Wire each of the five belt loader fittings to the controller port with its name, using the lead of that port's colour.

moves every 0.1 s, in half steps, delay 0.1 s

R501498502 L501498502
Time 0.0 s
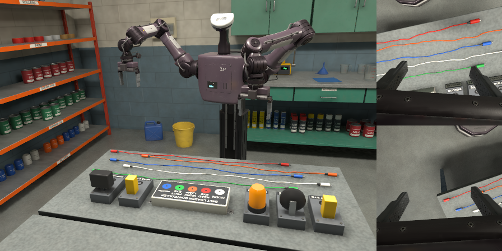C521 R418583627500600500586500449110e458510692 L569600525500600500586500450110e628519572

B503500503
B511499511
R502500499 B522499521
B532499531
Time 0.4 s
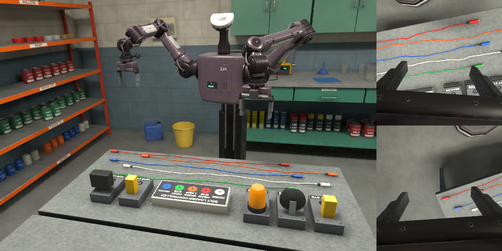C521 R417582622500600500587500451110e457510689 L570599524500600500587500452110e628518571

B539499538
B544499543
B546499545
B545499544
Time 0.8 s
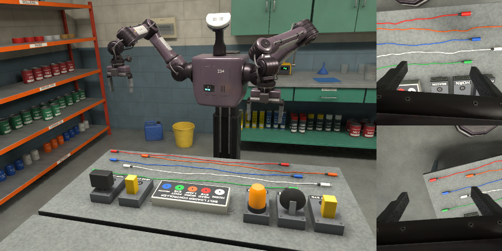C521 R413583588500600500593500462110e446510663 L577600509500600500593500462110e629518565

L505498506 B541499541
B535499535
B527499527
B517499517
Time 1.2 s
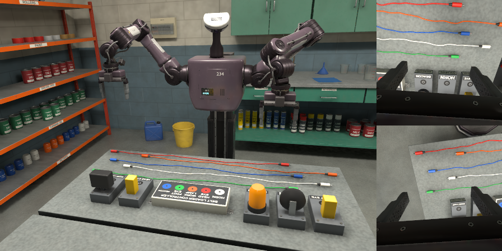C521 R415583556500600500596500474110e437510633 L587600498500600500596500474110e632519559

hold
hold
hold
hold
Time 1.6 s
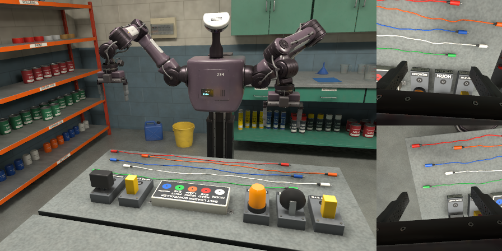C521 R415582552500600500597500476110e436510626 L588600497500600500597500476110e633519558

hold
hold
hold
hold
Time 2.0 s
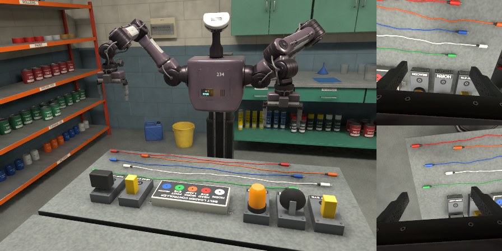C521 R415583551500600500597500476110e436510626 L588600496500600500597500476110e632519558

hold
hold
hold
R500492500e501492493 L500494500e496492495
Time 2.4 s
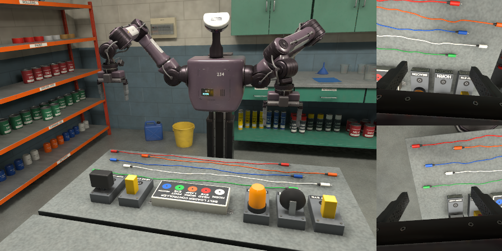C521 R415582552500600500597500476110e436510626 L588600497500600500597500476110e632519558

R500480500e499480494 L500482500e496480495
R502468504e499468494 L501468502e497468497
R503458505e502460495 L502456504e497460497
R502448504e506454493 L502446504e495456498
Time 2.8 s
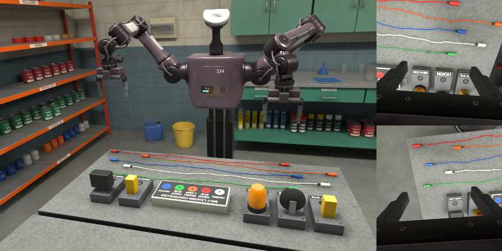C521 R415577552500600500597500476110e436506626 L588595496500600500597500476110e632514558

R501448502e503456492 L502450504e495456498
R501456502e500460491 L501458502e494458496
R501462502e499460494 L501462502e496460495
R501460502e499460494 L501460502e496460495
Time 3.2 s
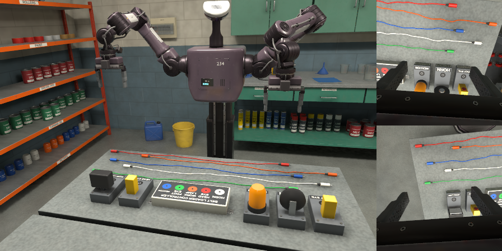C521 R415567552500600500597500476110e437496626 L588584497500600500597500476110e632505558

R502460504e499460494 L502460504e497460497
R502460504e499460494 L502460504e497460497
R502460504e499460494 L502460504e496460495
R501458502e499460494 L501460502e496460495
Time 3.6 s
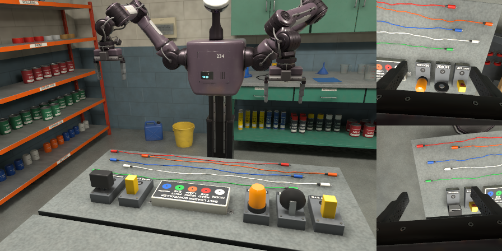C521 R415558552500600500597500476110e437487626 L588575497500600500597500476110e632496558

R501460502e499460494 L501460502e496460495
R501460502e501460493 L501458502e496460495
R502460504e499460494 L502460504e496462495
R502466504e496462495 L502468504e497464495
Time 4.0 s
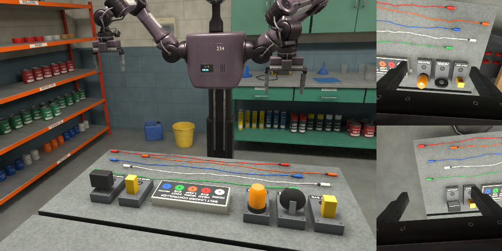C521 R415549552500600500597500476110e437478626 L588566497500600500597500476110e632487558

R502478504e493470494 L502478504e498470492
hold
hold
hold
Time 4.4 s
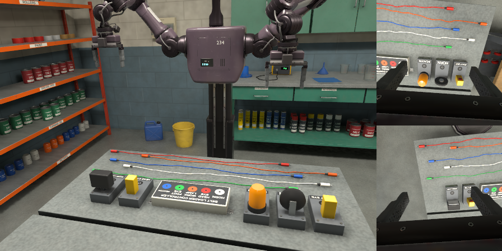C521 R415545552500600500597500475110e436472626 L588563497500600500597500476110e632481558

hold
hold
R485506511496494500460 L520502506498504501460
R469516519489488501460 L540508510496510502460
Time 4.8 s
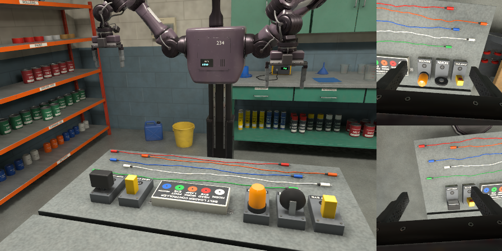C521 R415546552500600500597500476110e436472626 L589563497500600500597500475110e632481558

R457528526485484500460 L555514514495514503460e535510532
R452538531482480499500 L567520517492518506500e544516544
R452552531478478501460 L574530521489522509460e568548548
R456566524476476500460 L575540520487526510460e582576548
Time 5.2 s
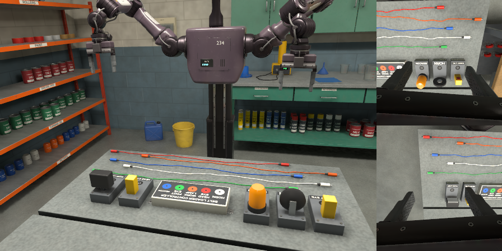C521 R404553557502599488599497490082e430480636 L602567499496600495593502464086e641484566

R467574515476474500460 L565550517486526513460e573590544
R478580506477474502460 L548556509486526513462e558588540
R490588493477474502460 L529562500486526513500e542576534
R501594482478474504471 L513566494483528512500
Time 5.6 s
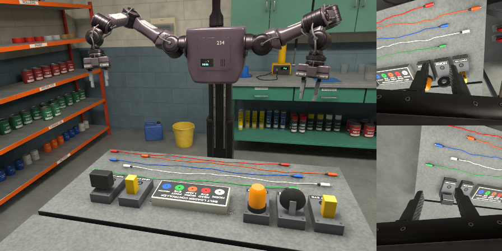C521 R398571560506595470599497511047e423494649 L614578502483598486583507445029e658504577

R512598473480472505500 L500574485483530510500
R520596467485472505500 L487580477484530508500
R528592461490474507500 L477584469487530501500
R531588457496474511500 L470584463490530498500
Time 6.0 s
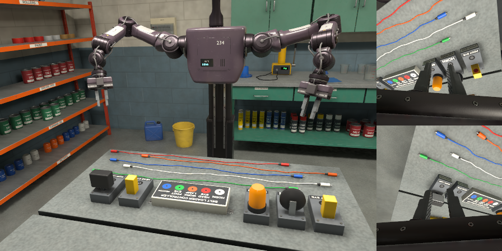C521 R401593553511591459595503532026e418505650 L613595498473594480568504426027e662513579

R530578460501474513500 L473576466495528494500
R526568466504476514500 L474566472498524490500e479648450
R522564472505476515500 L474562477498524486500e464610446
R518564476510474517500 L474558477500526480500e456580439
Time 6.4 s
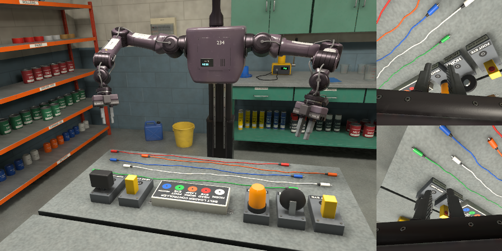C521 R407610543510592463586511550026e410518641 L606612489474595482551498414027e660541568

R512562477514476520500 L475558479503528477500e453556436
R504556480516476521500 L478552477504526474500e450534435
R500550485517476523500 L486546480504524474500e452518438
R495544489517478523500 L494542483504522474500e454506444
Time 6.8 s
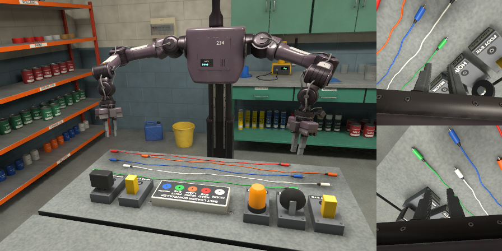C521 R409624538502597474572516567026e408543631 L601625484488599489531493405027e651554554

R491536491520480524500e511552438 L500536485505520472500e454492444
R485530491521480526500e509532434 L503530488504518470500e454482442
R479528492521482526500e508516437 L505524487504518470500e453478445
R475524494521482526500e507508439 L505520487504518470500e448478449
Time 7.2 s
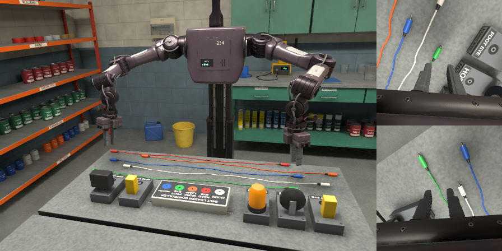C521 R406632535487598488557517580026e410554618 L601633480508599493514492401027e641552542

R474520492519484527500e510504440 L504518489504516470500e444476451
R475518494519484527500e512500440 L505516491503516468500e440474451
R476516491521484526500e515498436 L503512492503516468500e434476453
R476514491521486526500e517496433 L498510496503514468500e427480456
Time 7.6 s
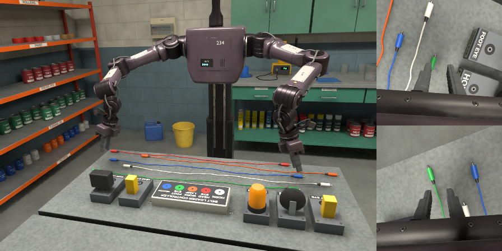C521 R400637533468595500543514589026e411554606 L601637477531595493499493400027e630547532

R478514490521486526500e522496433 L494512501501514469500e420484460
R483514488521486526500e528502432 L487514506501516469500e413488465
R490516487518486525500e532510435 L481516511502516471500e408494472
R497516488517488523500e534512440 L475518518502514475500e413500478
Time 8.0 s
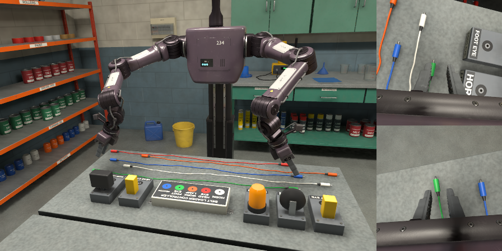C521 R396641530450586510530506595026e416554592 L599640477552585490486496401027e614542523

R503516492513490518500e533512447 L475518522501512482500e426506488
R506512495510494513500e530510460 L478516523500510487500e439508493
R506508499507496510500e523510469 L483512521500506491500e453510498
R506504499 L492506512
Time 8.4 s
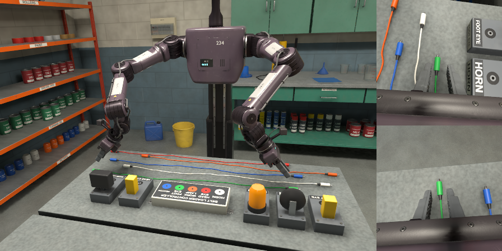C521 R396644528439578515524500597026e422556582 L593644480562577485477500403027e599542520

hold
R503496503500500500500
R503498503
hold
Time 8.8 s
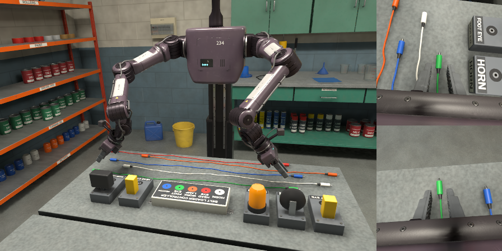C521 R396645528438577515523500597026e423556581 L593645481562577485477500403027e596543520

hold
R503496503 L503500505
R504496505
L503498503
hold
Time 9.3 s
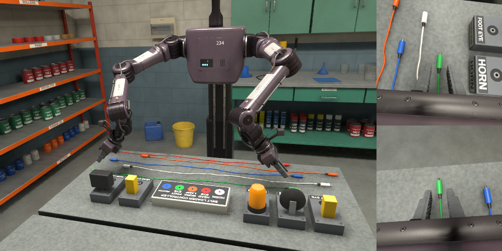C521 R396645528438577515523500597026e423556581 L593645482562577485477500403027e597543520

hold
R491510504 L511510499
R481522507 L520524495
R476532509 L528536494501500497500
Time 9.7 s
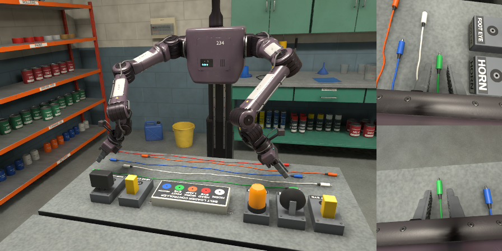C521 R395646528438577515523500597026e423557581 L594646481562577485477500403027e597543520

R476540509 L526540495
R481542507 L520542495
R487538506 L514538498
R495528503 L509530500
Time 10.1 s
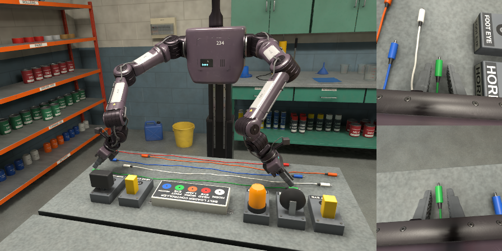C521 R390655529438577515523500597026e424560581 L599655479563576486477501403027e596549521

R499520503 L505522502
R502510504
L502502504
hold
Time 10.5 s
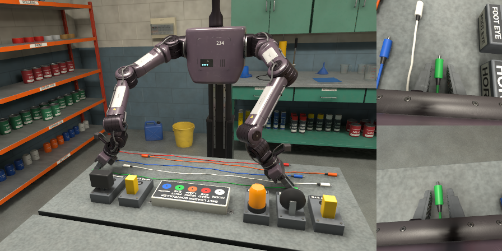C521 R389660529438577515523500597026e426562581 L600660479563576486477501403027e594553522

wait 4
R503496501
hold
hold
hold
R503498503500500500474 L503498501500500500474
hold
hold
hold
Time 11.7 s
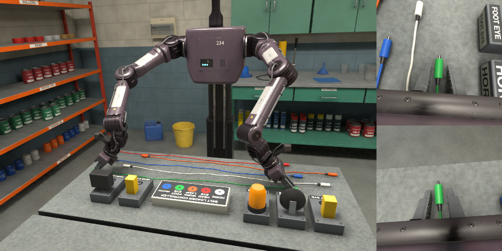C521 R389660529438577515523500597026e426562581 L600660479563576486477501403027e594553522

hold
hold
R503486501 L501488502499498503500
R504466500498500501500 L501470502497498503500
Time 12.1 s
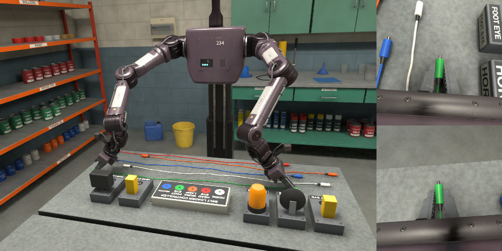C521 R389660529438577515523500597014e426562581 L600660479563576486477501403014e594553522

R512444497492504497500e483472506 L504456500495496509500
R522432494488506492500e475464513 L506452499490494516500
R534428487481508487500 L505454497486490522500
R543432483475512483500 L507456497486488526500
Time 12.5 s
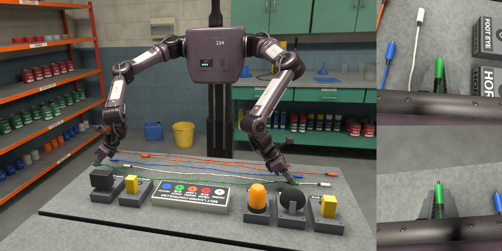C521 R391649528440579512525505597014e421556584 L600652479558580484480494402014e603545521

R547440478472514482500 L506456493485490529500e578452517
R552444474469512481500 L507456490484490532500
R556448472471512480500 L506456489484490532500
R559452471470512478500 L508456488486490531500
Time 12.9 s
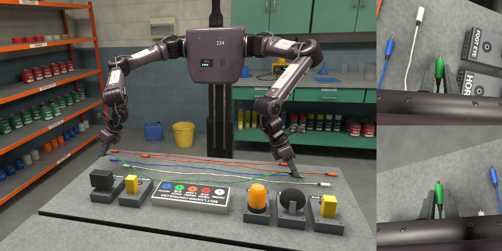C521 R402636523452588499535521591014e415551591 L601642477541588478491479403014e621535525

R564456466470510478500 L507456486486490531500
R566458466472510478500 L508456483486490533500
R567462465471510476500 L509456481486490533500
R571464463471510476500 L511456480486492533500
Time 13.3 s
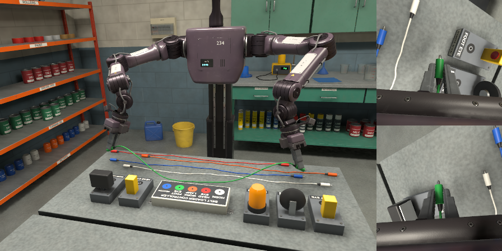C521 R415626515466592482547533582014e413548596 L602632473521593470506468405014e638531536

R573466462473508475500 L510456478488492532500
R577468461475508474500e501498497 L510456473489490534500
R578470460475510474500 L510458469492490535500
R581472456476510471500 L514460467492492535500
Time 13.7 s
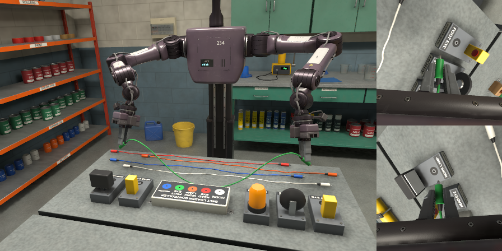C521 R432618507482592465560538570014e412548598 L604623468500592462521463410014e649530547

R583478455478510471500 L515462465493492534500
R587480454478510471500 L515466460493490534500
R588484453480510470500 L517474455496490535500
R588490453481512469500 L520486451498490534500
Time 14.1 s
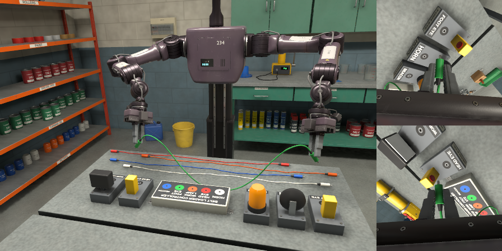C521 R451613496498587450573535558014e413551596 L608615459479587456537466414014e654531554

R588498453481512469500 L517504455498488534500
R590506452483512468500e523532474 L513526461500488533500
R587522456485514467500e528536474 L511542471502488534500
R585538459485514467500 L504552480502486534500
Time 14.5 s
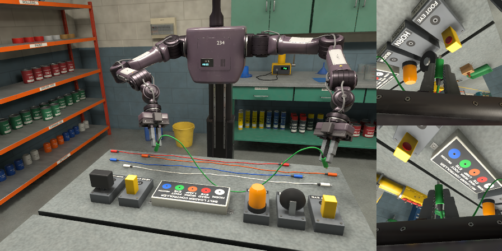C521 R471613485513578439585523547014e418558590 L612616449461579453552477418014e653533552

R570560466488514468500 L502556490502484532500
R549576477489514472500 L500558496503484530500
R528582489490512478500 L498558501503488525500
R512580497494506487500 L497560503501492517500
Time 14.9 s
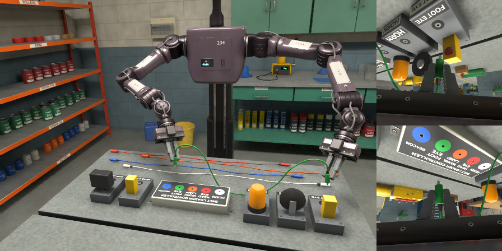C521 R487625477523568430593505535014e426569588 L613629445448569450564493424014e649541548

R503566501497502495500 L497554503500494509500
R499548503e516514492 L497542503
R497530503e509506491 L499526503
L499508503500500500500e487506486
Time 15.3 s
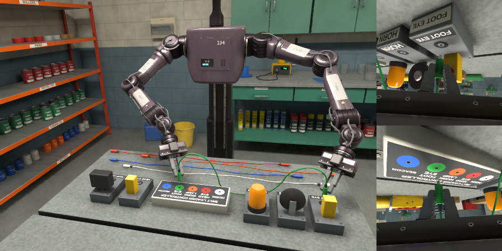C521 R489640476525564428595500532014e430576588 L613641445444564448568500427014e645550546

hold
R497498503
hold
hold
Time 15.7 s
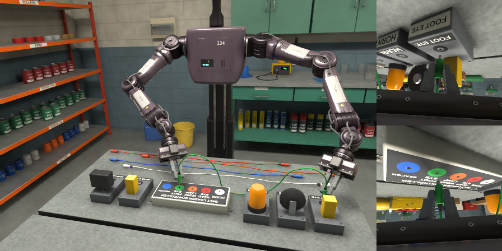C521 R489642476525564428595500532014e430576588 L613642445444564448568500427014e645550545

hold
R497500503 L497496503
hold
L497496503
hold
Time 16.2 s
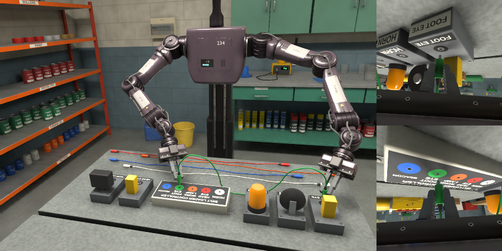C521 R488642476525564428595500532014e430576588 L613642445444564448568500426014e645550545

hold
R499504503 L499502503
R499510503 L498508501
R499512503 L498510501
R496512502 L499508503500500500500
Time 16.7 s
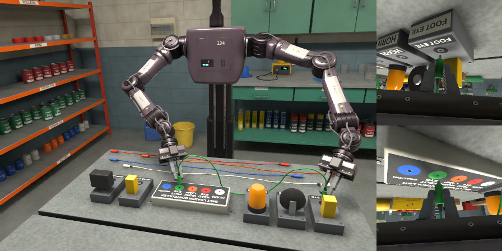C521 R489643476525564428595500533014e430576588 L613643445444564448568500426014e644551545

R497512503 L499508503
R499510503 L497508503
R499512503 L499510503
R499514503 L499514503
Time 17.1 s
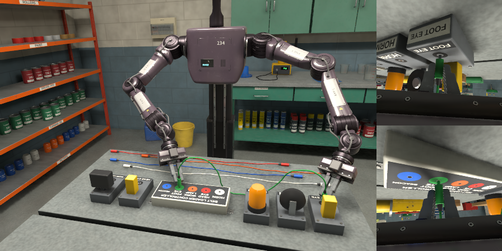C521 R488646476525564427595500532014e431577588 L613645445444564448568500426014e643552544

R499514503
hold
hold
hold
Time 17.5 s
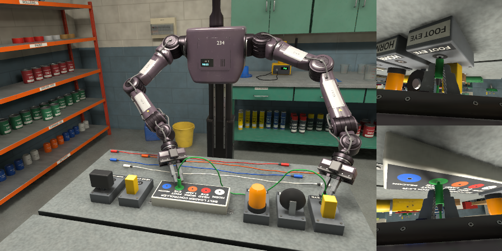C521 R488646476525563427595500532014e432578588 L613646445443563447568500426014e642554543

hold
R499512503
R499516503 L499514503
R498522505 L500520504
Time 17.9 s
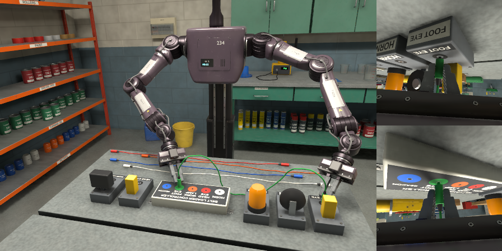C521 R488646476525563427595500532014e432578588 L613646445443563447568500426014e642554543

R498528505 L500526504
R498536505 L501532506
R497540508 L503530505
R495542509 L503532505
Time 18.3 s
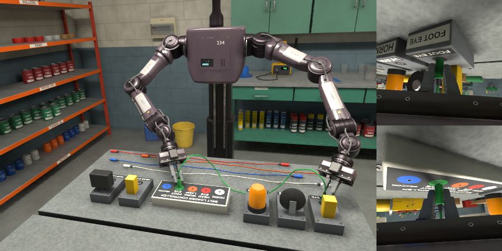C521 R488647476526562426595500532014e433579588 L613647445443562446568499426014e640556543

hold
R497532508
R496522506 L500522504
R498512505 L499512503
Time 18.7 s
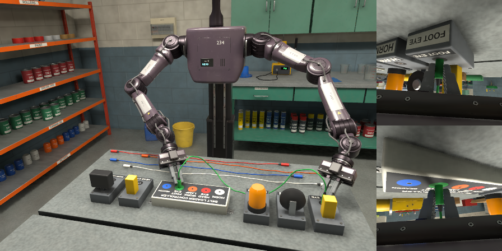C521 R488648476526561425595499532014e433579588 L613647445442561446568499426014e640557543

R497504503 L499502503
R499496503 L499496503
R499494503 L497494503
hold
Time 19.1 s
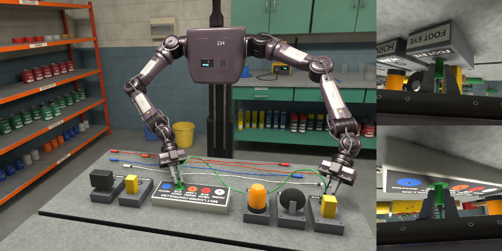C521 R488648476525564427595500533014e432579588 L613647445443564448568500426014e642555543

hold
hold
hold
R497494503498500501512 L497494503500500500512
hold
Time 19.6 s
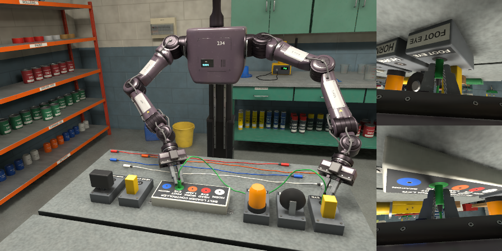C521 R488648476525565428595500532014e432578588 L613647445444565448568500427014e642554544

hold
hold
hold
hold
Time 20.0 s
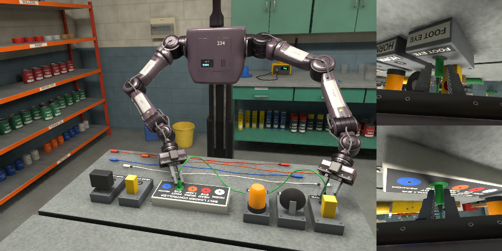C521 R488647475525564427595500532022e432578588 L613647444444564448568500426026e642553544

R498494510 L503492507
R495478518e485486505 L512476512
R488460527502498504500 L517460518497502495500
R482448537504494509500 L519452522496508486500
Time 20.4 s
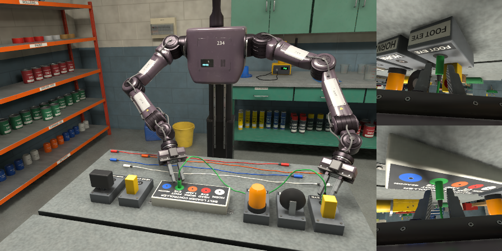C521 R488645477525564427595500532026e430577590 L614645445444565448568500427026e644551545

R480446542506490517500 L518454525497512479500
R474448540509488524500 L517458523496512473500
R470454540512486530500 L516462521497514469500
R465460544512486532500 L514464522497514469500
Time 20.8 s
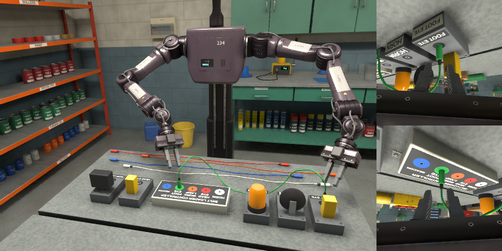C521 R483633486521570432592510539026e422569593 L618635450450571450562488422026e651542550

R462466546514486531500 L514464526498514466500
R458472548516486530500 L514466531498512466500
R454480549516488530500 L513470534500512467500
R454486549518490529500e492472488 L514474535502512466500
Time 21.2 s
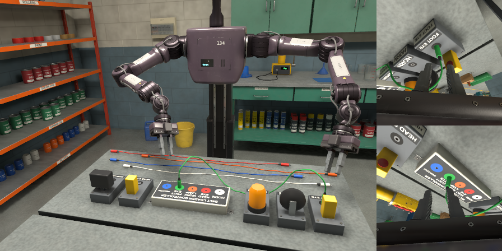C521 R475625495510580441582527550026e418562594 L622628455465581453548472417026e655535556

R454490548520490530500 L512478536502510466500e507484510
R451496547520490530500 L509486540502510466500
R453500546521490528500 L508492541505510467500
R453504546523490527500 L506498541507510466500
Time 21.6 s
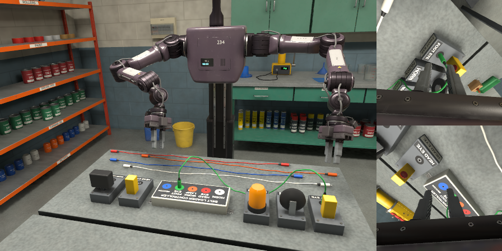C521 R465623505495588453571537561026e416556592 L625623463483588456532463413026e658532560

R455506545523490527500e506480471 L505504540507508466500
R456510542525492526500e505474467 L503508536509508467500e487494475
R457510540527492525500e507468464 L503512536512508468500
R460512538526490523500e513448457 L502514532512508468500
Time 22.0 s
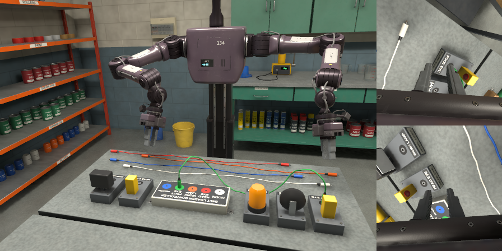C521 R455624515480592468558538572026e417551588 L626625472504593462516462409026e657532559

R460516538526490523500e514438454 L500520533512510468500
R459516536528492522500e520440451 L499520531512510468500
R459516536529492520500e528448452 L501522530514510467500
R461518535529490520500e532462455 L500522524514510469500
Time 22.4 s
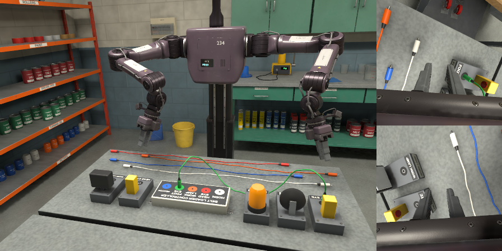C521 R446628522465592485546531583026e420539579 L626629478524592470501469405026e652531551

R465522534529490520500e537474452 L499524522514510469500
R467524533529490520500e541482450 L499524522514510469500
R468524530529490520500e542494452 L500524520515510471500
R469526528526488519500e546500457 L499524516516510473500
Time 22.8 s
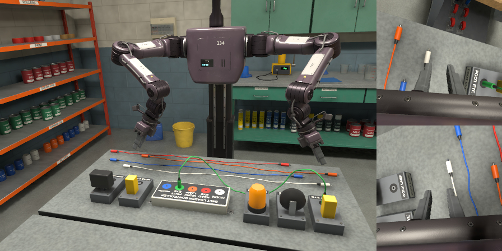C521 R438633529451587501535518592026e427532569 L627634483543587477487481403026e642531539

R472530526525488515500e543504460 L498524514514510474500
R477532522521492512500e545510464 L497524512512508477500
R482534519516494510500e539516471 L497524512510506482500
R487534515510496507500e530520480 L500526509506504489500
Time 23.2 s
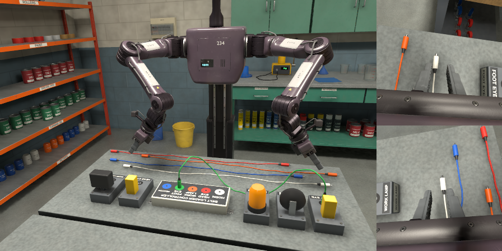C521 R432639534440579513526504596026e437533561 L626640486558579483478495403026e630535530

R493526510505498502500e522514486 L501522506504504494500
Re512508492 L500510504
hold
R499498503
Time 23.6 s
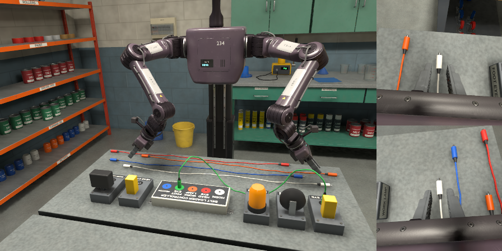C521 R430645536438577516524500597026e441535558 L626645487563576484475501403026e625539528

hold
R493506503 L504504500
R484518508 L514516496
R478530510 L520528495
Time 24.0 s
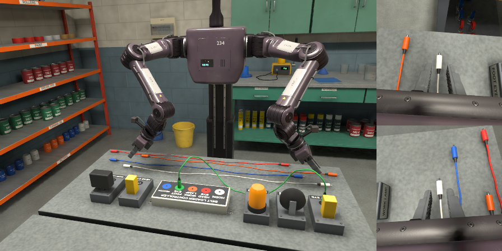C521 R430645536438577516524500597026e441536558 L627645486562577484475500403026e625539528

R474538510 L524536495498498501500
R476542509498500501500 L522540496
R482542508 L516540497e495534504
R489536505e503536505 L509534500e493534503
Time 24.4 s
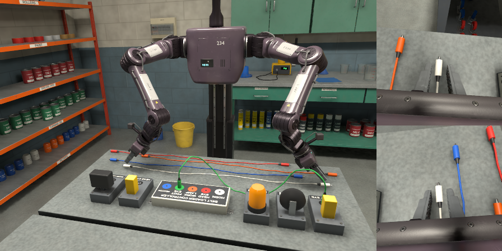C521 R424654537438577516524500597026e440541559 L632654485562577484476500403026e624543528

R495526503e499532507 L503526503e489524501
R497516503e502522504 L498514501
L498504501
hold
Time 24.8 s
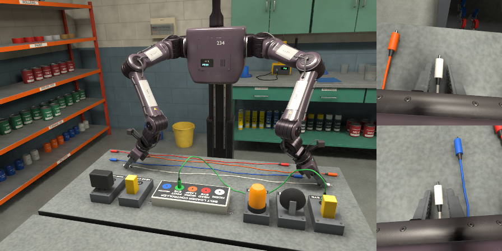C521 R423660538438577516524500597026e440547560 L633660484562577484476500403026e624549529

hold
R499500503500500500474 L500498504500500500474
R499500503
hold
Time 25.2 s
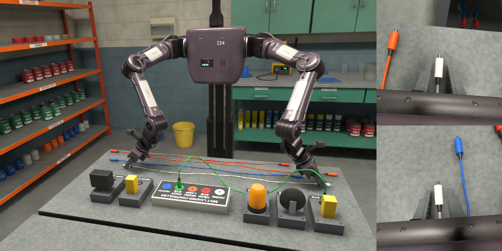C521 R423660538438577516524500597026e440547561 L633660484562577484476500403026e624549529

hold
hold
hold
R501488502 L501488502
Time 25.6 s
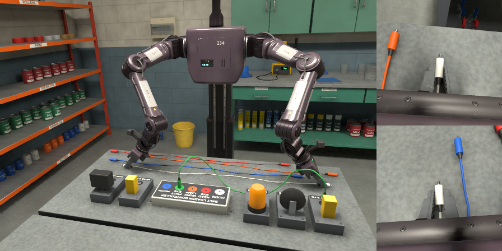C521 R423660538438577516524500597014e440547561 L633660484562577484476500403014e624549529

R503470501497500499500 L498470501498498501500
R509450496494502496500 L496456500494496507500
R519436489490504493500 L495448498491494515500
R529432482484508490500 L492446497488492521500
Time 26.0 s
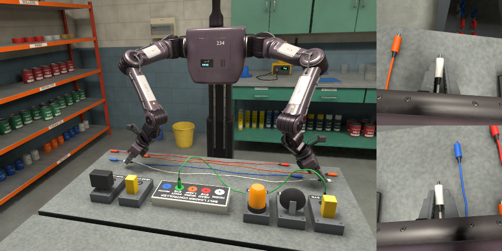C521 R424652537439578513525503597014e437542562 L633653484560579483478496403014e627545530

R538434478476512487500 L489450496485490525500
R544440471473512484500 L489454494486490526500
R549446467472510482500 L482454490485490529500
R552452465471510480500e482466519 L480452489485490529500
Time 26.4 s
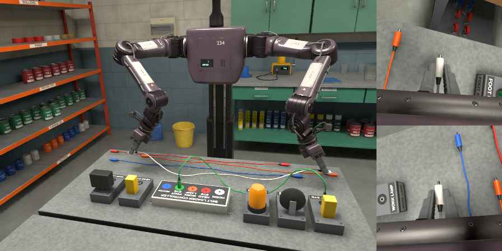C521 R434638531449586503534517593014e430532567 L630643482545587478487482402014e640537538

R556456463471512480500 L479454488485490529500
R559458460473510479500 L476456487486490531500
R560460459473510479500 L475456483487490530500
R563462456473510479500 L472456482487492530500
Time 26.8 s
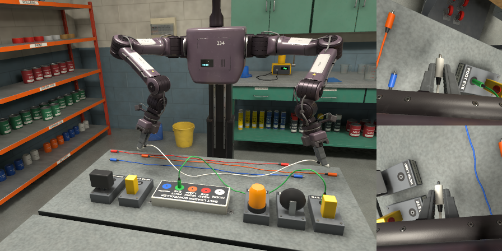C521 R447629522462592487545530584014e426526571 L625633479526592471500469405014e650534548

R565464455472510478500 L469458481487492530500
R567466454474508477500e497496503 L467460480488490532500
R569470453474508477500e505494496 L464460479490492531500
R572472451473508475500 L461462478490492531500
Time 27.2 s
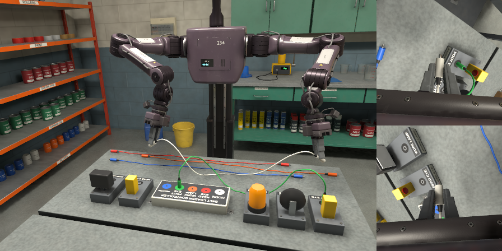C521 R462621511477593471556538574014e425524572 L619624474507593463515463409014e655532556

R575474448475508474500 L461466476491490533500
R577476447477510473500 L457466473493490532500
R579478446479510472500e516514482 L454470471494492531500
R581482445480508472500e520512477 L451474470495492533500
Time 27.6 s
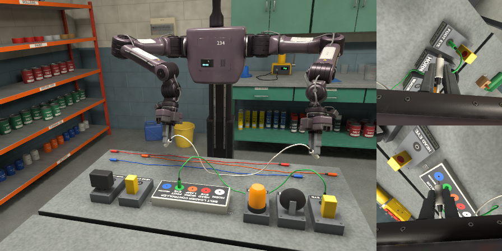C521 R479615499492589455569538562014e427526570 L610616468487589457531463413014e657532559

R582486445480510472500e524522476 L448478469496490535500
R584490444480510470500e525528473 L447484467498490534500
R586494443481510469500e531530471 L445494466499490531500e480500470
R585502441484512470500e540536468 L447510467499488531500
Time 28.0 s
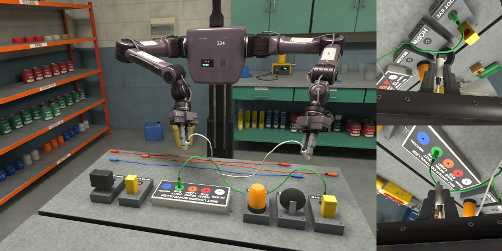C521 R498613486507582443581529551014e432530565 L599613460468583454546471416014e655533556

R585512441486512469500e547542468 L451524470500488533500
R581528445486512469500 L459542477502488532500
R574542451487514471500 L468552484503486531500
R559560462489514472500 L479558492504486529500
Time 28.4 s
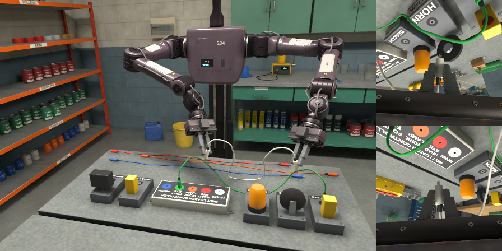C521 R517618472519572434591513540014e441539558 L589620453453574451559485421014e652535550

R543576474491512476500e544564491 L488562497504486527500
R525580487492508484500e541554494 L491564500502488523500
R509572496494504492500 L495562503500494515500
R501560502 L497552503501496506500
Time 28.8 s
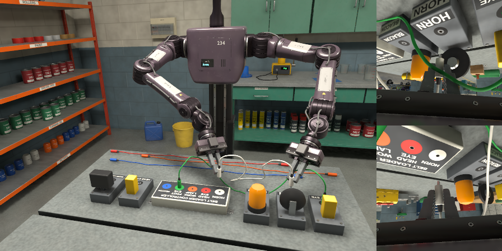C521 R526634466524565428595501532014e451552556 L586634451444565448568499426014e648543547

R497544503499500498500 L499538503
R498526505 L499522503
R498512505 L499508503
hold
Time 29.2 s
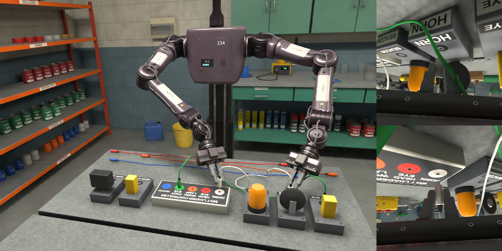C521 R526642466525564427595500532014e454559557 L586642451444564448569500427014e645548545

hold
hold
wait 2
R498502501 L500502504
R497508499 L498506505
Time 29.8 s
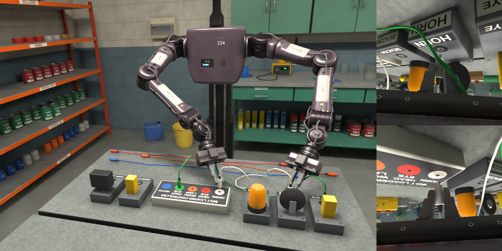C521 R526643466524564427595500532014e454559557 L586642451444564448569500427014e645549544

R498512501 L497506503
R499510503 L498504501
R499508503 L499506503
R497508503 L500508504
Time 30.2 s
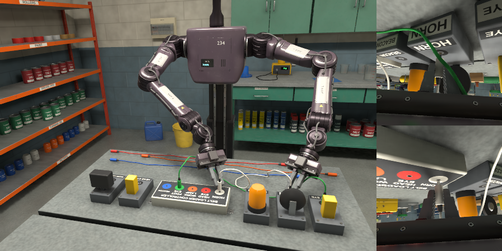C521 R526645466524564427595500532014e455560557 L586644451444564448569500427014e644550544

R497510503 L499510503
R496514502e515504495 L497512503
L497510503
hold
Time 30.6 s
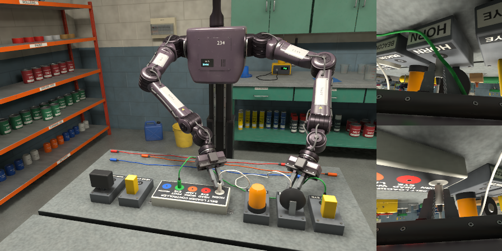C521 R526647466525563427595500532014e457561557 L586646451444564447569500427014e643551544

hold
R497512503 L500512504
R497518503 L500518504
R498524505 L501524506
R496528506 L501526506
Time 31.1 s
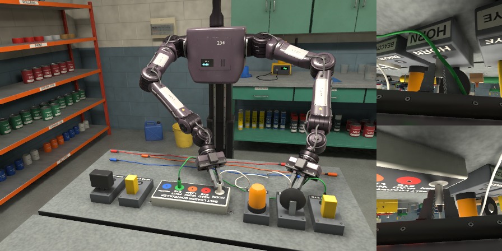C521 R526648466525563427595500532014e457561557 L586647451444563447569500427014e642552543

R496528506 L502528508
R496532506 L502532508
hold
R496530506 L502530508
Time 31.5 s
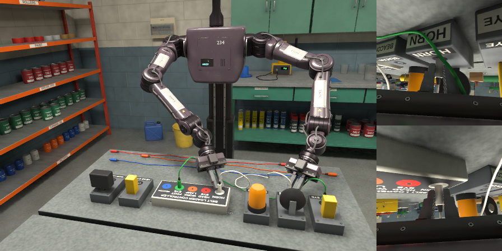C521 R526648466525561425595500531014e458563557 L586647451443562446569499427014e642553543

R496522506 L501522506e494496492
R497510503 L500510504
R497502503 L500502504
R497494503 L498494505
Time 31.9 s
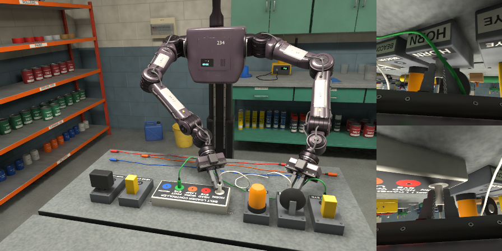C521 R526648466525563426595500532014e457562557 L586647451443563447568500427014e642552543

hold
hold
hold
hold
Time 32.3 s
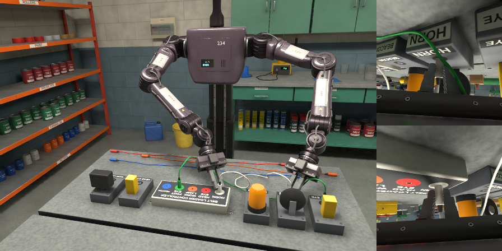C521 R526648466525564428595500532014e457562557 L586647451444564448569500427014e643551543

R497494503498500501512 L500494504500500500512
hold
hold
R497494503500500500500
L500496504
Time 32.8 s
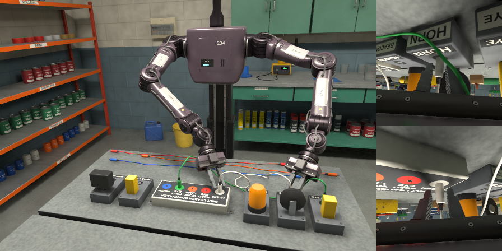C521 R526647466524564427595500532026e456561557 L586647451444564448569500427026e643551543

hold
R497492508 L503490505
R493474519 L510474513
R485454533501500502500e464470503 L516458521498504496500
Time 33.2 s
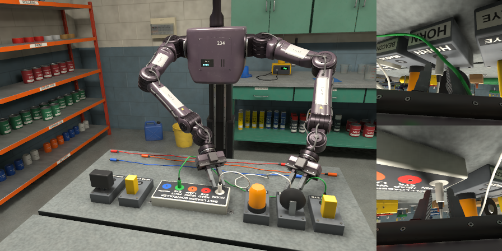C521 R526646467524564427595500532026e456561557 L587645452444564448569500427026e644550544

R476442544501498506500e454456506 L521450526497508488500
R462438552503492512500e446450512 L521450526496510478500
R446442560507488521500e440444519 L521454526496514471500
R431448565511486528500e444440521 L519460527497516469500
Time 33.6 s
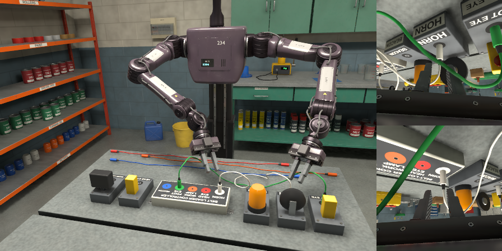C521 R519634477523567430593506536026e445552559 L592635457449570449563491423026e650542549

R422458569512486532500e448444526 L518462529497514469500
R415470570515486533500e453448528 L518464534497514469500
R411478569517486532500e459452530 L519468537498514466500
R409486570517486532500e464458532 L518474540499512465500
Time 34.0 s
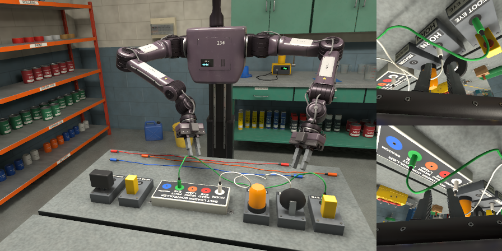C521 R502625491513578438585523547026e432539565 L596627463462579452550475417026e655536555

R410492568518488534500e475464527 L516478543500510467500
R409496566519490533500e477470522 L516484543502510466500
R408498564520490530500e480470523 L516490545504510465500
R410504563525490530500e487474519 L513496547505510467500
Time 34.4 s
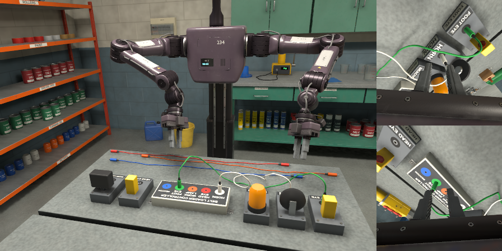C521 R482623506498586450573536558026e424530572 L600623473480587456535464413026e657533558

R411504561525490530500e490480516 L512500545507510466500
R413508560524490529500e491486513 L511506543508510465500
R415510559525492526500e492486512 L508508542509508467500
R416510556528492527500 L508510542509508467500
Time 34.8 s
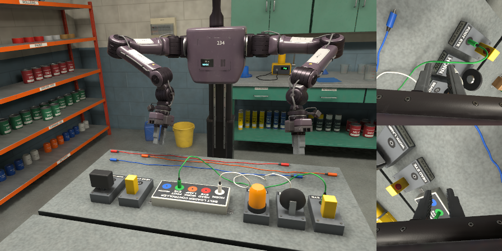C521 R463624519482592465560539570026e421526578 L603624482500592461518462409026e656533556

R419512555529490524500 L509514540511510466500
R423514553529490524500 L509518538512510468500
R423514553529490524500 L506518537512508468500
R427516551528490522500e507500490 L505520535514508467500
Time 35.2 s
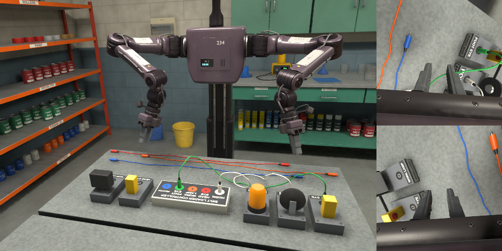C521 R446627530466592483547532582026e419524580 L605627491521593468502467406026e650532548

R428518549530490522500e510500484 L504522533514510469500e439496440
R429518548530490522500e510506484 L505524531514510469500e432492439
R431520547529490520500e509514485 L506524528516510468500e423498438
R433524546529490520500e511516482 L504526527517510470500e416502446
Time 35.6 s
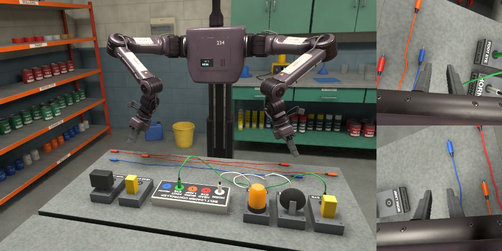C521 R429632540452588500536519591026e420524578 L606633497541588476488479403026e638532536

R435526545529488520500e514518478 L503526525515512471500e413502450
R438530542527488516500e511524482 L503526521514512474500e417508459
R443536539521492512500e508526488 L501526517512508479500e421510468
R455536532512496508500 L502528514510506484500e432508476
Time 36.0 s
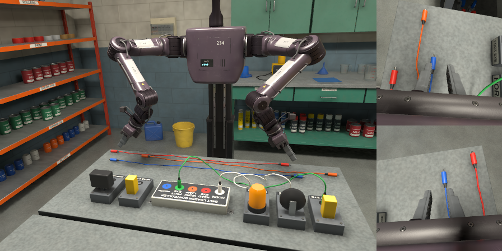C521 R415638549440579513526503596026e422528575 L606639502557580482477494403026e620532525

R472534520506496504500 L502530510506504489500e446512483
R487524510 L502524508504502494500
R498510505 L502512504
hold
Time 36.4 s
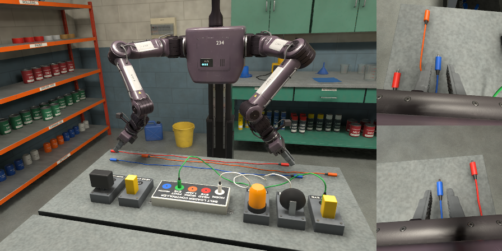C521 R409645553438577516524499597026e423533575 L607645503563576484475501403026e609535521

hold
hold
hold
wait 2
R503498501 L503500501
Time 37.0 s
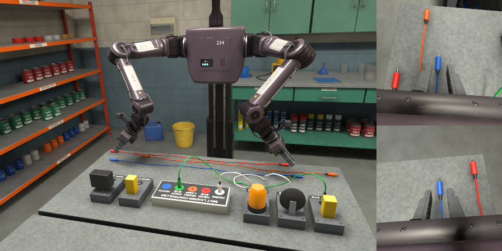C521 R409645553438577516524500597026e423533575 L607645503562577484475501403026e609535521

hold
hold
hold
R492510506 L510510502
R482524508e498522505 L519524498
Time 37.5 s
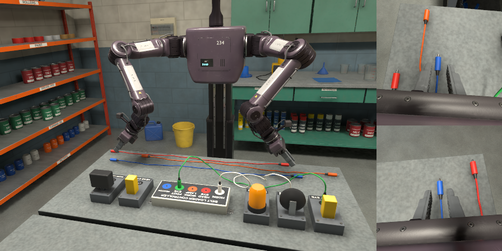C521 R410645553438577516524500597026e423533575 L607645503562577484475501403026e609535521

R476534511e491536515 L522536496
R476540511498502501500e492544517 L522542496498498501500
R480542509e497544512 L517542499
R487538506e500538509 L512538501
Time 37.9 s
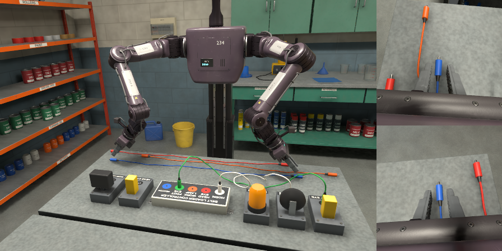C521 R405652554438577516525500597026e421539578 L611653502562577484475500403026e610540522

R495530504e503532505 L507530501
R499520503e503526503 L503520501e497522503
R501510502 L501510502
hold
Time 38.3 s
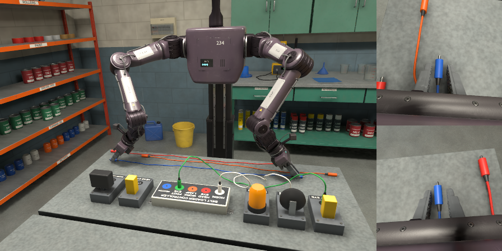C521 R403660555438576516525500597026e421546580 L613660502562577484475500403026e609545522

hold
R501498502
R501498502500500500474 L501498502500500500474
hold
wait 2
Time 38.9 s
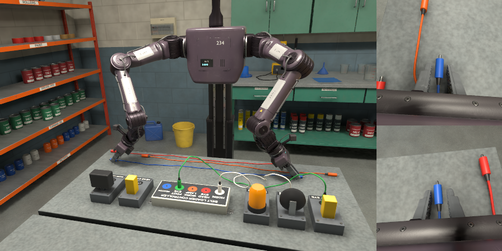C521 R403660555438577516525500597026e421547580 L613660502562577484475500403021e609545522

hold
hold
R501496502 L501496502
R503478501 L500480500498500501500
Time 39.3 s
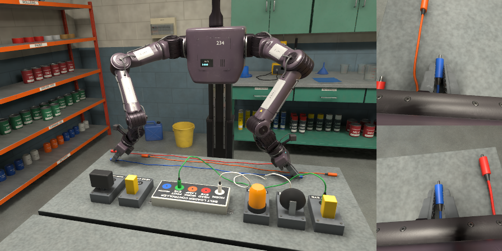C521 R403660555438577516525500597013e421547580 L613660502562577484475500403014e609545522

R505456497497502499500 L499460498495498504500
R511440491489504494500 L497446497492494512500
R519432485482508490500 L491442495489492520500
R528432479478510486500 L488444492487490524500
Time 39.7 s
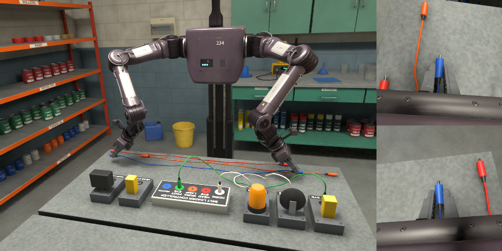C521 R404652554439578514526503596013e417541584 L612652501559579483477496403014e615539523

R531438471472512482500 L486446489484488527500
R534444464469512481500 L480450485484488532500e576474542
R538448463469510481500 L476450482484490532500e574484545
R543450458471510480500 L477452480484490532500
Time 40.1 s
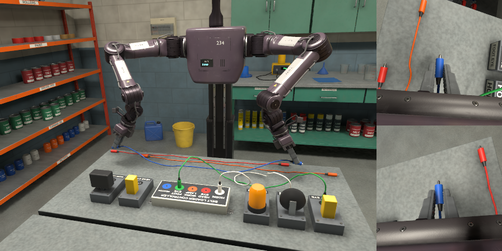C521 R410638547451587501536519592013e411534595 L608641499543587478488481403014e631530531

R545452455470512478500 L472454478486490531500e555492547
R546456452472510478500 L469456475486490531500e549506544
R549460449472510478500 L468456473486490533500
R551464448472510478500 L465458472487490534500
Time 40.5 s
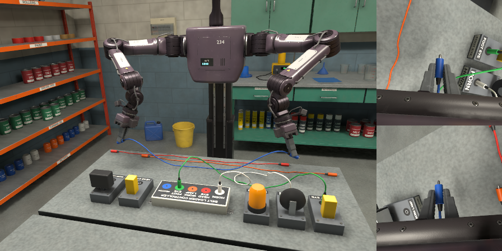C521 R420627537465592485547532582013e408530603 L602630493524592469502468405014e644529541

R553464447471510476500 L460458470487490534500
R554466445473508475500 L457462469489492534500
R557468441475508474500 L456464465489492534500
R560472439475510474500e502498486 L454468462492490535500
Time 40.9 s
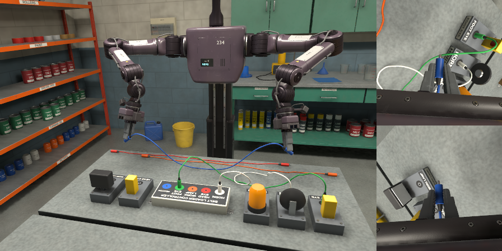C521 R432620525480592467559538571013e408530606 L593621486502592462518462409014e651529549

R562476439476510471500e503498483 L451470461493490534500
R562476434478510471500e504502476 L449474460494490536500
R564480433480510470500e509504472 L446478459494490536500
R568488432480510470500 L442484456496490535500
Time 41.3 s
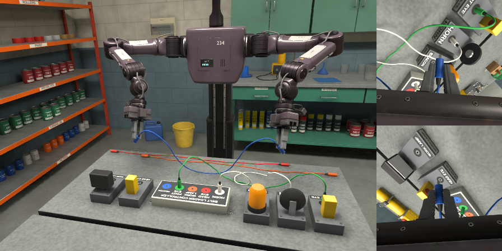C521 R446614510496588452572535559013e409530603 L582615477481588456535464414014e652530551

R568494432481512469500 L441492457499490536500e481506473
R568502432483512468500 L441506457501488535500e476506471
R568514432483512468500 L445520457501488535500e472514469
R566532437485514467500 L453540464502486534500
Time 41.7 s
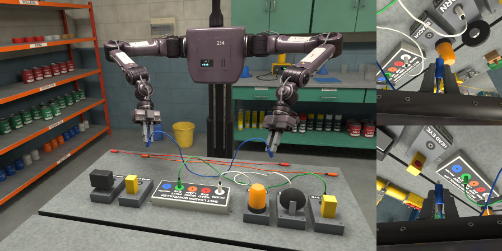C521 R461613494511580441584524548013e411533594 L569613466463580452551474418014e649531546

R558550445486514469500 L462556474504486533500
R544568458487514471500 L473568484503486531500
R530582473490514474500 L484574494503486530500
R515582489492510484500e527554477 L493572499503488521500
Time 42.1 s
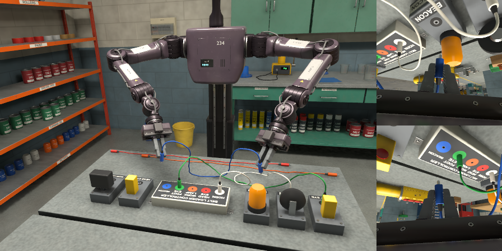C521 R474624481522569431593507537013e417543585 L561625459449570450563491423014e643539541

R506572499497504493500e524540480 L496566502501494513500
R499556503498502496500e519530485 L499554503
R498540505 L500538504
R500520504 L500518504
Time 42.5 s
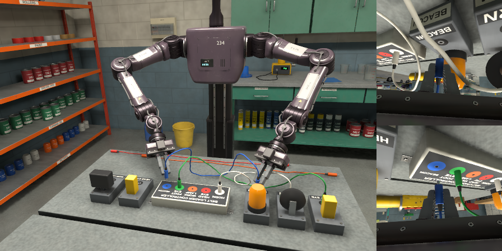C521 R476639479525565428595500532013e421553582 L560640458444564448568500427014e639547539

R499506503
hold
hold
hold
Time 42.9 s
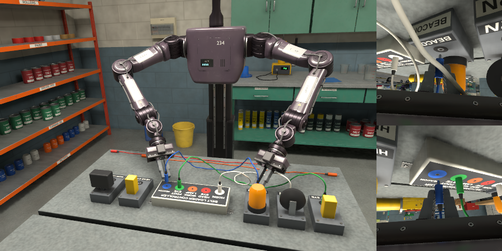C521 R476642479525565428595500532013e422554581 L560642458444564448568499427014e638549538

hold
hold
hold
R499504503 L498502501
R499510503 L498508501
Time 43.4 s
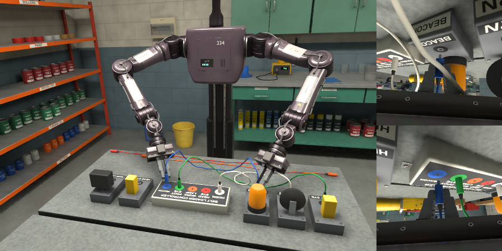C521 R476642479525565428595500532013e422554581 L560642458444564448568499427014e638549538

R499512503 L498510501
R498510501 L499508503
R499508503 L501506502
R499508503 L501508502
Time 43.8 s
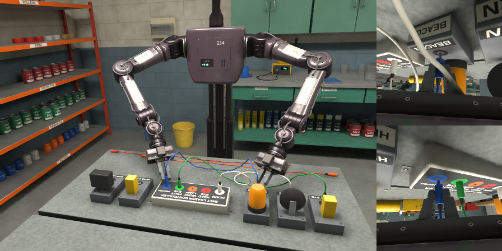C521 R476645479525565428595500532013e423556581 L559645458444564448568499427014e637550538

R499510503 L499510503
R499514503 L499512503
L499512503
hold
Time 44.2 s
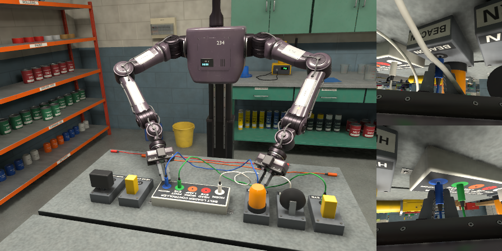C521 R476646479525564427595500532013e424557580 L559646458444564447568499427014e636551538

hold
R499514503 L501514502
R500520504 L502520504
R498526505 L502526504
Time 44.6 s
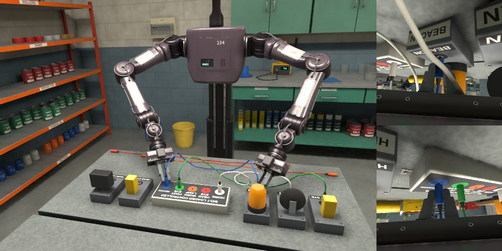C521 R476647479525563427595500532013e424557580 L559646458443563447568499427014e636551537

R499532507 L503532505
R499530507 L503532505
R499534507 L503534507
hold
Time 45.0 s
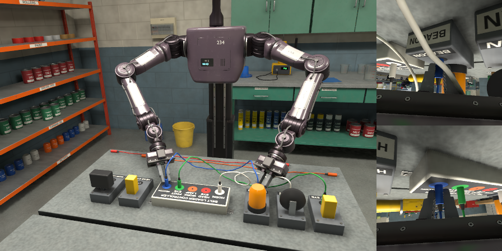C521 R476648479525562426595500532013e425559580 L560647458443561446568499427014e635553537

R499532507 L503532505
R499522507 L503522505e495494494
R500512504 L502512504
R500504504 L500504504
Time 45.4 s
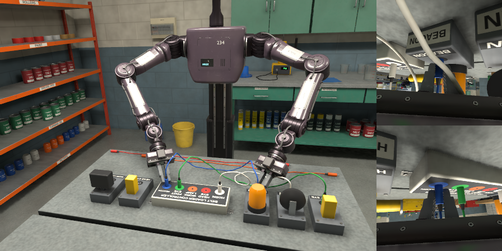C521 R476648479525562426595500532013e424559580 L559647458443562446568499427014e635553537

R500496504 L500496504
L500494504
R500494504
hold
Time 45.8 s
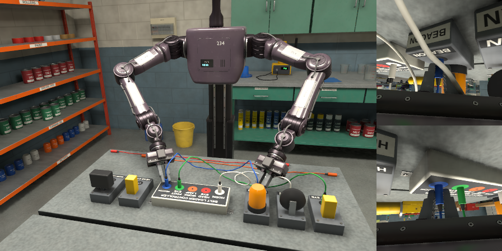C521 R476648479525565428595499532013e423558581 L559647458444564448568500427014e636551537

hold
R500496504500500500513 L502494504500500500513
hold
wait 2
L500496504
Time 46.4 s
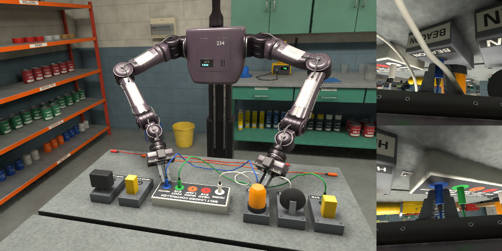C521 R476648479525565428595499532013e423558581 L559647458444564448568500427017e636551537

hold
R496492506e498488496 L503492505
R494476516 L512476512
R490458527500498504500 L523458520498502496500
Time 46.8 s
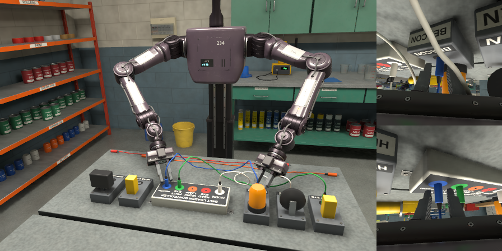C521 R476647480525565428595499532026e423556581 L560646459444564448568500427026e637550538

R487448539502494510500 L531444530498504490500
R486444546508490516500 L539440533496508482500
R484448547511488524500 L544444533495514474500
R483454550512486530500 L550454532497516469500
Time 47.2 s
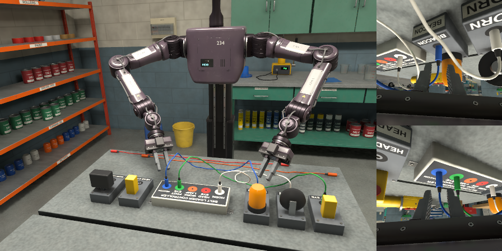C521 R473636487523568430593506536026e417549587 L566635464447568448565493425027e646543544

R482460552512486532500 L554462532496516467500
R479468556514486531500e489458509 L557468533496514467500
R479474560516488530500 L561474536498512466500
R479478565518490529500 L563480537499512465500
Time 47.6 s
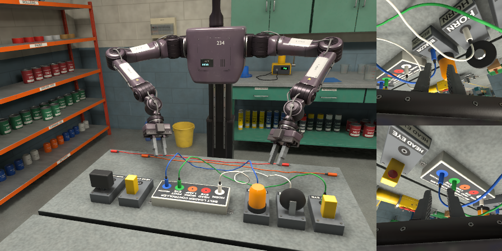C521 R469627498513578439586522547026e413539591 L578626471459577451552476418027e653536553

R479486565518490529500 L562486535499512465500
R478492563520490530500 L564492534501512464500
R478496563522490529500 L564496534503510463500
R480500562521490528500e511480475 L563500533504510465500
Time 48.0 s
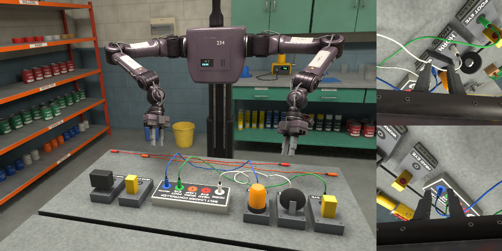C521 R465623512499587451575534557026e412534592 L592623479477586454536464414027e657533560

R480504562523492527500 L561504532507510466500
R480506562525492526500 L559506532508510465500
R481510559527492525500 L556506531508510465500
R482512557527492525500e528488450 L556508531508510465500
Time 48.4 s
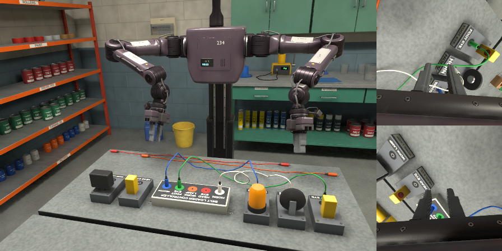C521 R460624527482593467562537570026e415530585 L608624487500592460517461410027e659533563

R484514556526492523500e533478447 L555512530510508465500
R483516554528492522500e536478448 L553514529511508466500e489494472
R482516552530492522500e538480449 L553514529514510467500
R483516550529492520500e546482446 L551514525514510467500
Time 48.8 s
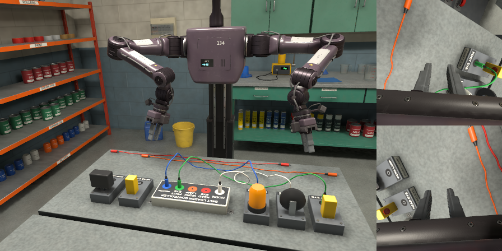C521 R456627537468593483552532579026e421527577 L619627492519592466502465406027e658532561

R485520549529490520500e550486446 L550520528514510467500
R487522548529490520500e553492447 L547520527514510467500
R486522546528490518500e556498450 L545522526514510469500
R486524542528490518500e561502450 L541522523515512471500
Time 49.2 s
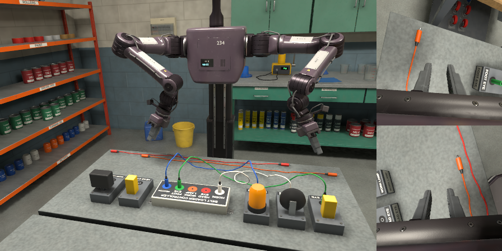C521 R453631548455589500541521589026e431524566 L630631498539588474487477404027e655532555

R487528539527490516500e562510454 L539526524517512470500
R488530536526490514500e557520461 L536530521513510472500
R489534534523492512500 L533534520512510477500
R492536526515494509500 L525534517508508483500
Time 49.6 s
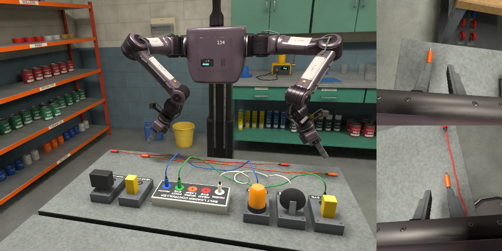C521 R450637556443581514532506594026e444526556 L639637502556581480475493403027e649533547

R496536520510496507500 L517534514506504489500
R497524512 L508524507
R498510505 L502510504
hold
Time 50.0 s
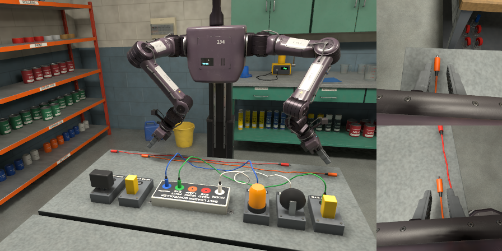C521 R449645560438576519529500596026e449533553 L644645504562576481471500404027e645537542

R499500503
hold
L499498503
hold
R497500503
hold
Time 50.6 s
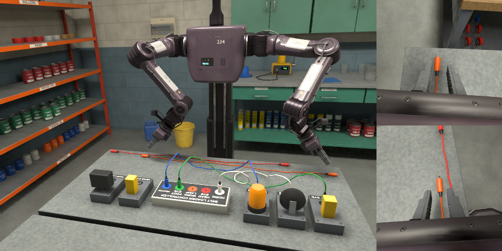C521 R449645560438577519529500596026e449534554 L644645504562576481471500404027e645537542

hold
hold
R487510506500498500500 L507510501e501510502
R476522511 L514524498e504518505
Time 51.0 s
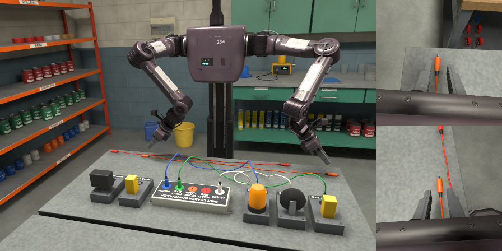C521 R449645560438577519529500596026e449534554 L644645504562577481471500404027e645537542

R471534513500498500500 L519534498500498500500e497528503
R470542512 L519540498500496500500e494532501
R476542509499498498500 L515540500
R482538508 L509536500
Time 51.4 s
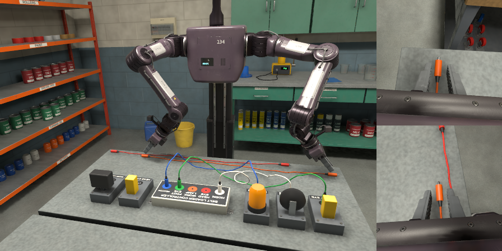C521 R443653562438576518528499596026e447538555 L648654504562576483473500404027e645542544

R489532505 L503528501500500500500
R495524504 L501518502
R497512503 L499508503
hold
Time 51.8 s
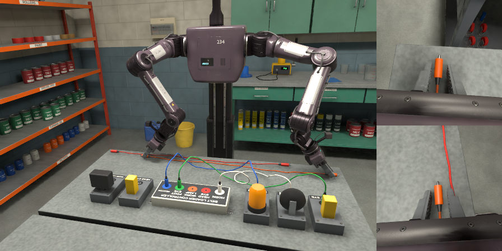C521 R441660563438577518527499596026e447543556 L649660503562576483473500404027e643545542

L499498503
hold
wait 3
L496496502
hold
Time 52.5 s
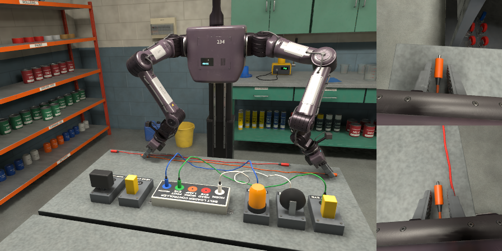C521 R441660563438577518527500596026e447543556 L649660503562577483473500404027e643546542

hold
hold
R499500503500500500474 L499498503500500500474
hold
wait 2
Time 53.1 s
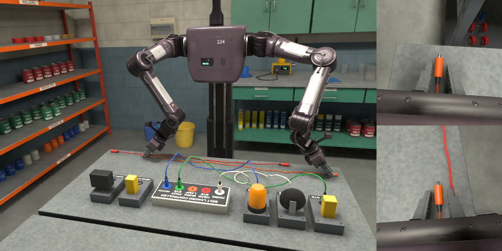C521 R441660563438577518527499596023e447543556 L649660503562577483473500404017e643546542

hold
hold
R501490502498500501500 L499488503
R500474500497500499500 L495468503
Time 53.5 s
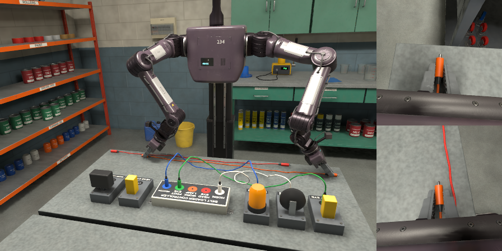C521 R441659563438577517527500596013e447543556 L649659503562577483473500404014e643545542

R497458497494502496500 L485450500497498503500
R495448494489504494500 L472436497495496509500
R493446490482508490500 L457432493491494515500
R492450488478510486500 L443432491488490521500
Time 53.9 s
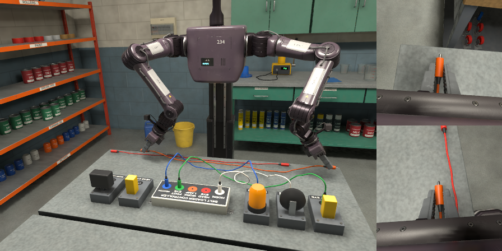C521 R440650561441580514529505595013e442536557 L645648502558579482475496403014e647541546

R491454484475510485500e428456559 L431436490486488526500
R490454478475510483500e423470573 L423444487485488529500
R489456476475510483500e427476582 L419450487485488529500
R489458472473508484500e432486591 L416454486483490530500
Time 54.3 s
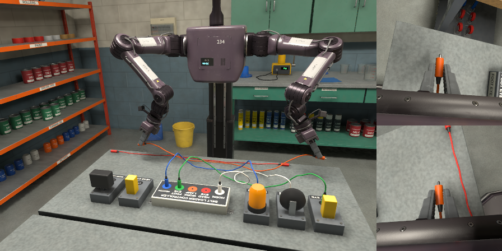C521 R439640556452588502538518591013e427525570 L629635499543587477486481403014e652536551

R488458470473508484500e440496594 L416456484484490532500
R488458468475508483500e447504599 L412460485486490533500
R486460465474508481500e455510600 L409464484488490532500
R484464461476508480500e466516595 L407466483488490532500
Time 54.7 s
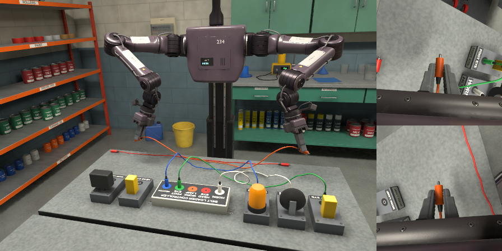C521 R436630549464592487547530583013e413524591 L610626495523592469500468405014e653534552

R485464458476508480500e476522592 L404468482486490533500
R483464457476508480500 L401470481489492534500
R484464455475508479500 L399470480489492534500e483496477
R485466452477508478500 L397474481492490535500e480496472
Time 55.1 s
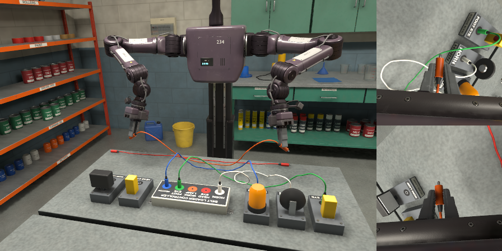C521 R433623539477593471557537573013e407527612 L588619491503592462516462409014e651533549

R484470450477508478500 L394476480493490534500e472498467
R482472447478508477500 L394480480493492534500
R481474445480508476500 L394482480495492533500
R482476442480508476500 L395486482497490532500
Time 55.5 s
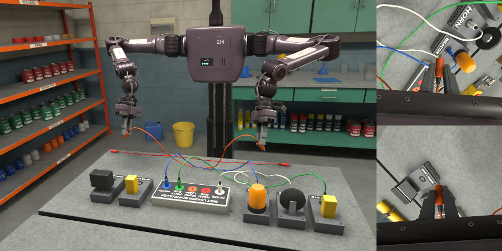C521 R429616527491590457568537563013e406529622 L564615486483588456532463413014e645533543

R482482442479510474500 L394488480497490532500
R481486440481510473500 L394492480497490532500
R480492437484510474500 L397496481499490531500e451516465
R480500437486510474500 L397500481501490530500
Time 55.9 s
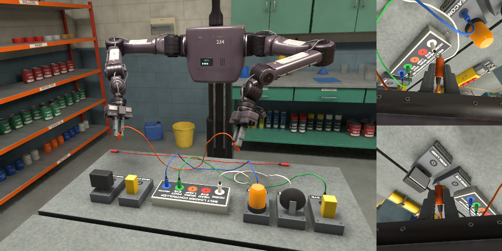C521 R424613513505583445579530553013e406530622 L540612481466581453547472417014e636537535

R481512438486510474500 L397508481503490530500
R483526444486510474500 L399516482503488530500
R487540453487512473500e506514451 L405528484503488530500
R490552465487514473500e507524453 L412542485504488527500
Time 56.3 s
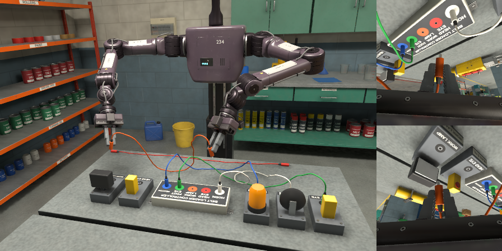C521 R419617499517575436588517544013e407531614 L517615476452573451559485421014e624543528

R495562476488514475500e509534456 L428558487505488524500
R500568485489512476500e511540462 L448572491503490521500
R502564495492510482500 L470578496500492515500
R504558500496506491500 L489574501e468538506
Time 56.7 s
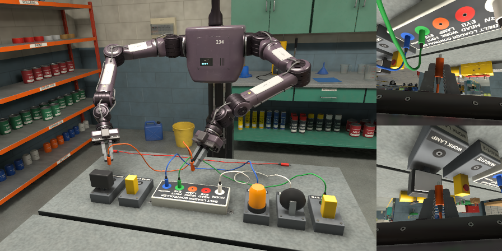C521 R418632494524566428594503534013e408538606 L501629473445566449567499426014e612555526

R503548503 L501560502499498503500e473526504
R503536503 L504544500
R503522503 L505528502
R503508501 L503510501
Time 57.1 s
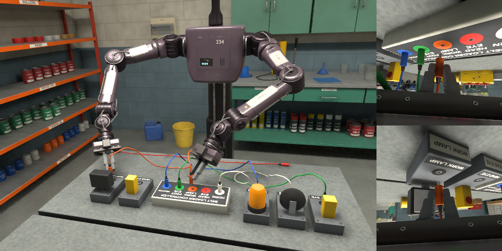C521 R418642494525564427594501533013e410544601 L500641473444564448568500427014e607561527

hold
R503498503
L503498503
hold
hold
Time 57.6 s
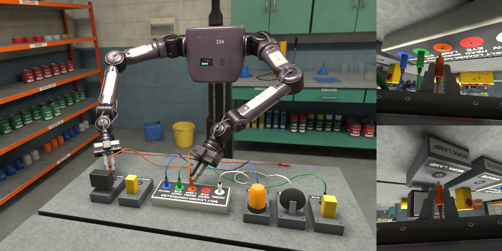C521 R418642494524564427595501533013e411545600 L500642473444564448568500427014e606562527

R505496502 L507500501
hold
hold
R503496501
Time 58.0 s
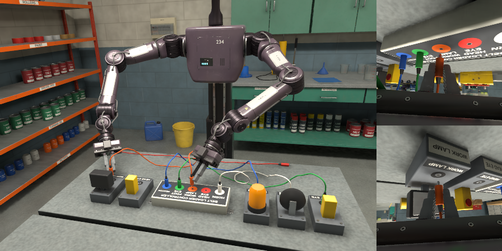C521 R418642494524564427595501533013e411545601 L501642473444564448568500427014e606562528

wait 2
R503502501 L503502503
R504508498 L505506502
R504510500 L504508500
R503510501 L502506499
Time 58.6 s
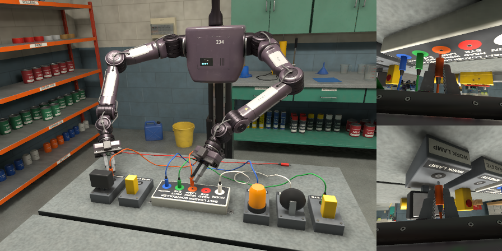C521 R418643493524564427595501533013e411546600 L501643473444564448568500427014e606562528

R501510502 L503508501
R503510503 L503510503
R503510503 L503510503
R501510502 L503512503
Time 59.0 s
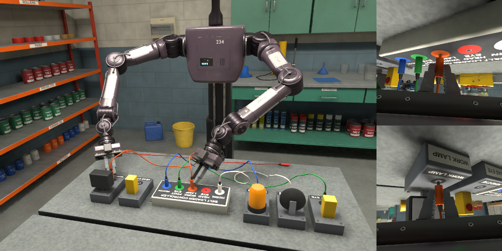C521 R419646493525564427595501533013e412547599 L501645472444564447568500427014e606564528

R501510502502500499500 L503512503
hold
hold
R501514502 L503514503
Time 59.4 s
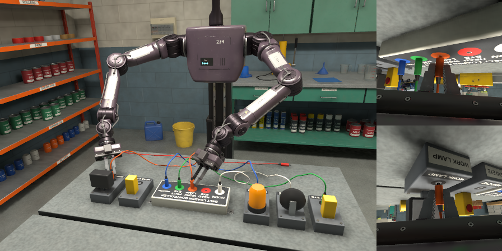C521 R419647493525563427594500533013e412548598 L501646473444563447568500427014e605564528

R502518504 L503520503
R500524504 L504526505
R501530506 L504528505
R501530506 L505530506
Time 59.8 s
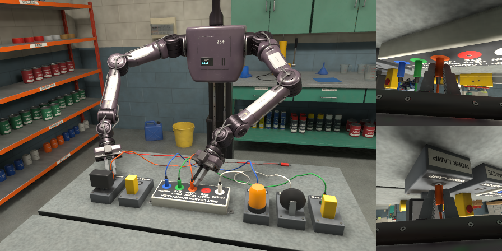C521 R419648493525563426594501533013e413550597 L501647473443563446568500427014e604565529

R501532506 L505534506
hold
R501530506 L505532506
R500520504 L504522505
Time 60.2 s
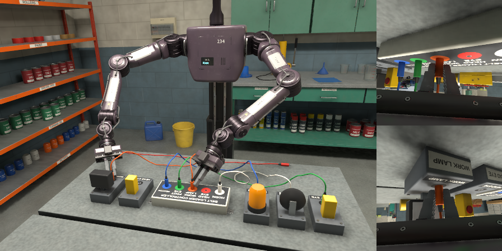C521 R419648493525561425595501533013e413551597 L501647473442561446569500427014e604566529

R502510504 L504512505
R502502504 L502504504
R502494504e498486496 L502496504e497488493
L502494504
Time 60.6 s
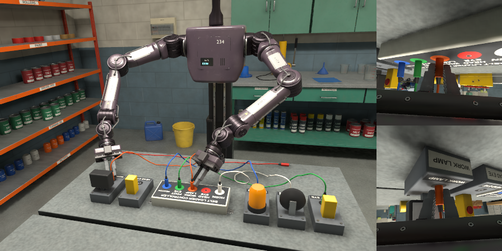C521 R419648493525563427594500533013e413550598 L501647472443563447568500427014e605566529

R502492504
hold
hold
R504494505
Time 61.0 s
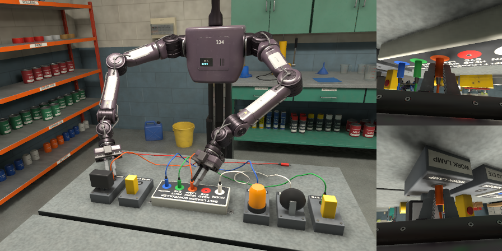C521 R419648493525565428594500533013e412548598 L501647472444565448568500427014e605564528

hold
hold
hold
R504496505500500500513 L502494504501500502512
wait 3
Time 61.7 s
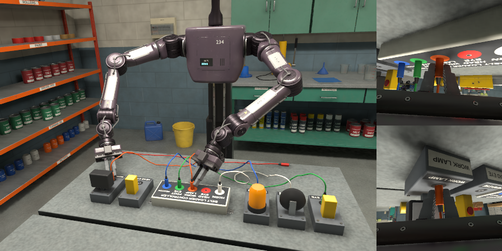C521 R419648493524565428595501532013e412548598 L501647472444565448568500427014e605564528

hold
L506500504
R498494505 L508498503
R497478512 L515482509
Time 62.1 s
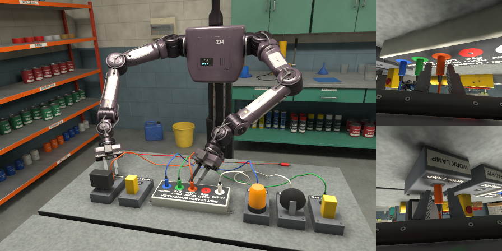C521 R419647494525564428595500532026e412548598 L501646473444564448568500427026e605564528

R493458523499500503500 L525460517499502498500
R490444535502496508500 L537446527498504492500
R490442544506492517500 L544438535498508486500
R491446548509488524500 L553440539496512478500e544448495
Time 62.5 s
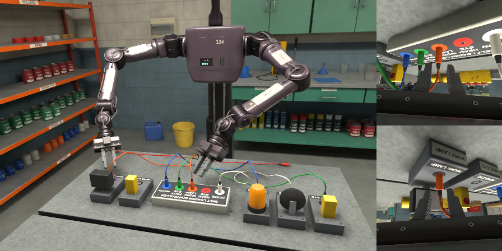C521 R416638499523566429594504534026e409542605 L507637477446566449567497425026e613560528

R492452550513486527500 L562450540495514469500
R491458552513484529500 L568460539496516467500
R490464555514486531500 L574468541498516466500
R491470561514488531500 L578476541497514464500
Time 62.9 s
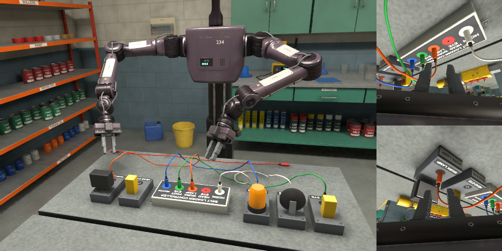C521 R414628511515576437587520545026e406534618 L520627486456576452555481419026e623549529

R492476563516488530500 L579482543497512464500e519464502
R491482566518488529500 L579488543499510465500
R491488566520490528500 L578494541503510463500
R492494565520492528500 L580498540505510463500
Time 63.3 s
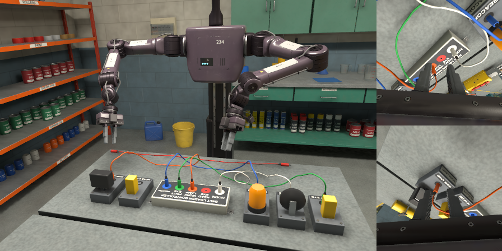C521 R411624525501585448576533556026e407532629 L537623496473585454541467415026e629541530

R493496561521490528500 L579500538505510463500
R493500562523490527500 L577506537506510464500
R495504562523492527500 L575508538507510464500e483478488
R494508560524492524500 L573510539509510463500e474466481
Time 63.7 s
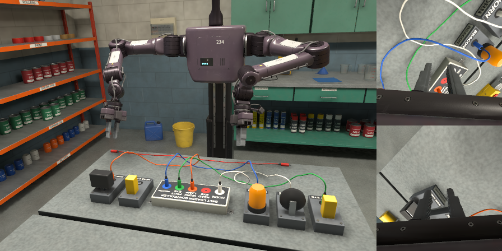C521 R409624539486591462564538567026e407532634 L554623504493591459524462411026e630538530

R495510557526492523500 L571510536510510465500e471458480
R495512557526492523500 L569512536513508466500e464458479
R496512554526492523500 L569514535513508466500e455460479
R496514553528492522500 L566516534513510466500e451460480
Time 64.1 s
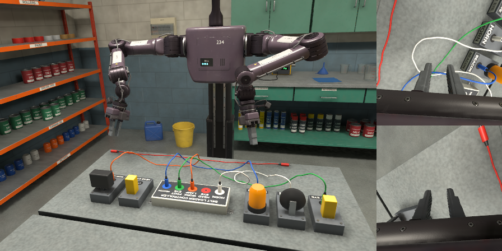C521 R408626551471593478553535578026e407533633 L568626512515593467507465406026e624530527

R497518552529490520500 L565518532514510467500e450466483
R497518552529490520500e496494447 L563518531515510467500e442472483
R498518549529490520500 L561520532515510467500e440482484
R497520546529490520500 L558522531516510468500e441492485
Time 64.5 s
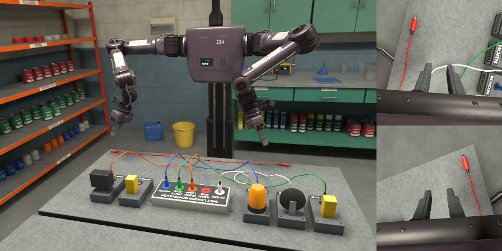C521 R407630563457590496541524588026e406532625 L582630519536590474491476403026e613522523

R498526545528490518500 L557524529517510470500e441502487
R499526540528490518500 L555526528515510471500e448518488
R500528539527492516500 L553530529516510473500
R500530533522492514500 L549534526513510476500
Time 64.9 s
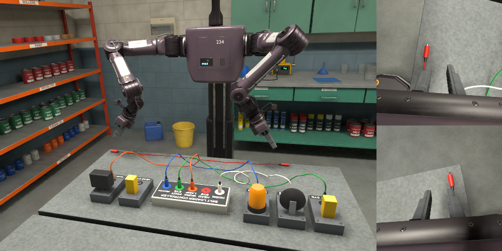C521 R405636572445583510532509594026e407532610 L594636525554582482480492402026e601522520

R499532527517492512500 L540538521510508482500
R501532522511496506500 L527536516505504491500
R502526514505498502500 L516528510503502497500
R503514505 L507514506
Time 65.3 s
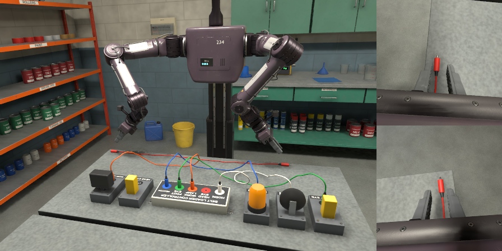C521 R405644577438577517527500596026e410537599 L602644529562577484475500403026e596531519

hold
hold
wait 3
L500502500
hold
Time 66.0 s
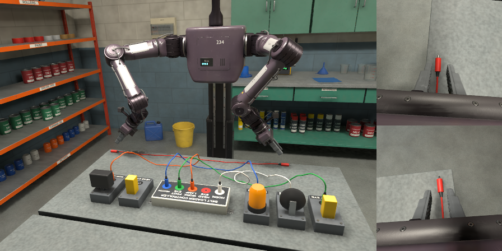C521 R405645577438577517527500596026e410538598 L602645529562577484474501403026e596533519

hold
hold
R490508507 L511512499
R478522510501498502500 L519524498498498501500
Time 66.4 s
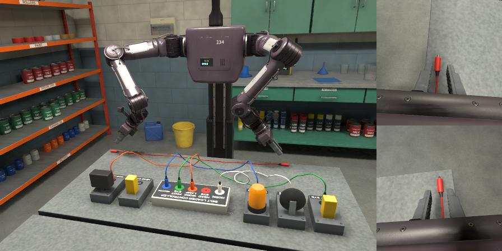C521 R405645577438577517527501596026e410538598 L602645529562577484474501403026e596533519

R475534512 L523534498e515530504
R475540512500496500500e497526521 L522542499498498501500e514538507
R480540509500496500500e497532523 L517544499e510538507
R484538509e501526511 L512538501500498500500
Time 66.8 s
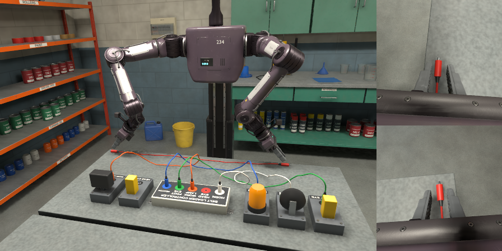C521 R399653579437576516525500597026e410541601 L606654528563576484476500403026e598539520

R493532503e502522504 L507530501
R499522503e504520500 L504522500
R503510501 L503510501
hold
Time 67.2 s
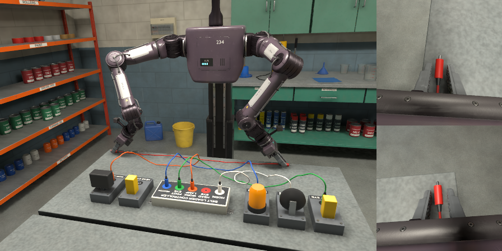C521 R397660580437576516525500597026e410546603 L608660528563576485477500403026e598545520

L501500502
hold
R501498502500500500474 L501500502498500501474
hold
hold
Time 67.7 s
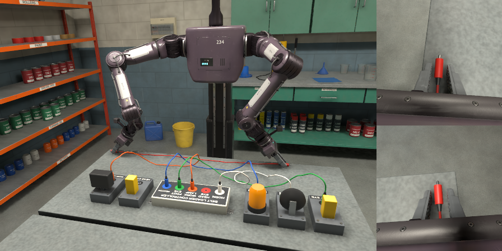C521 R397660580437576516524500597026e410546603 L607660528563576484477499403026e598545521

hold
hold
hold
R503494501 L503496501
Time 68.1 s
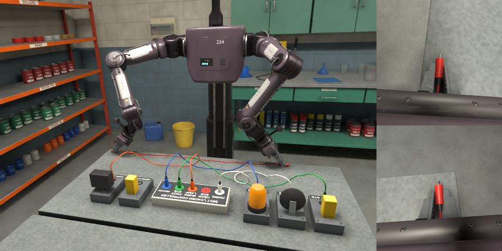C521 R397660580437576516524500597014e410546603 L607660528563576484477499403014e598545521

R504478500 L500478500
R505456496497500499500 L497458497499498503500
R509440487489504494500 L489442494496496511500
R514432478482508490500 L479432488490494518500
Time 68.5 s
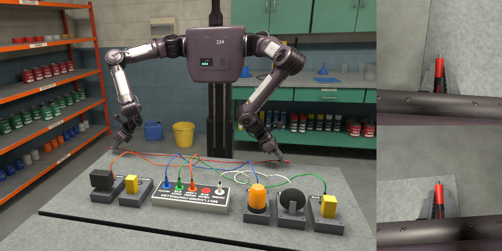C521 R397654579438577514525502597014e409544606 L606654527561578484478498403014e600541520

R520432471478510486500 L472434482485490525500
R523436463472512482500 L463438477482488528500
R526442455469512481500 L457444473483488530500
R528448450469510481500 L453448469484488532500
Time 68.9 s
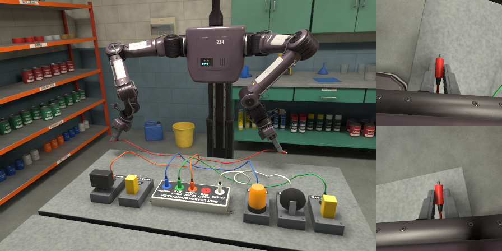C521 R402639571449586503534516593014e406537620 L599639523547586479487483402014e612527522

R529452447471510480500 L449452466484490532500
R531452444471512480500 L445454466484490532500
R532456441470510478500 L442458465485490533500e549492526
R536460439472510478500 L439460464485490535500e550500528
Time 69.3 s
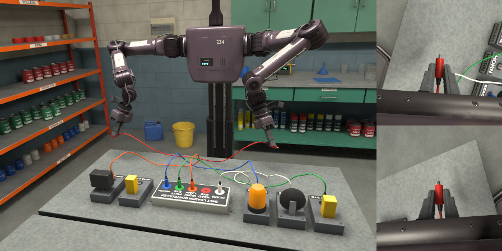C521 R408629559463592487545530584014e407534629 L586629515527592471501469405014e623519527

R539460436471510476500 L439464462487490534500e542504525
R538462434471510476500 L435466459487492534500e533518518
R538466430473510475500 L432468457489492534500e526516514
R541470426475508474500 L429470456490490535500
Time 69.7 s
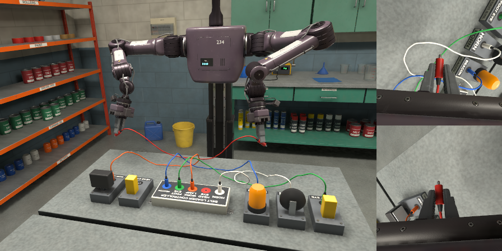C521 R416621544478593470558538573014e407533632 L572621506505593463517462409014e633520533

R542472424475508474500 L424472454491490537500
R544472423476510471500 L421474453493490536500
R546476422478510471500 L421478453494490536500
R546480417478510471500 L418482452495490537500
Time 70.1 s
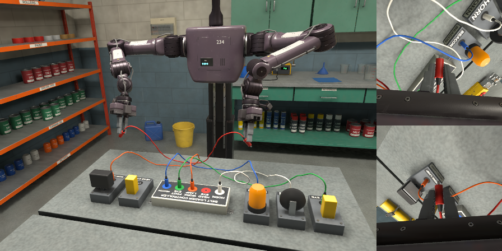C521 R425615527495589454571536561014e407532628 L555615495484589456534464413014e634522534

R548488417480512470500e498498448 L416488451497490537500e481516487
R549494416481512469500 L416494451499490536500e471518480
R547500415484512470500 L413504450500488538500e462522475
R548514417486512469500 L413514450501488537500e459532477
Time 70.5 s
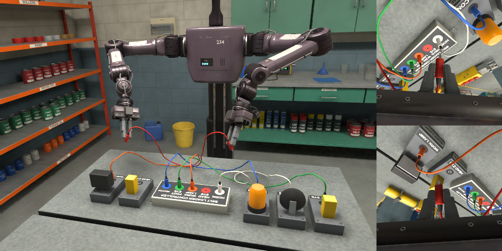C521 R436613507510581442583526550014e406533618 L536613483464580453550474418014e630526530

R547530419485514467500 L419532453503488536500
R543550430486516469500 L426550459505486535500
R533568447487514471500 L443570471503486531500
R522582466490514474500 L460582481504486527500e459570492
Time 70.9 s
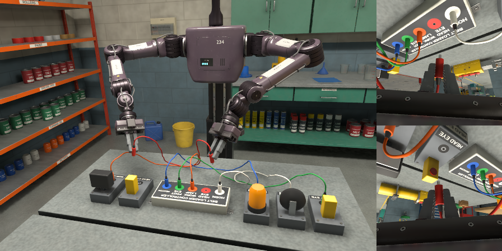C521 R445621490522570432592509538014e409538604 L518621472449570450563491423014e621535525

R513580485494510483500 L481582493502490519500e463560497
R507570497497506493500 L494572501501496511500e469546499
R503556503 L500558504e474538501
R502540504 L501540506
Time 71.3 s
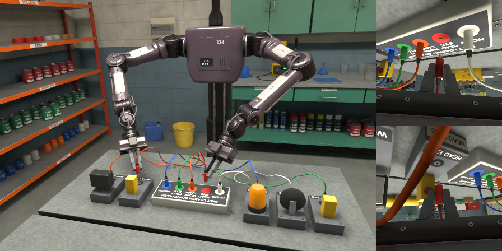C521 R448639486525565428595500532014e413549596 L514639469444564448568500427014e613550525

R502520504 L503520505
L503508503
hold
hold
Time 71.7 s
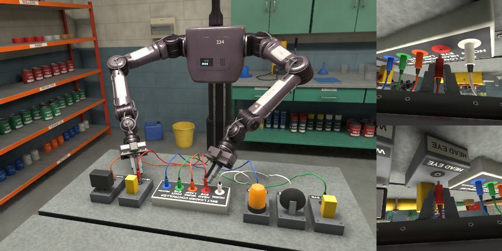C521 R448642486525565428595500532014e414551595 L514642470444564448568500427014e612552525

R501498502
hold
R501504502 L503502501
R501510502 L502506499
R501512502 L503508501
R501510502 L503508501
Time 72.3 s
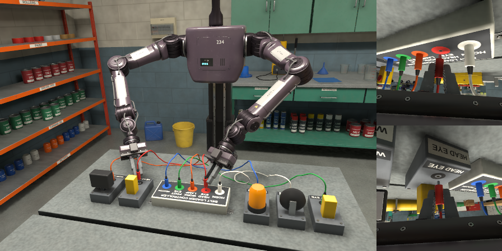C521 R448644486525565428595500532014e414551594 L514643469444564448568500427014e611552525

R503508501 L502510504
R503510501 L502510504
R501512502 L503510501
R501514502 L503514501
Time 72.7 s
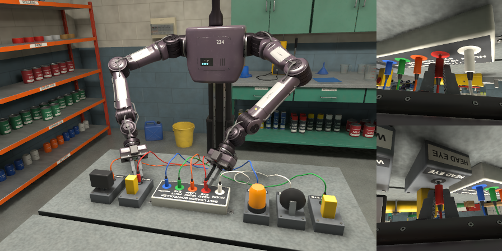C521 R448646486525565428595500532014e415553594 L514645469444564448568500427014e611554525

hold
R501512502
hold
hold
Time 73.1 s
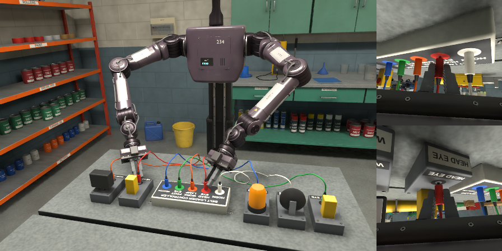C521 R448646486525564427595500532014e415554593 L514646469444564447568500427014e610554525

R499516503 L503514501
R500522504 L503520503
R500528504503500501500 L504526505
R499534507 L504532505
R499538507 L504534505
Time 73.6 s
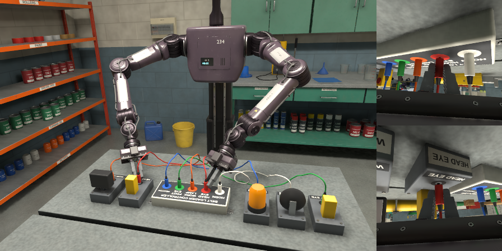C521 R448647486525563426595500532014e416554593 L514647469443562446568500427014e610556526

R499538507 L507532506
R499534507 L507534506
R499532507 L507530506
R499522507e502496490 L506522504e494496496
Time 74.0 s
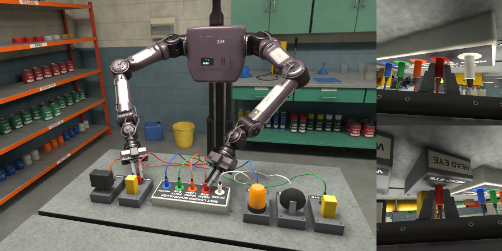C521 R448648486525562426595500532014e417556593 L514647469442561446569500427014e609557526

R500512504 L503512503e496492495
R500502504 L503502503e498490496
R500496504 L503496503
R502494504 L503494503
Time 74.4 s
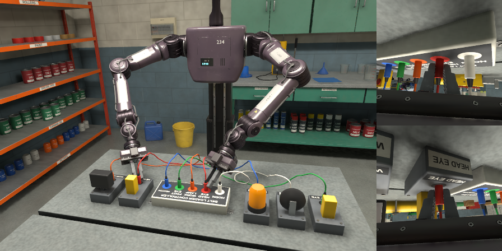C521 R448648486525564427595500532014e416554593 L514647469443563447568500427014e610555525

hold
L503494503
hold
R503496503 L503496503
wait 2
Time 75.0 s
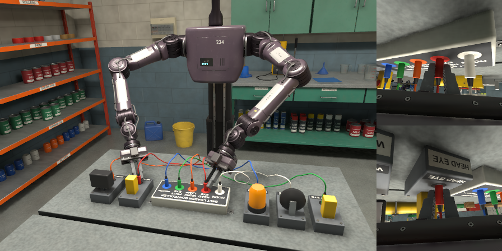C521 R448648486525565428595500532014e415553593 L514647469444565448568500427014e610554525

hold
R502496504500500500512 L503496503500500500512
hold
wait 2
L504500505
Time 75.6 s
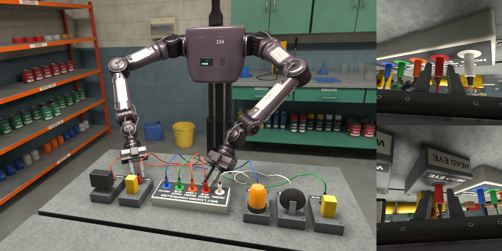C521 R448647486525565428595500532026e415553593 L514647469444564448568500427026e610554525

R498488510 L508488507
R494472520 L515472513
R489456529 L524456520
R486446537 L535448528
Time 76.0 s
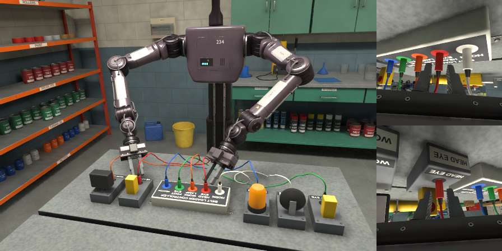C521 R446644489525565428595500532026e414551596 L516643471444565448568500427026e613552526

R481436546 L542436529e554462513
R477428550 L549430530e558454517
R471426551 L554428530e565458527
R469426552 L556428531e569460536
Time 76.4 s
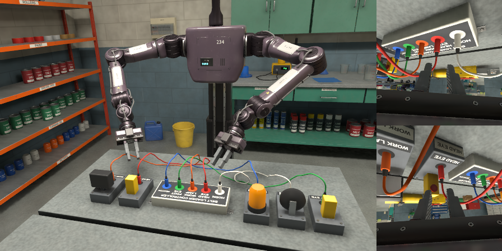C521 R441629499524565428595500532026e408543609 L526628478444565448568500427026e626543529

R467428553 L557428529e565460541
R466430551 L556432527
R469440543 L552440522
R473450537 L543450518
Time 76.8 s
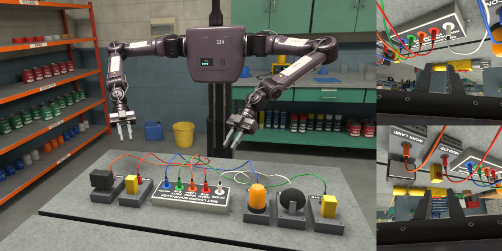C521 R433613510524565428595500532026e406535626 L538613484444565448568500427026e641535539

R479460527 L534464513500500500500
R485470520 L527472510
R490484511 L516484506
L505494502
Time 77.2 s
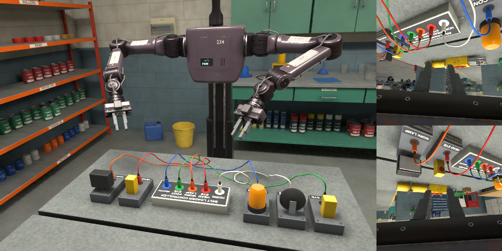C521 R429606515525565428595500532026e408533636 L545605486444564448568500427026e650532548

R501498502
hold
hold
hold
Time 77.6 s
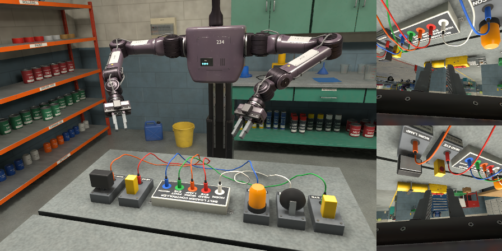C521 R429606515525565428595500532026e408533637 L545605486444565448568500427026e650532548

hold
hold
hold
hold
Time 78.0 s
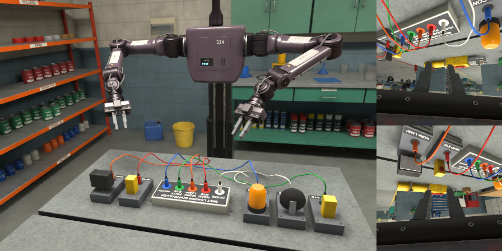C521 R429605516525565428595500532026e408533637 L545605486444565448568500427026e650532548

hold
hold
hold
hold
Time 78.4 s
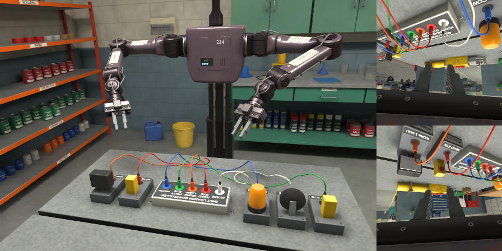C521 R429606515525565428595500532026e408533637 L545605486444565448568500427026e650532548

done
